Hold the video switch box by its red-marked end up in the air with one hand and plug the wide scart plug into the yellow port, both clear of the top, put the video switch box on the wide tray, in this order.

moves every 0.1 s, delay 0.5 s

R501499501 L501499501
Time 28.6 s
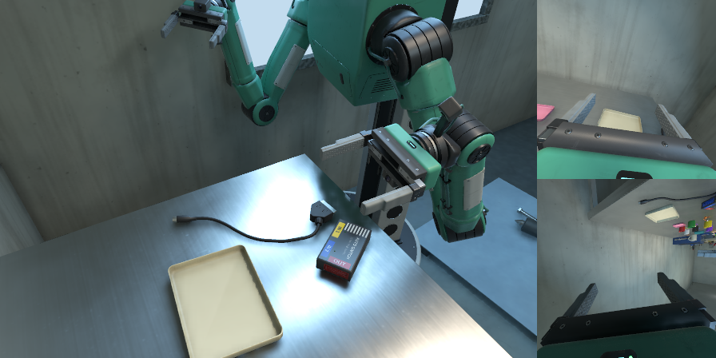C539 R450584483473517405596513475110e489663542 L523592363408508462461490592110e608667417

hold
R500500502
R500500502e506499503 Le500498507
Re509498505 Le500496511
Re511497505 Le500495513
Re512497506 L501500502e500494514
R501500501e514496507 Le501492516
Re516495508 Le501491518
Re517493509 Le500489520
Re518492510 Le500487521
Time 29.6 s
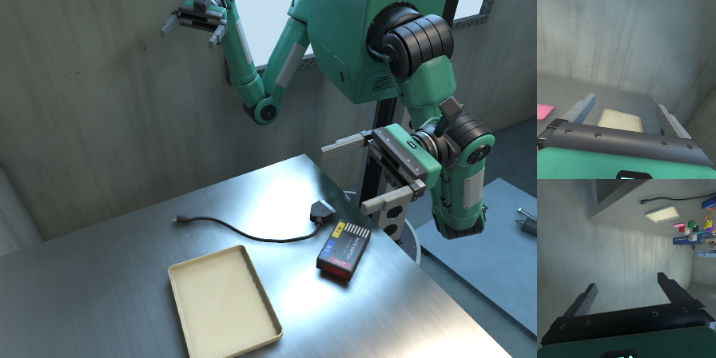C539 R450584483473516405596513475110e491663543 L523592363408508462461490592110e608666420

Re520491510 Le500486522
Re521490510 L501500501e500485522
R501500501e521489510 Le500484521
Re520488510 Le500483520
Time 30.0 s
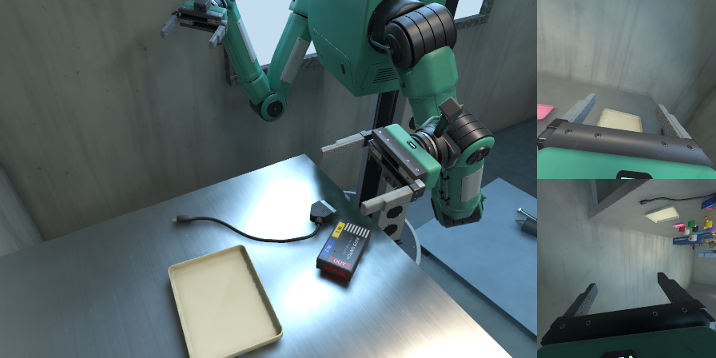C539 R450584483473516405596513475110e497661546 L523592363408508462462490592110e609663426

Re519487510 L500499501e500483519
Re519486510 Le500482519
Re519486510 L501499501e500481519
Re518485510 Le500481518
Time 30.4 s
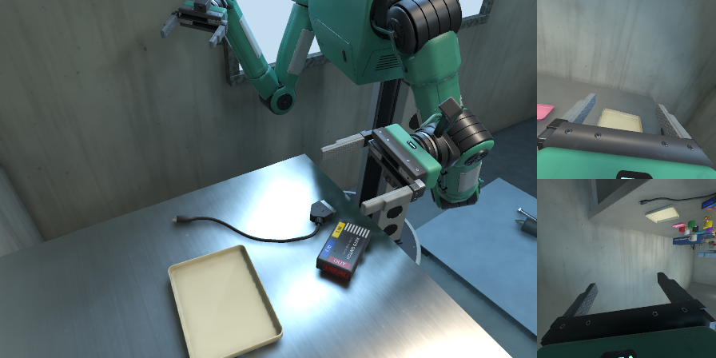C539 R450584483473516405596513475110e505657550 L523592363408508462462490592110e609657436

Re517484510 L501499501e499481517
Re517483510 Le499480516
Re517483509 Le499480516
Re516484508 Le499481514
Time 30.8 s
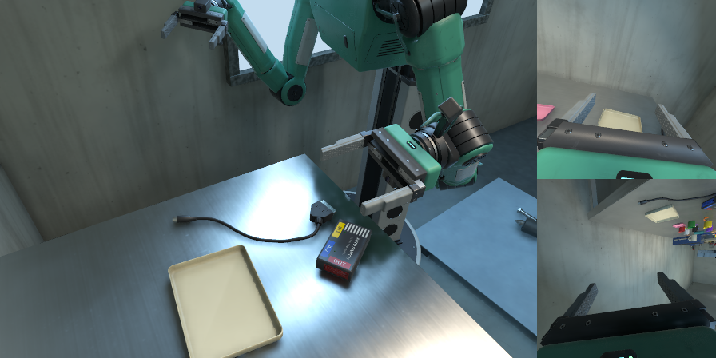C539 R450584483473517405596513475110e514651555 L523592363408508462462490592110e609649445

Re513486507 L501498501e499484511
Re509488506 Le499487509
R501499502e507490504 Le500489507
Re506492503 Le500491505
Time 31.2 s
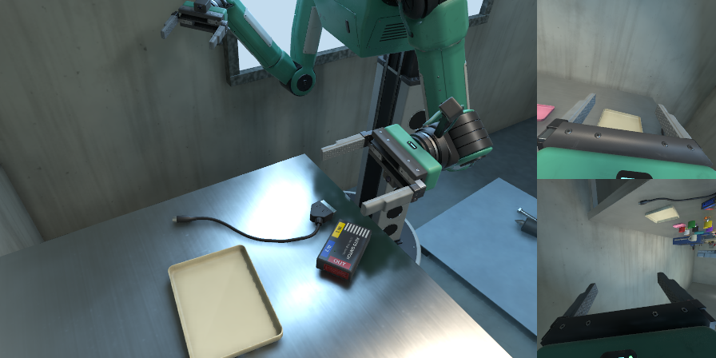C539 R450584483473517405596513475110e521644559 L523592363408508462462490592110e609640452

hold
R500498501e502496501 Le499496502
hold
hold
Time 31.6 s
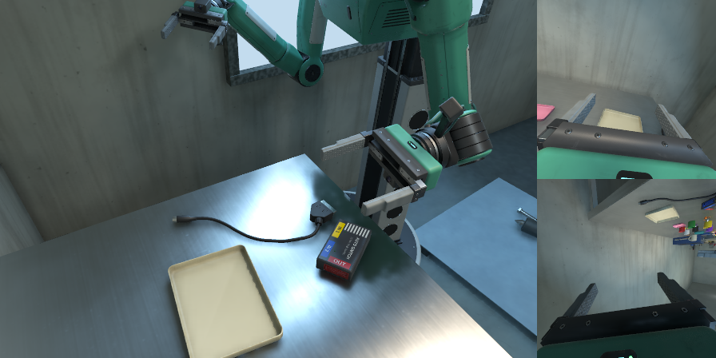C539 R450584483473517405596513475110e527638562 L523592363408508462462490592110e608633457

hold
hold
R502502498505498502470 L500505503502499495460
R504506494510495504500 L499514506504498491460
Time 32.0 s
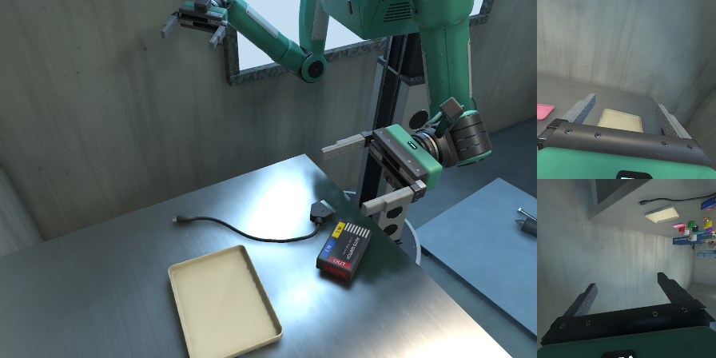C539 R450584483473517405596513475110e529635563 L523592363408508462462490592110e608630459

R504509491513493506500 L498521509506499487466
R504511489515493507500 L498525511507499485500
R505512488516493507500 L498527512507498484500
R505512486516492507500 L499530513508498484500
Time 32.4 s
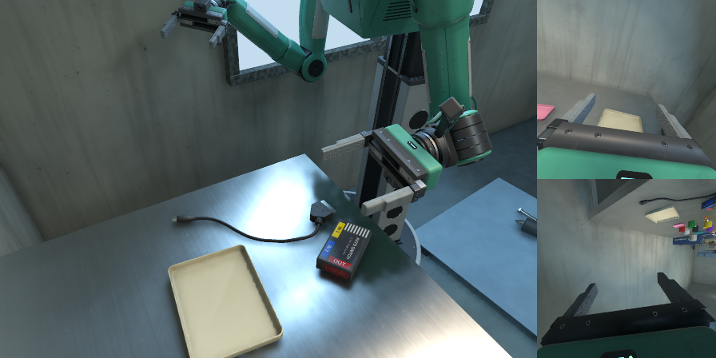C539 R450584483473517405596514476110e529635563 L523593363408509462462490592109e608630459

R505513486516492507500 L499531515508498484500
R505514485516493507500 L499531516507498484500
R505513485516493507500 L499531517507498484500
R505513485516492507500 L500531519508499484500
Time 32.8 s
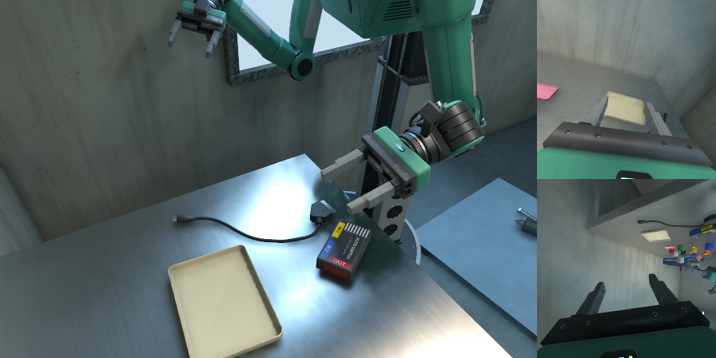C539 R452589478480534408596526489080e520634565 L522602367412530462458490590066e611629459

R505514485516492507500 L500530521508499484500
R505514486516493506500 L501527522507498485500
R505513486516493507500 L503525525507498485500e492503505
R505512486516493507500 L505522527508499484500e492503504
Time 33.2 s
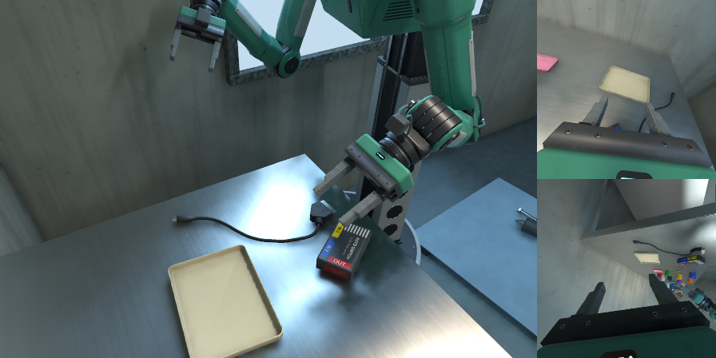C539 R453595471485554417593537507080e508631565 L521616373424554464452491588066e611629460

R505512487516492507500 L506519530508499484500
R504511488516492507500 L507516532508498484500
R504510489516493506500 L509513533508498484500e506499492
R503508490515493506500 L510510533508499485500e523493470
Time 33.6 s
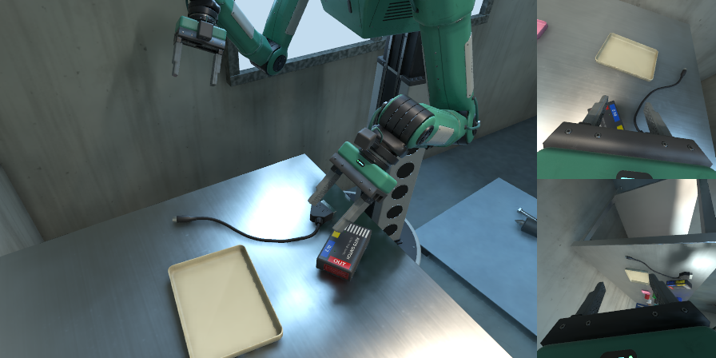C539 R455601464488571431587541527080e497627561 L522629382440574469448494585066e610629462

R503507492513493506500 L511509531507499487500e532488458
R503505494511494505500 L511509528506499489500e527488461
R501502498507497503500 L508505517504500493500e514492476
R500500501
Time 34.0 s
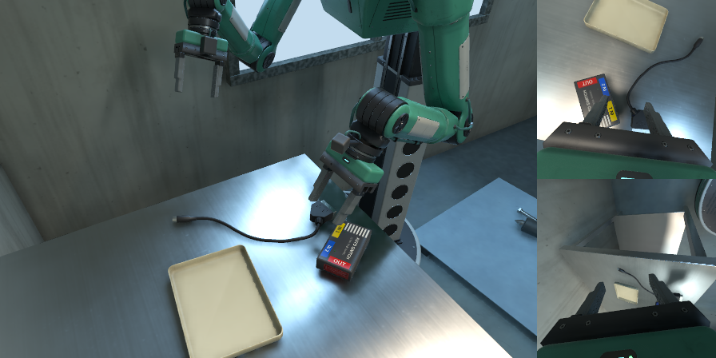C539 R457607458486585449578541547080e488621555 L524638395460589477445497583066e607630464

hold
hold
hold
hold
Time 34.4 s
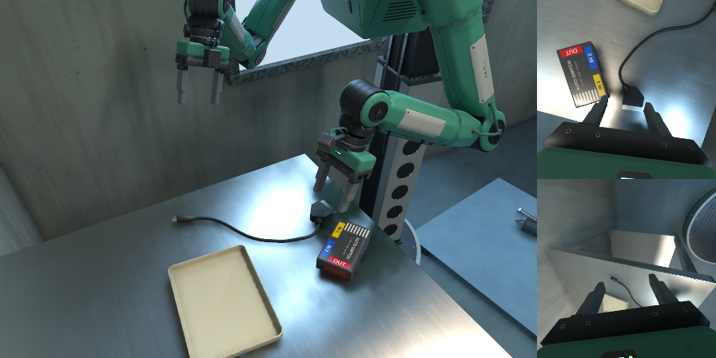C539 R458611454483592464570537561080e481615548 L529642406478596484443500582066e619626451

R501499501 L501498502
R502499502
hold
hold
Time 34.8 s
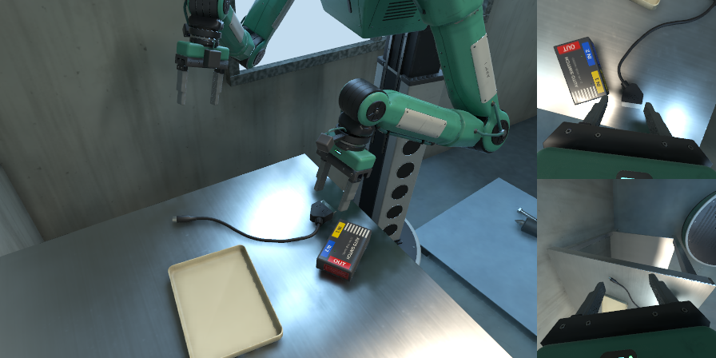C539 R458611454483592465570536562080e480615548 L529642407479597485443500582066e620625448

hold
L495506504500499500496e505497488
L491513506e510493476
L491519504e511491474
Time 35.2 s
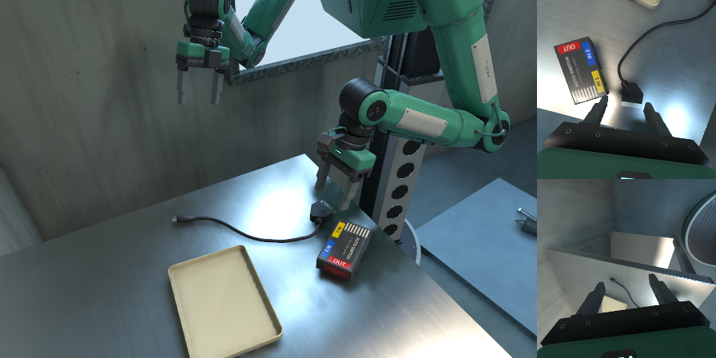C539 R458611454483592465570536562080e481615548 L529642407479597485443500582066e620625449

L493521501e509492478
L495519500e506494484
L497514500e504496489
L499507500e502498494
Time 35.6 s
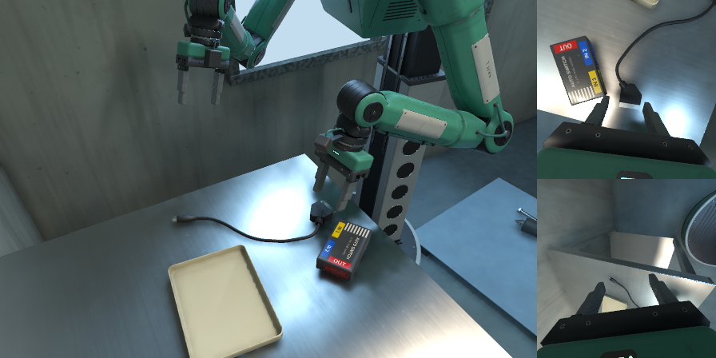C539 R458611455483592465570536562080e481615548 L528644408479597485443500582062e620624447

L500502500e501499498
hold
L501499501500500500460
R500499501 L501499501500500500460
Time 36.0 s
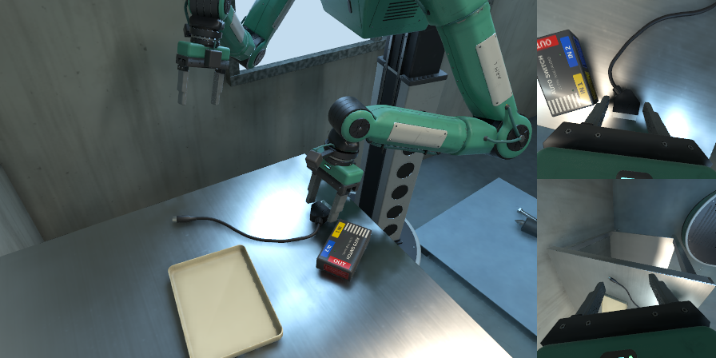C539 R458611454483592465570536562080e481615548 L525653408479597485443500582062e624621437

L500498501499500501460
L500498501499500501490
L500499502500500500490
L501499501500500500490
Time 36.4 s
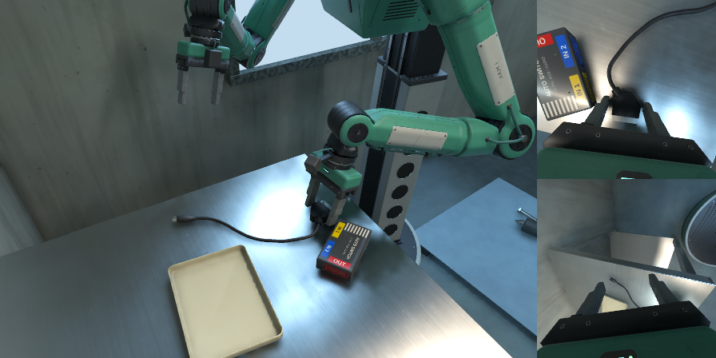C539 R458611454483592465570536562080e481615548 L524654408479597485443500582062e625620436

hold
hold
L500499501
hold
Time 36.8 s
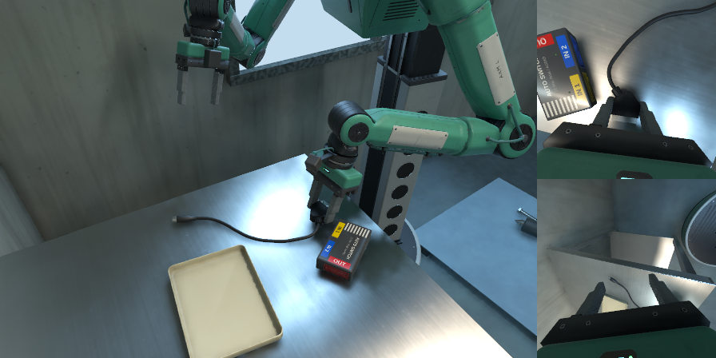C539 R458611454483592465570536562080e481615548 L524654408478596485443500582046e625620436

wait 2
L501494502e499499492
L498489503500499500500e497499487
L485485510500494500500e484502472
L471483518501489500500e468500449
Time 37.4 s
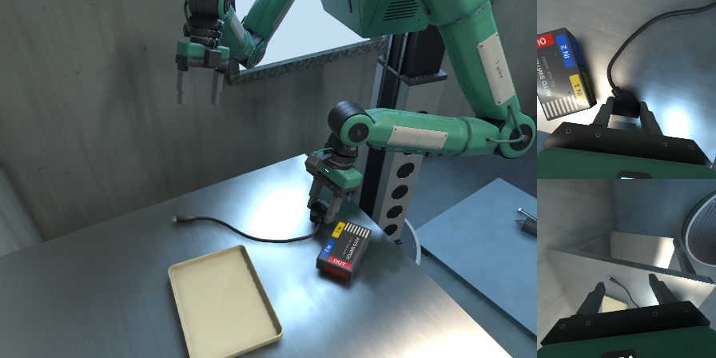C539 R458610454483592465570536562080e481615548 L524654408479596485443500582046e625620436

L461487524501486500500e452497434
L456492527501483500500e438497439
L455497528501482500500e430500455
L455501528501482500500e429503473
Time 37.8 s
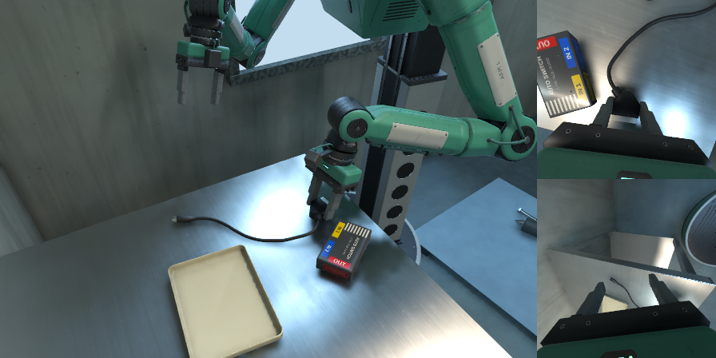C539 R458610454483592465570537562080e480615548 L523651409479596484441500581046e625620433

L459506526500483500500e437504487
L466509523500487500500e450502495
L480511514501493501500e472500497
L494512505501497501500e492499497
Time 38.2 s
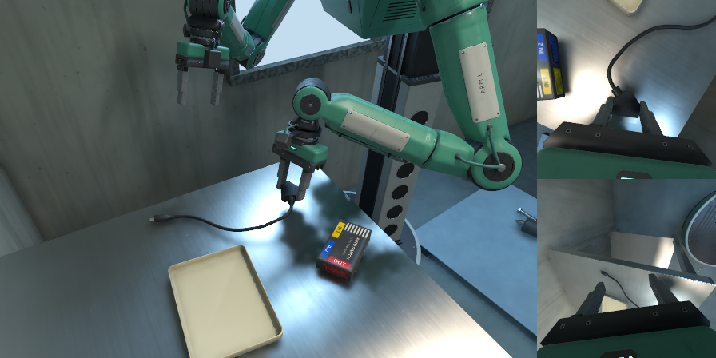C539 R458611454483592465570536562080e480615548 L506647419483596480424500565046e606620410

L501510501e500497495
L501507502e499495494
L500503501
L500501501
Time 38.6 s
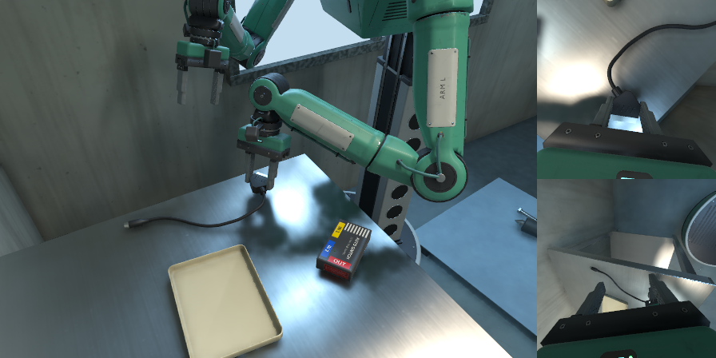C539 R458611454483592465570536562080e481615548 L489650429488596476412501547046e579621403

hold
R501499501
L500501501500501500520
hold
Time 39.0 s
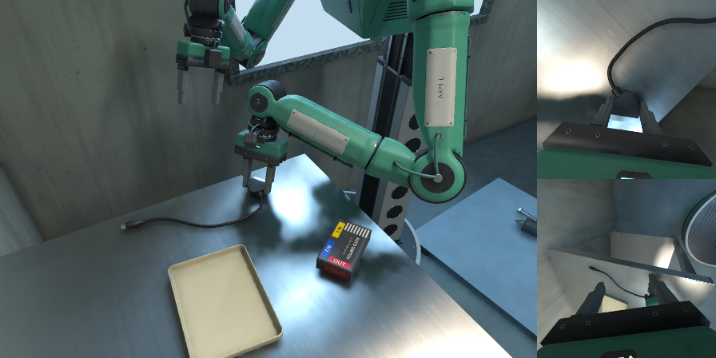C539 R458610454483592465570537562080e481615548 L489654429488596477411500546046e577619401

hold
hold
R501499502500499500500 L501498501
R500498502501495502500 L502493503e497498496
R499498503501490504500 L503487504e493495491
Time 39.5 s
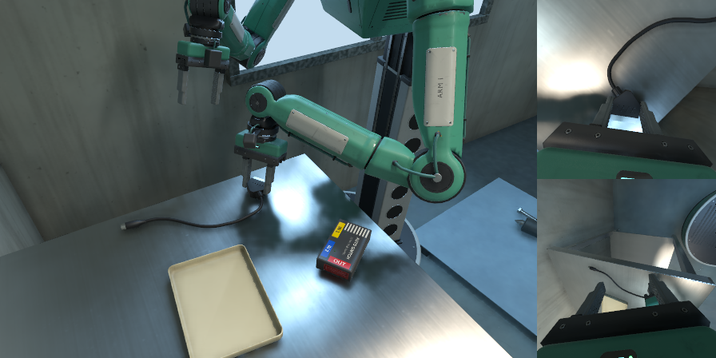C539 R458610454483592465570537562080e481615548 L489654429488596477411500546046e577619400

R499499504502486505500 L503479506e487489484
R500500503503483505500 L504472507501500500534e483483478
R502501502503482506500 L508475501502500499500e489479475
R505503500503483506500 L511482493505500497500e499477474
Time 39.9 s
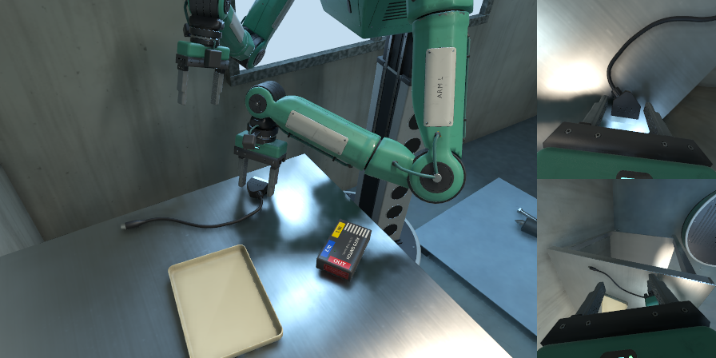C539 R458611454483592465569536562080e481615548 L489654429488597477412500547066e577619400

R508505498504483506500 L514488486507500496500e507474471
R510508495504482506500 L515491482508500496500e512469469
R512510494503482506500 L515493479508500496500e515462467
R513511493503483506500 L515494477508500496500e518461470
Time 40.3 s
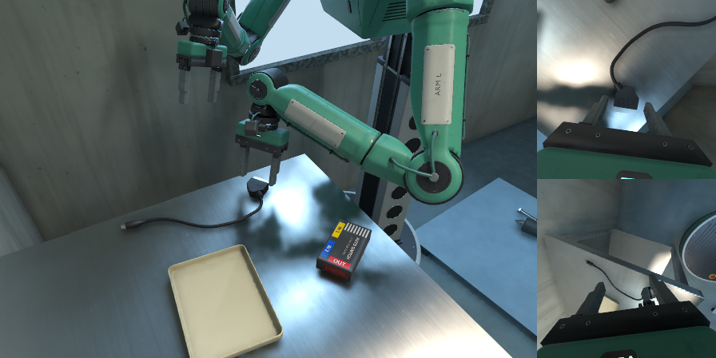C539 R457610455483592465553538576080e476612551 L490646431488597477412500547072e572615394

R514512492503483506500 L516496475508500495500
R515512492503483505500 L517498474509501495500
R516513491503482505500 L517498472509501496500
R516514490503482506500 L516499471508500496500
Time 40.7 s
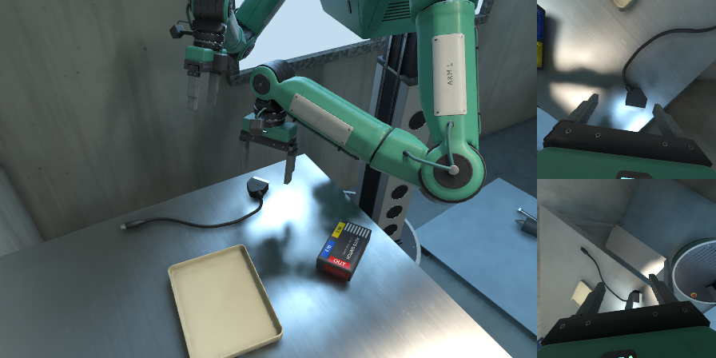C539 R460613454484593466528537589080e473610552 L495640425492599486412500547100e575603381

R517514490503483506500 L516499471507500496500
R516513490503483506500e495494493 L516500471507500496500
R517513490504482506500 L517500470508500496500
R517514490504482506500 L516500470508500496500
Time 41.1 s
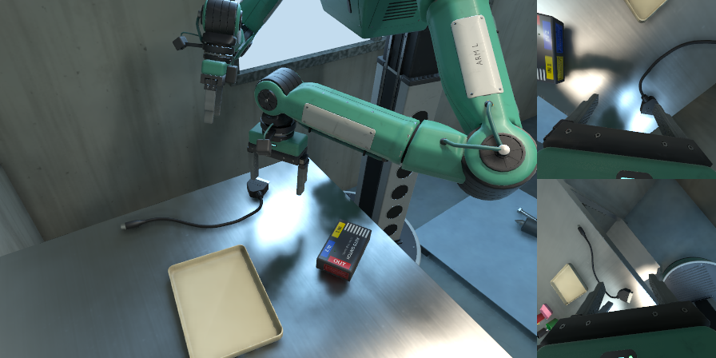C539 R466619450484593466500534594080e471609552 L502639414499600498412500547100e584588371

R517514490503483506500 L516500471508501496500
R516514491503483505500 L516500472508501496500
R516513491503483505500 L516500471508500496500
R516513490503483506500 L515499472508500496500
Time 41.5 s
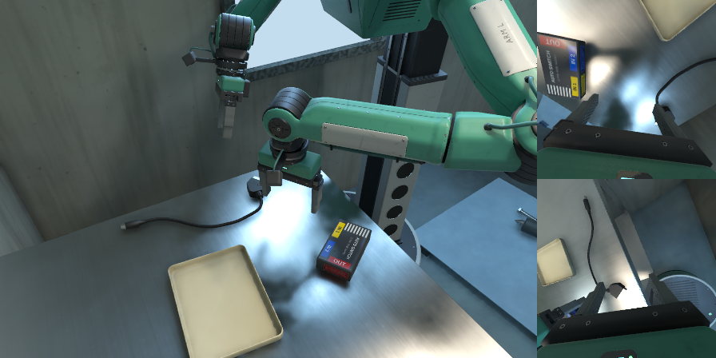C539 R473625445485593467472528592080e470607550 L509639401505599510412500547100e593575365

R515513491503482506500 L515500473507500495500
R514511491503482506500 L515500475507501495500
R513511492504483506500e497490487 L513499478508501496500
R512509493503483506500 L512499480508500496500
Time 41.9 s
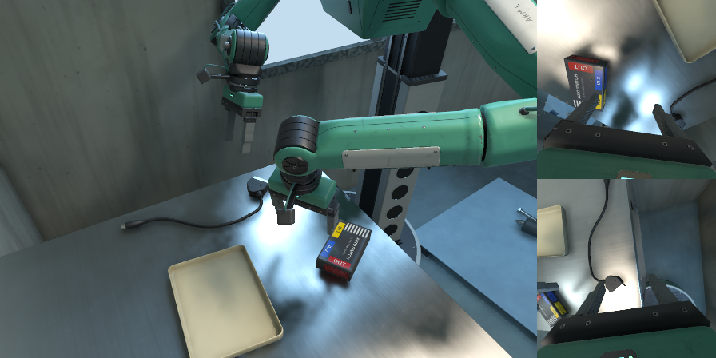C539 R480632440485594468447519582080e469605546 L516640387512597523412499548100e599564362

R510507495503485505500 L510499483506500496500
R508506497502488504500 L508499488505500497500
R505503498501493502500 L505499494503500498500
hold
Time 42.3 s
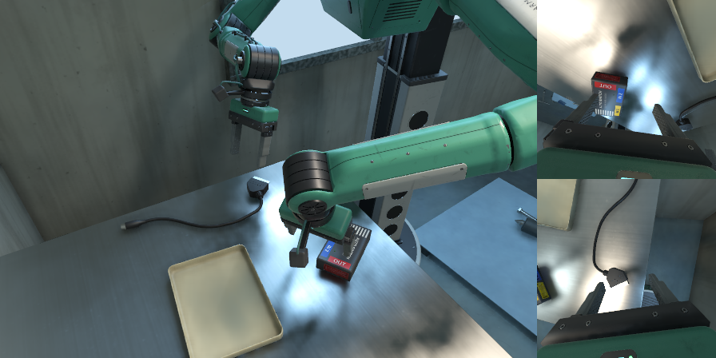C539 R487638435485594469425510566080e469603541 L522640375518592534412500548100e600559361

hold
R500499502500500500500 L501499501
R501500501500500500488 L502500502500500500488
R502506499 L504508505499501500500
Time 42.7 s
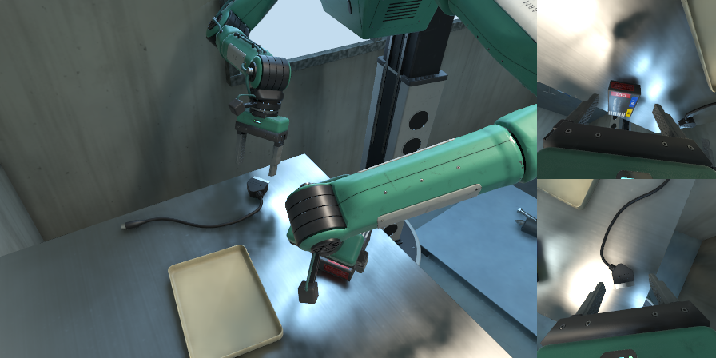C539 R491642432484594470412500548080e468600537 L526640367523587543412499548100e599560361

R503513496 L507516509499501499500
R501518495 L508520512
R500520495 L507521512
R499518496 L506518511
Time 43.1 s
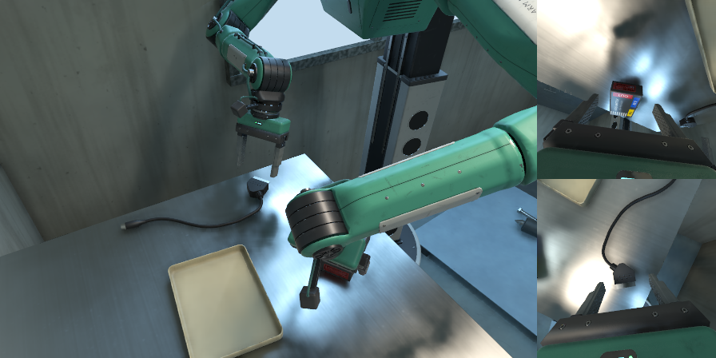C539 R491642432484594470411500546080e468599537 L526640367524587544412499548100e599561362

R498512497 L505514510
R499505499 L503508506
L501502503
R501499501
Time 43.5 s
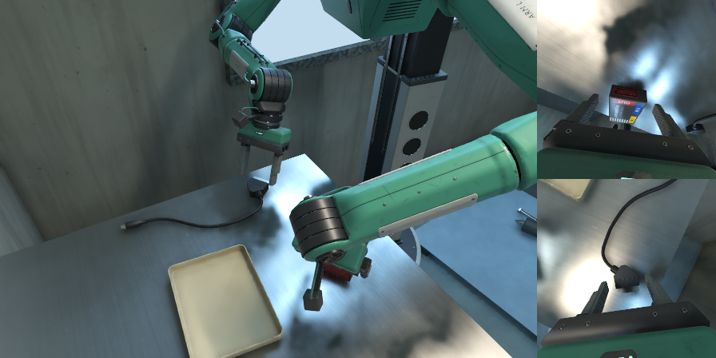C539 R492648430484594470411500546068e470601536 L529648370525586543413501549100e599563362

R501499501500500500460 L501498501500500500460
R501499501500500500460 L501498501500500500460
R501499501500500500460 L501499501500500500460
R501499501500500500460 L501499501500500500490
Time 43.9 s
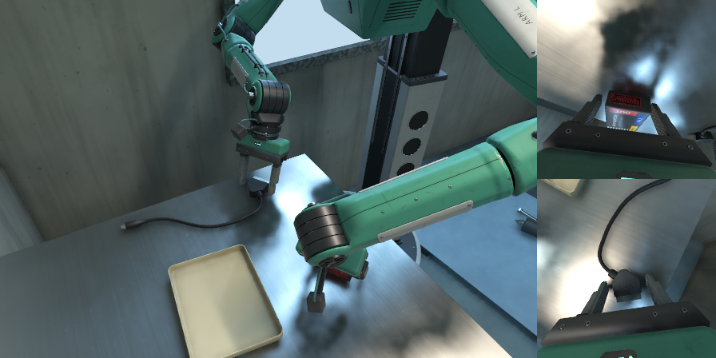C539 R491653428484594470411500546068e472602535 L530653373525587543413501549088e600566363

R500499501500500500490 L501499501499500500490
R500499501500500500490 L501499501499500500490
R500499501500500500490
hold
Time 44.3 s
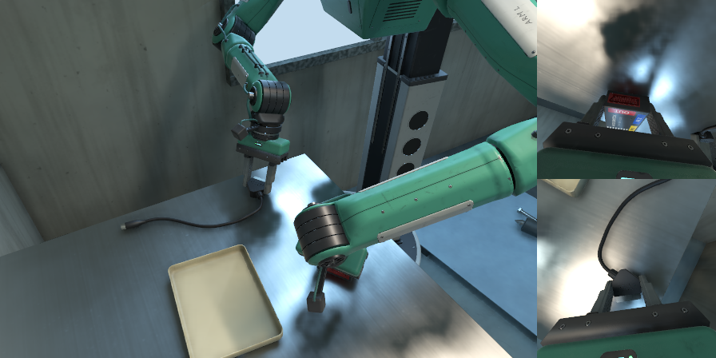C539 R491653428484594470411500546046e473602535 L530653373525586544413501549070e600566363

hold
hold
hold
R501495501 L500494501
R501489501 L500489501
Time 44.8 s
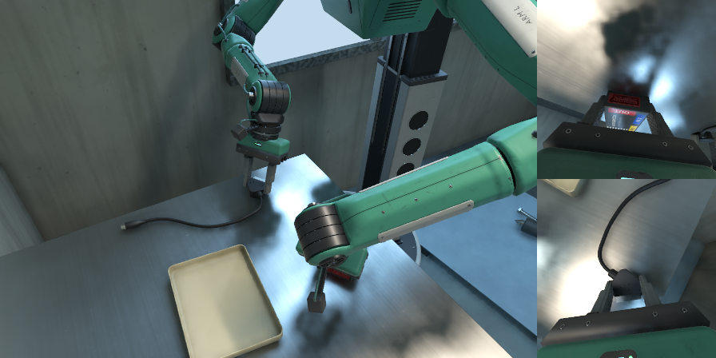C539 R491653428484594470411500546046e473602535 L530653373525586544413501549070e600565363

R501481501e494492497 L501481502
R500476501 L501475503
R497476500 L496475506501495500500
R495479498 L492479510501489500500
R491482495 L488483515500485500500
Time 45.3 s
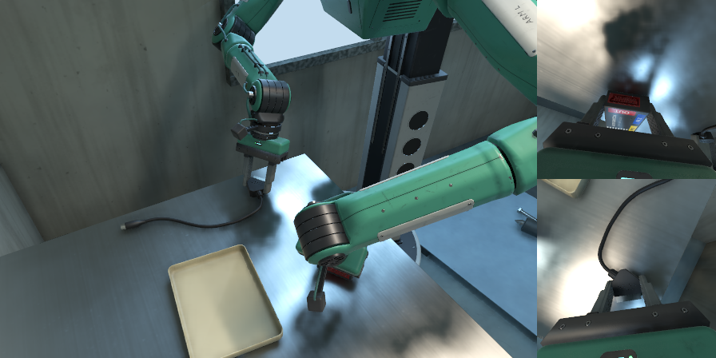C539 R491652428484594470411500546046e472602535 L530652373525587543413501549070e600565363

R489485494499501500500 L485485519500483500500
R487488494 L482487521501482501500
R486488494 L481488522501482501500
R486489493 L481490523500482500500
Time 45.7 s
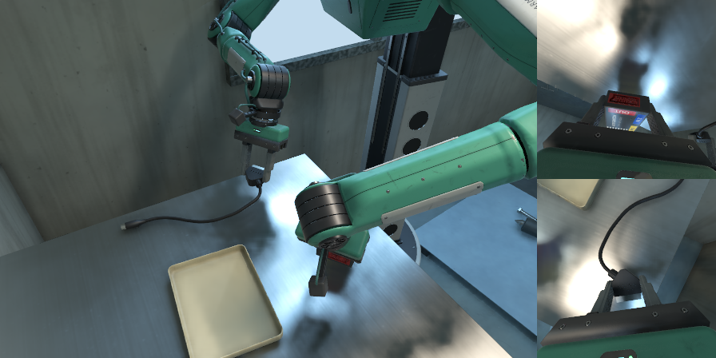C539 R490643428484594470411500546046e470599534 L529643374522587544410501544070e601558361

R485490492500501501500 L480490524500482500500
R484491492 L479491524501483501500
R484491492 L478491525501482501500
R484491492 L478492526500482500500e499516503
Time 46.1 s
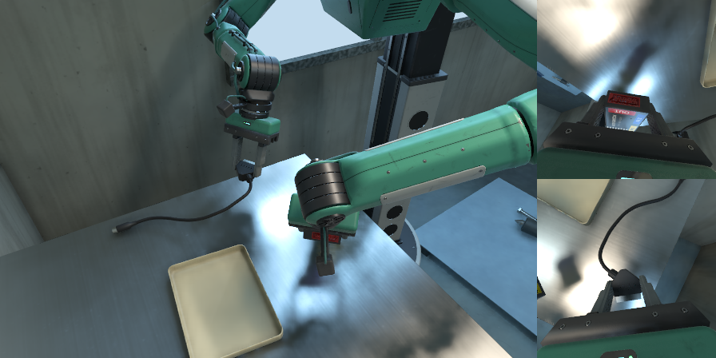C539 R485637425484594470412500547046e468596532 L522637382510587549402500520070e602553361

R484492492499501500500 L478492525500483500500
R484492492 L478493524501482501500
R484492493e497489491 L478493524501482501500
R484492493e497488491 L478493524500482500500
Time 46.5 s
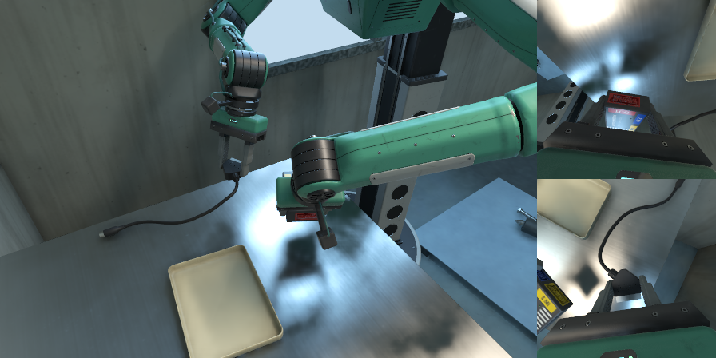C539 R478634421483594470412500548046e467592529 L512634392496587550400500493070e602553361

R485493493500501500500 L478493524500482500500
R486493494 L478493523501482500500
R486493494 L478493522501482501500
R487493495 L479494520500482501500
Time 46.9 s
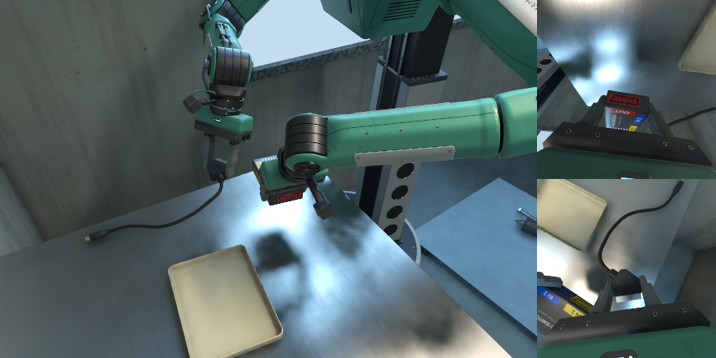C539 R471631417483594470412500548046e466589526 L503632402483587547406500466070e601559362

R489493497 L480494519500482500500
R491494499499501501500 L481494517500482500500
R492494500 L482495515500483501500
R494495501 L485495513500485501500e488532515
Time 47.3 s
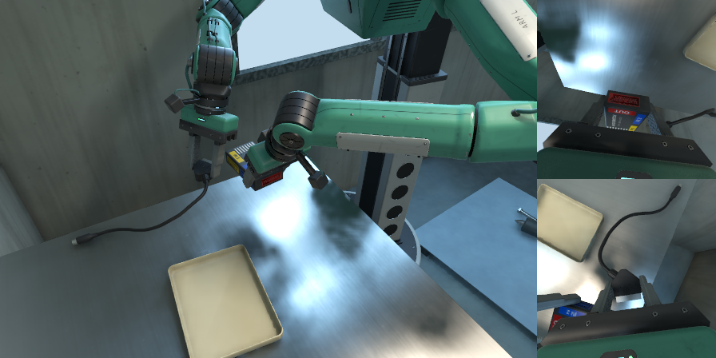C539 R464628414483594471413500549046e465585523 L492629412471587540418500442070e598568364

R496496503 L488496510500488500500e492551530
R500497506 L494498505500492500500e497545530
R503498508500500500500 Le500521516
R504499506 L501498501
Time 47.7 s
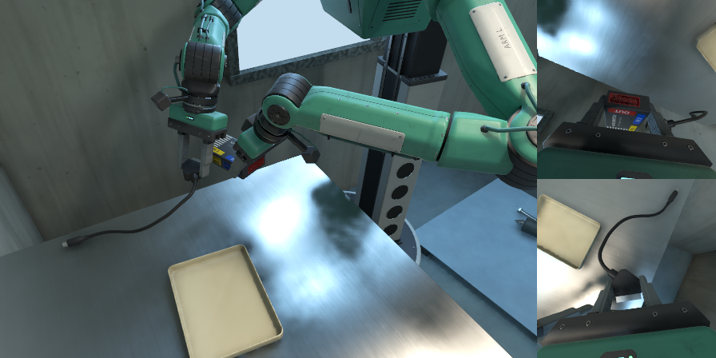C539 R459626412483594470413500550046e465582522 L483627419461587531437499422070e592580367

hold
hold
hold
R503498503500500499500
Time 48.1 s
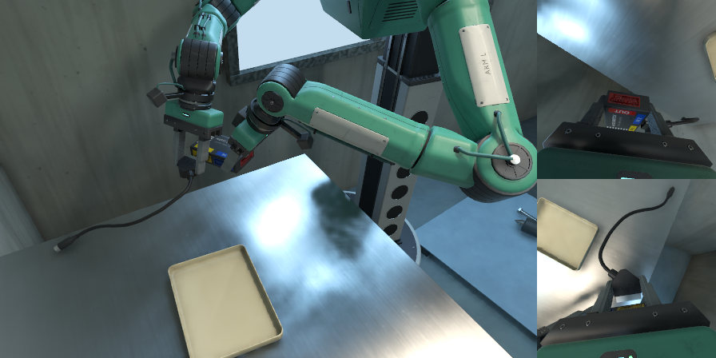C539 R457625413482594470413500550046e464582522 L479627422457587524450499413070e588597377

R504497505501499499500
R503498505
R502499504
R503499504
R503499505
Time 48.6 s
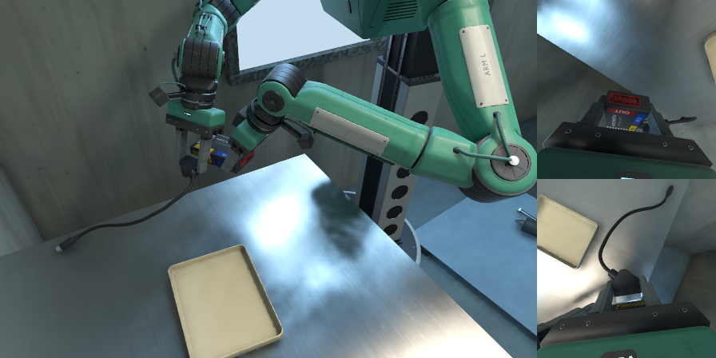C539 R458625414483594470413500550046e463582523 L479627422457587524450499414070e589598378

R503499506 L500499501500499501500
R503499506 L499499499500498501500e500505504
R503499505
R503499504501499499500
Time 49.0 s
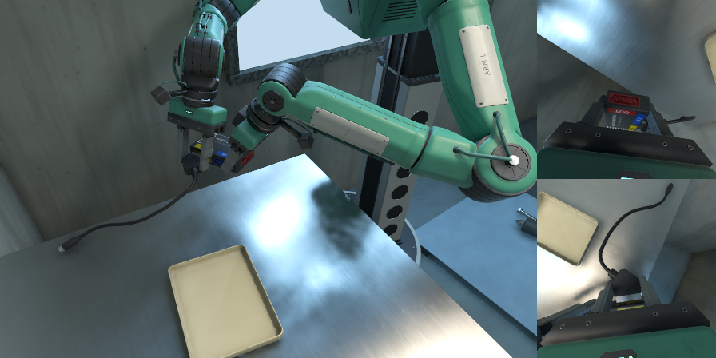C539 R459625415484594471413500549046e463582524 L479626422457587524450499414070e589598378

hold
hold
L499498497
R502499502
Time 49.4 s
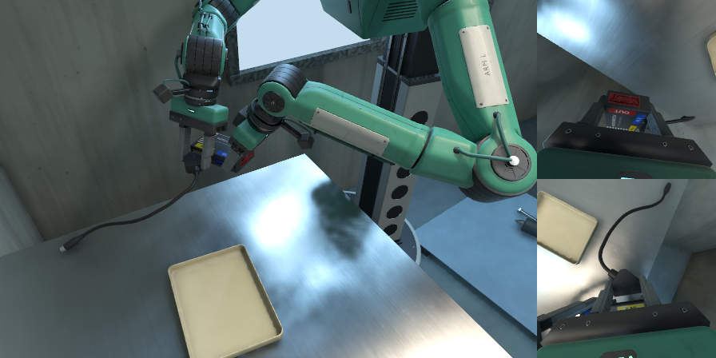C539 R460625416483594471413500549046e463583526 L479627423457587525449500414070e589598379

R500499499 L500498498499499500500e499506505
R498499497 L500498499e499508507
R498498496500500500500
R499498498
hold
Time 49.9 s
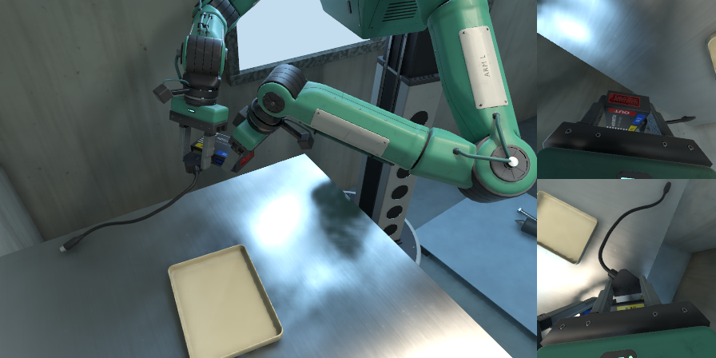C539 R460625416483594471413500549046e463583526 L479627423457587526449500414070e589599379

R501499502
hold
hold
R501498502
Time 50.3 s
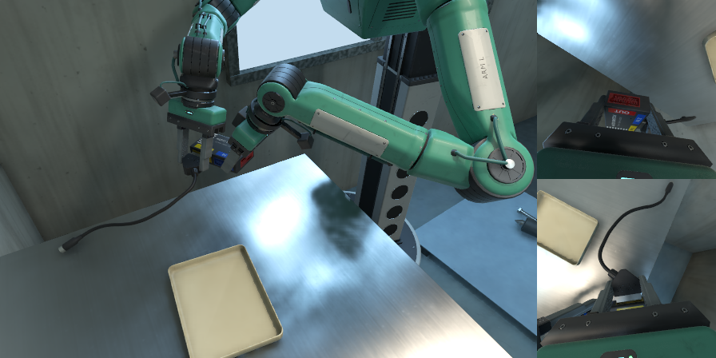C539 R459625415484594471413500549046e463582524 L479627422457587524450499414070e589601381

hold
hold
hold
hold
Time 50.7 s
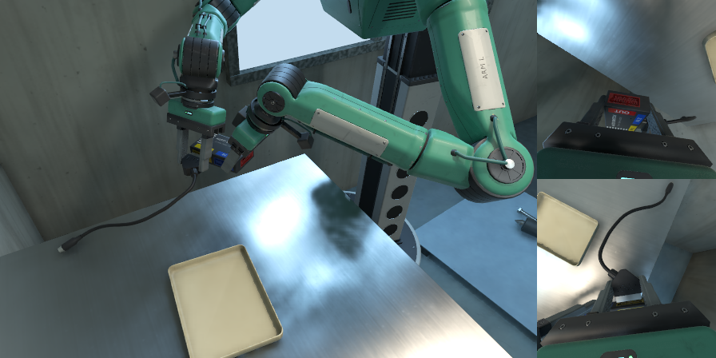C539 R459625415484594471413500549046e463582524 L479627422457587524450499414070e589601381

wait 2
R500499502
R500499502500500501500
R501499503
R502498504
R502499505
R502499505
R503499505 L500499501500499501500e500505504
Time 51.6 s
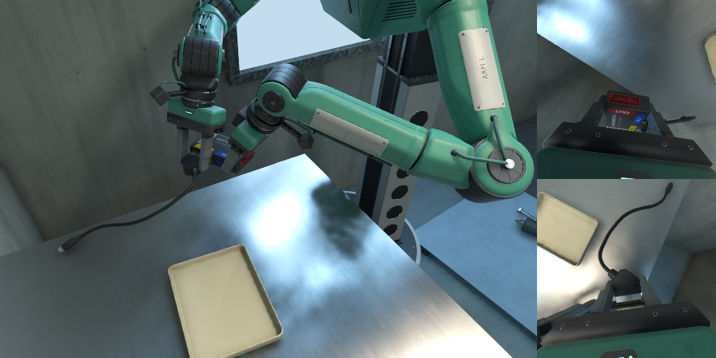C539 R459625415484594471413500549046e463583524 L479627422457587524450499414070e589601381

R504499506 L500499499500498501500e500508507
Le499507507
hold
hold
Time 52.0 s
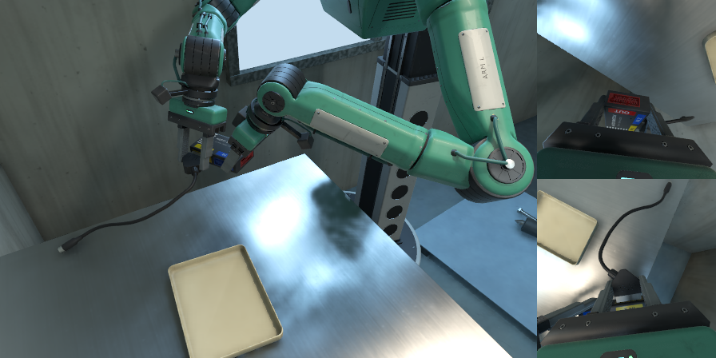C539 R459625416483594471413499549046e463583525 L479627422457587524450499414070e589601381

R502499503
L499498498
R503499506502499499500 L498498497499496501500
R505499508 L497499496498495501500e498509509
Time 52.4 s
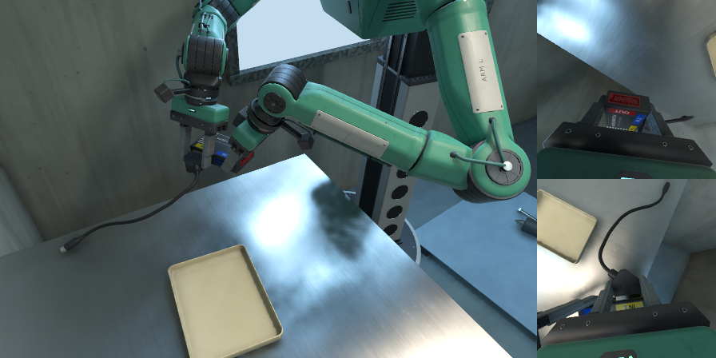C539 R460625417483594471413499549046e462584526 L479627423457586525449500414070e589603383

R506499509502499499500 L497499495498494501500e497513513
R507500510 L496499493498493501500e497513513
R507500510502502498500 L495499492498492501500e496513512
R507500510503504497500 Le496513513
R508500508503500497500 L495498492498492501500e497512513
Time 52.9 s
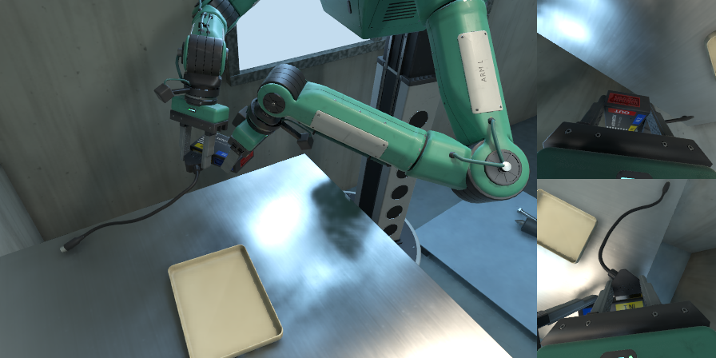C539 R460625417483594471413499549046e462584526 L479627423457586525449500414070e589603383

R509499507502497498500 L495498491e497512513
R508500508502499498500 L494499491497492502500e497512514
R508500508503502498500 Le497512514
R508499506503500497500 Le496512514
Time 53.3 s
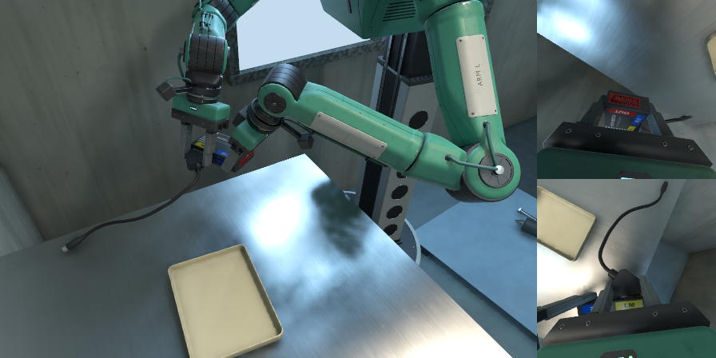C539 R460625419482594471413499549046e462584528 L479627423457587525450500414071e589608387

R508500504502498497500 L496498492498493502500e496510513
R506499501501498498500 L497498494499495501500
R504499499500498499500 L500497497500498501500
R502498497499498500500 L502497500500501501500
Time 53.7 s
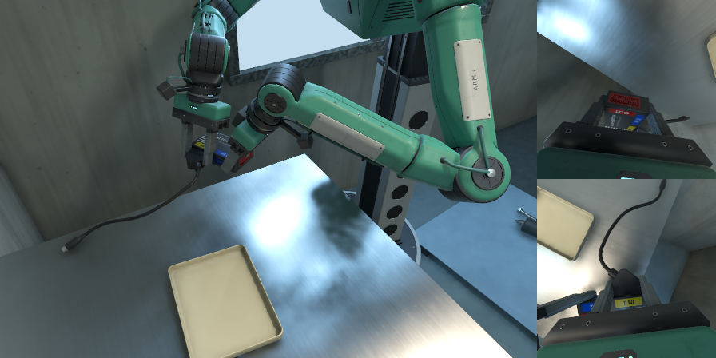C539 R460625420482594472414499551046e462585528 L479627423457587525450500413071e588612392

R501498497 L502498503500503501500
L502498504500502500500
R501499501 L501499503
R501499502 L501499503500500500500
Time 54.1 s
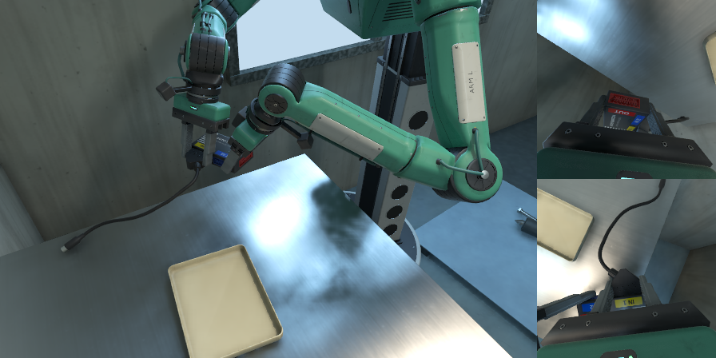C539 R460625419482594472414499551046e462584527 L479627422457587524451500413071e588614395

R501499502
hold
hold
R500499501500500500520
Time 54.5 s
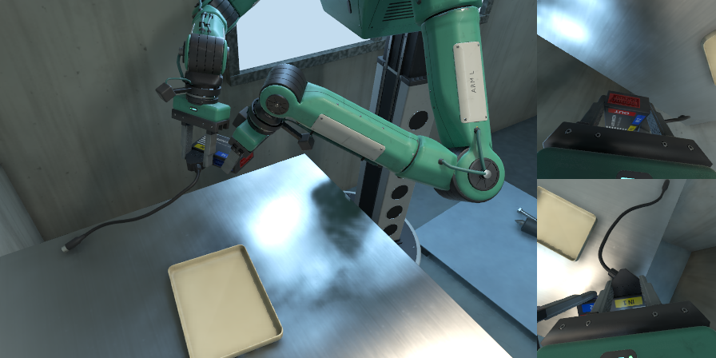C539 R460625418484594472413500549046e462584527 L479626422456587524450499414070e588614395

hold
hold
hold
R501498501
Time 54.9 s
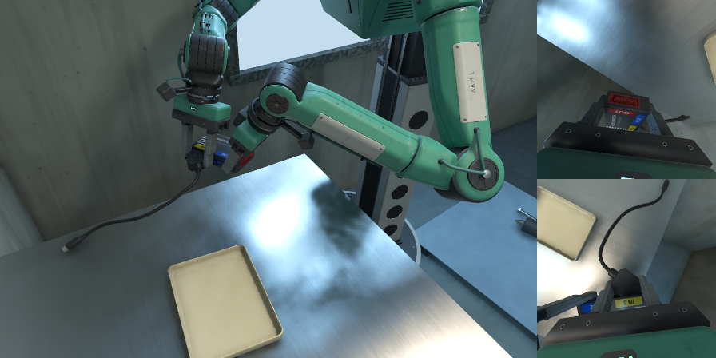C539 R461625419483594471413500549046e462584527 L479627422456587524450499414070e588614395

R501494502
R501489502
R501486502e496492499
R501484501 L501499499500499501500
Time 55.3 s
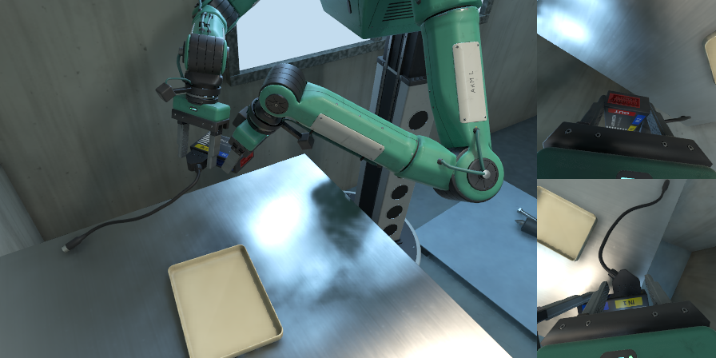C539 R460625418484594472413500549066e462584527 L479627422457587524450499414070e588614395

R501485503499500500500 L501501490500495501500
R503488505 L501504480500489501500e506509513
R503490507 L502507471500485501500e505518527
R504491508 L503509465500482501500e503521534
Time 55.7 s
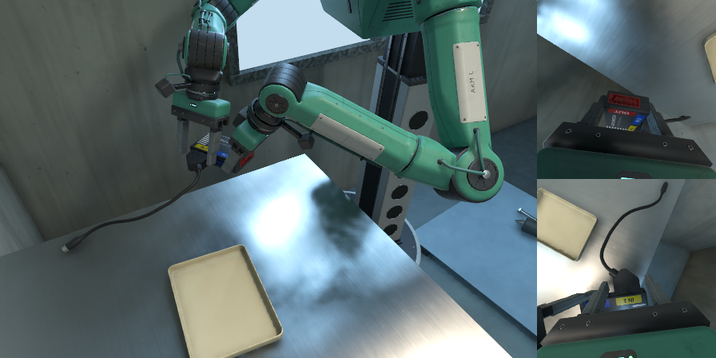C539 R461622419483594472413500549066e462583527 L479627422457587524450499414070e588614395

R505492510 L504510459500481500500e503514525
R505493510 L503511455500480500500e499512522
R505494510 L503512453500481501500e495513523
R505495511499500500500 L504513453500481501500
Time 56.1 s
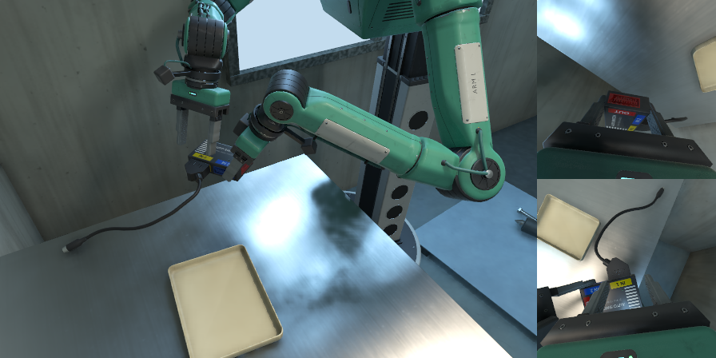C539 R461617420483594471413500549066e460581527 L479628416454586520460499408070e590616397

R506495512 L505513453500480501500
R506495511 L504512454499480501500
R506495511500500499500 L504513456499481501500e485509515
R506496511 L504514460500481501500e480511519
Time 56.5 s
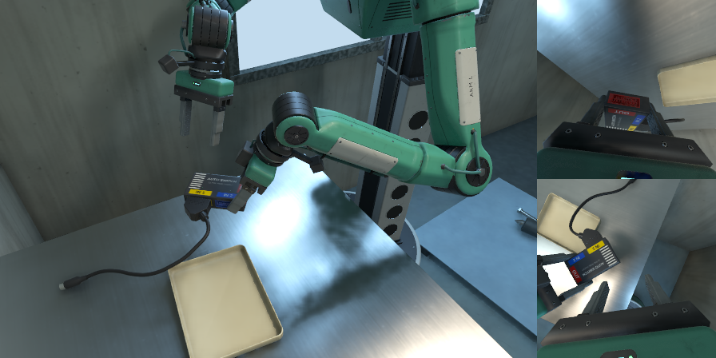C539 R463614423483594471413500549066e459581530 L480634398450586507487501401070e592623409

R505496511 L503515468500483501500e484507514
R505496510 L503515474499486501500
R505496509499499500500 L502515485499492500500
R505497509 L501514496
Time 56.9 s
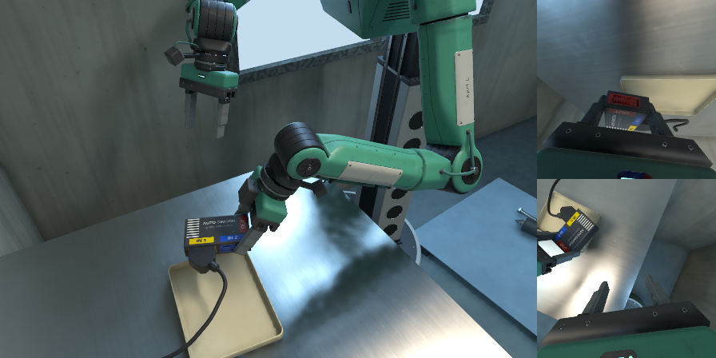C539 R465612427483594470413501549066e457582533 L482640377450586493515501401070e591626414

R504497508 L500511501
R503497506 L500507502
R502498504 L501503501
L501500501
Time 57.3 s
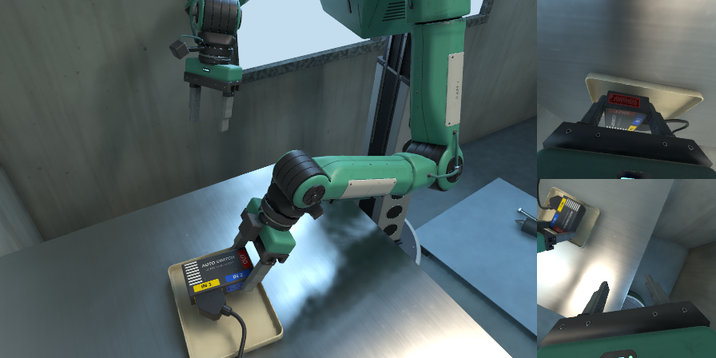C539 R467611431484594470413501549066e456583536 L483648364452586482537502407070e585629420

hold
hold
hold
hold
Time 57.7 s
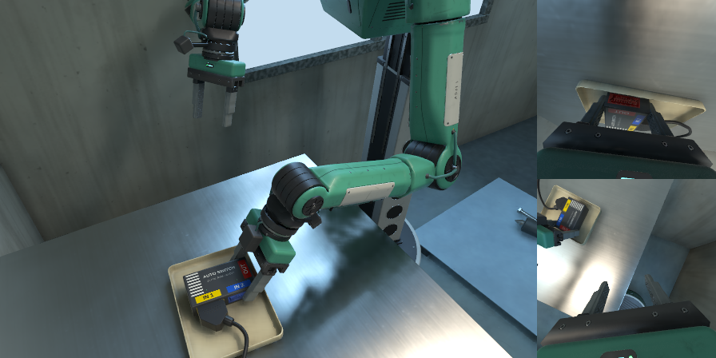C539 R468610434485594469413502548066e456584539 L483652363453586481538501408070e585630422

L500500501500500500512
hold
L500500501
hold
L503494503
L508486505
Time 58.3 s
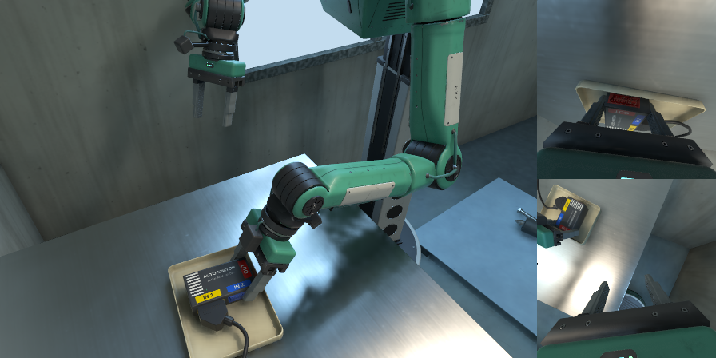C539 R468610434485594469413502548066e456584539 L483652363452586481538501407070e585630422

L513478505e502501502
L518472503500500499500e497503508
L524472497500499497500e500500501
L531476487499498495500
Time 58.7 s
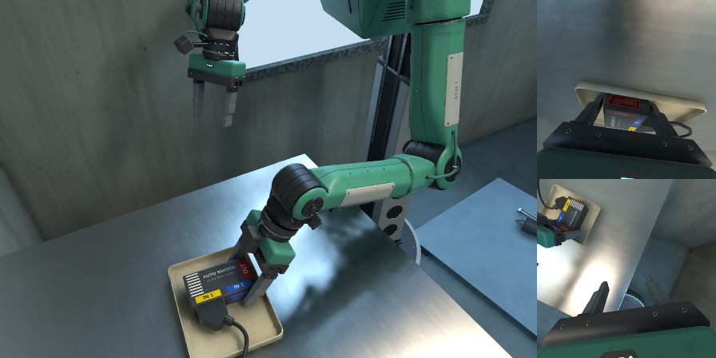C539 R468610434485594469412502548066e456584539 L483653363453586481538501407082e585630422

L536479479499498493500
L538480476499498492500
L538480475498497492500
L537480475498497492500
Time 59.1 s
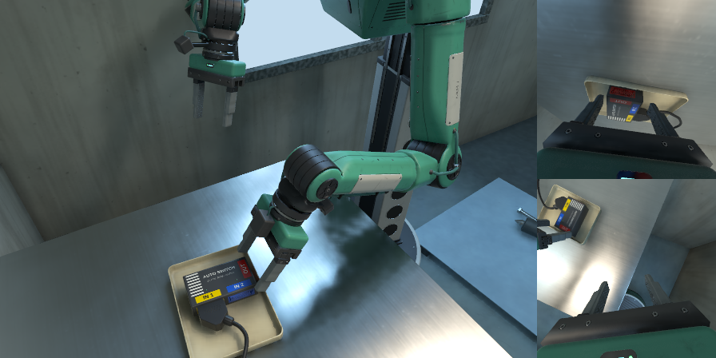C539 R468610434485594469413502548066e456584539 L489643364453586481538500408082e586630424

L536481476499497492500
L532483479499498493500e518483475
L526486483499498494500e518484479
L520489488499499495500
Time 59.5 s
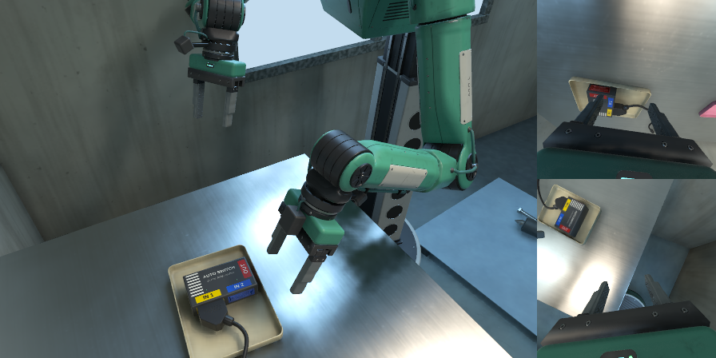C539 R468610434485594469413502548066e456584539 L504634354463590478541495409082e591627418

L512493494499499497500
R500499502 L505496498
hold
hold
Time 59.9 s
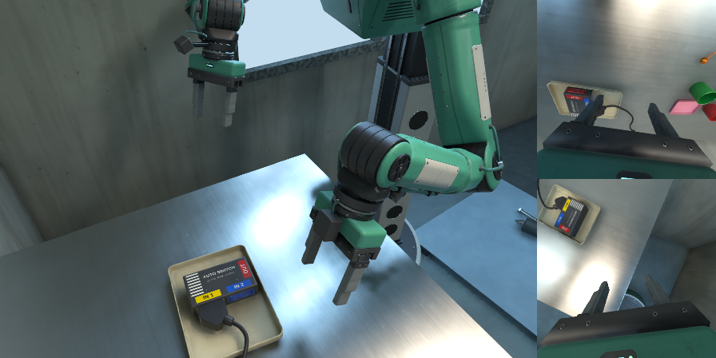C539 R468610434485594469413502548066e456584539 L519627344474593475543488411082e597621408

hold
hold
hold
hold
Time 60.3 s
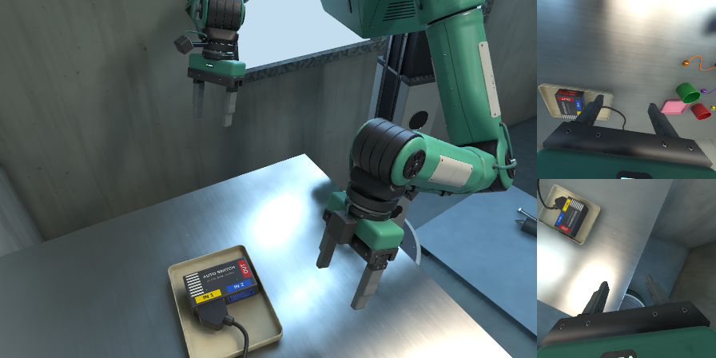C539 R468610434485594469413502548066e456584539 L523625341477594474544486411082e601618405

hold
hold
hold
hold
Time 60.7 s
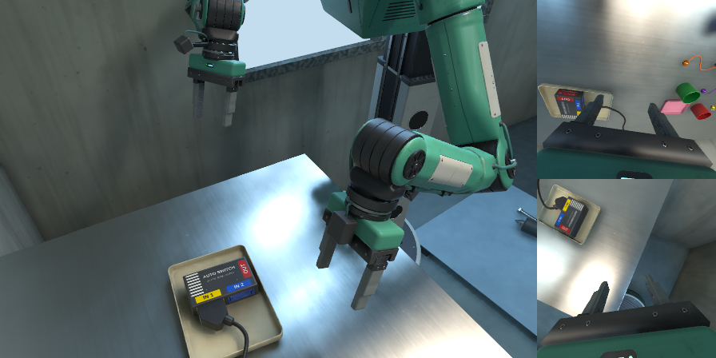C539 R468610434485594469413502548066e456584539 L523625341477594474544486411082e601618405

hold
hold
hold
hold
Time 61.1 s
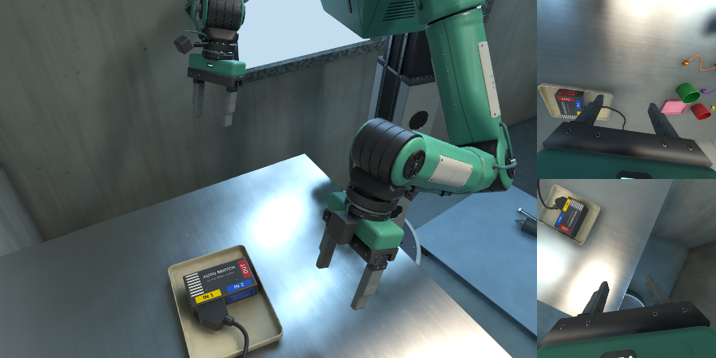C539 R468610434485594469413502548066e456584539 L523625341477594474544486411082e601618405

done
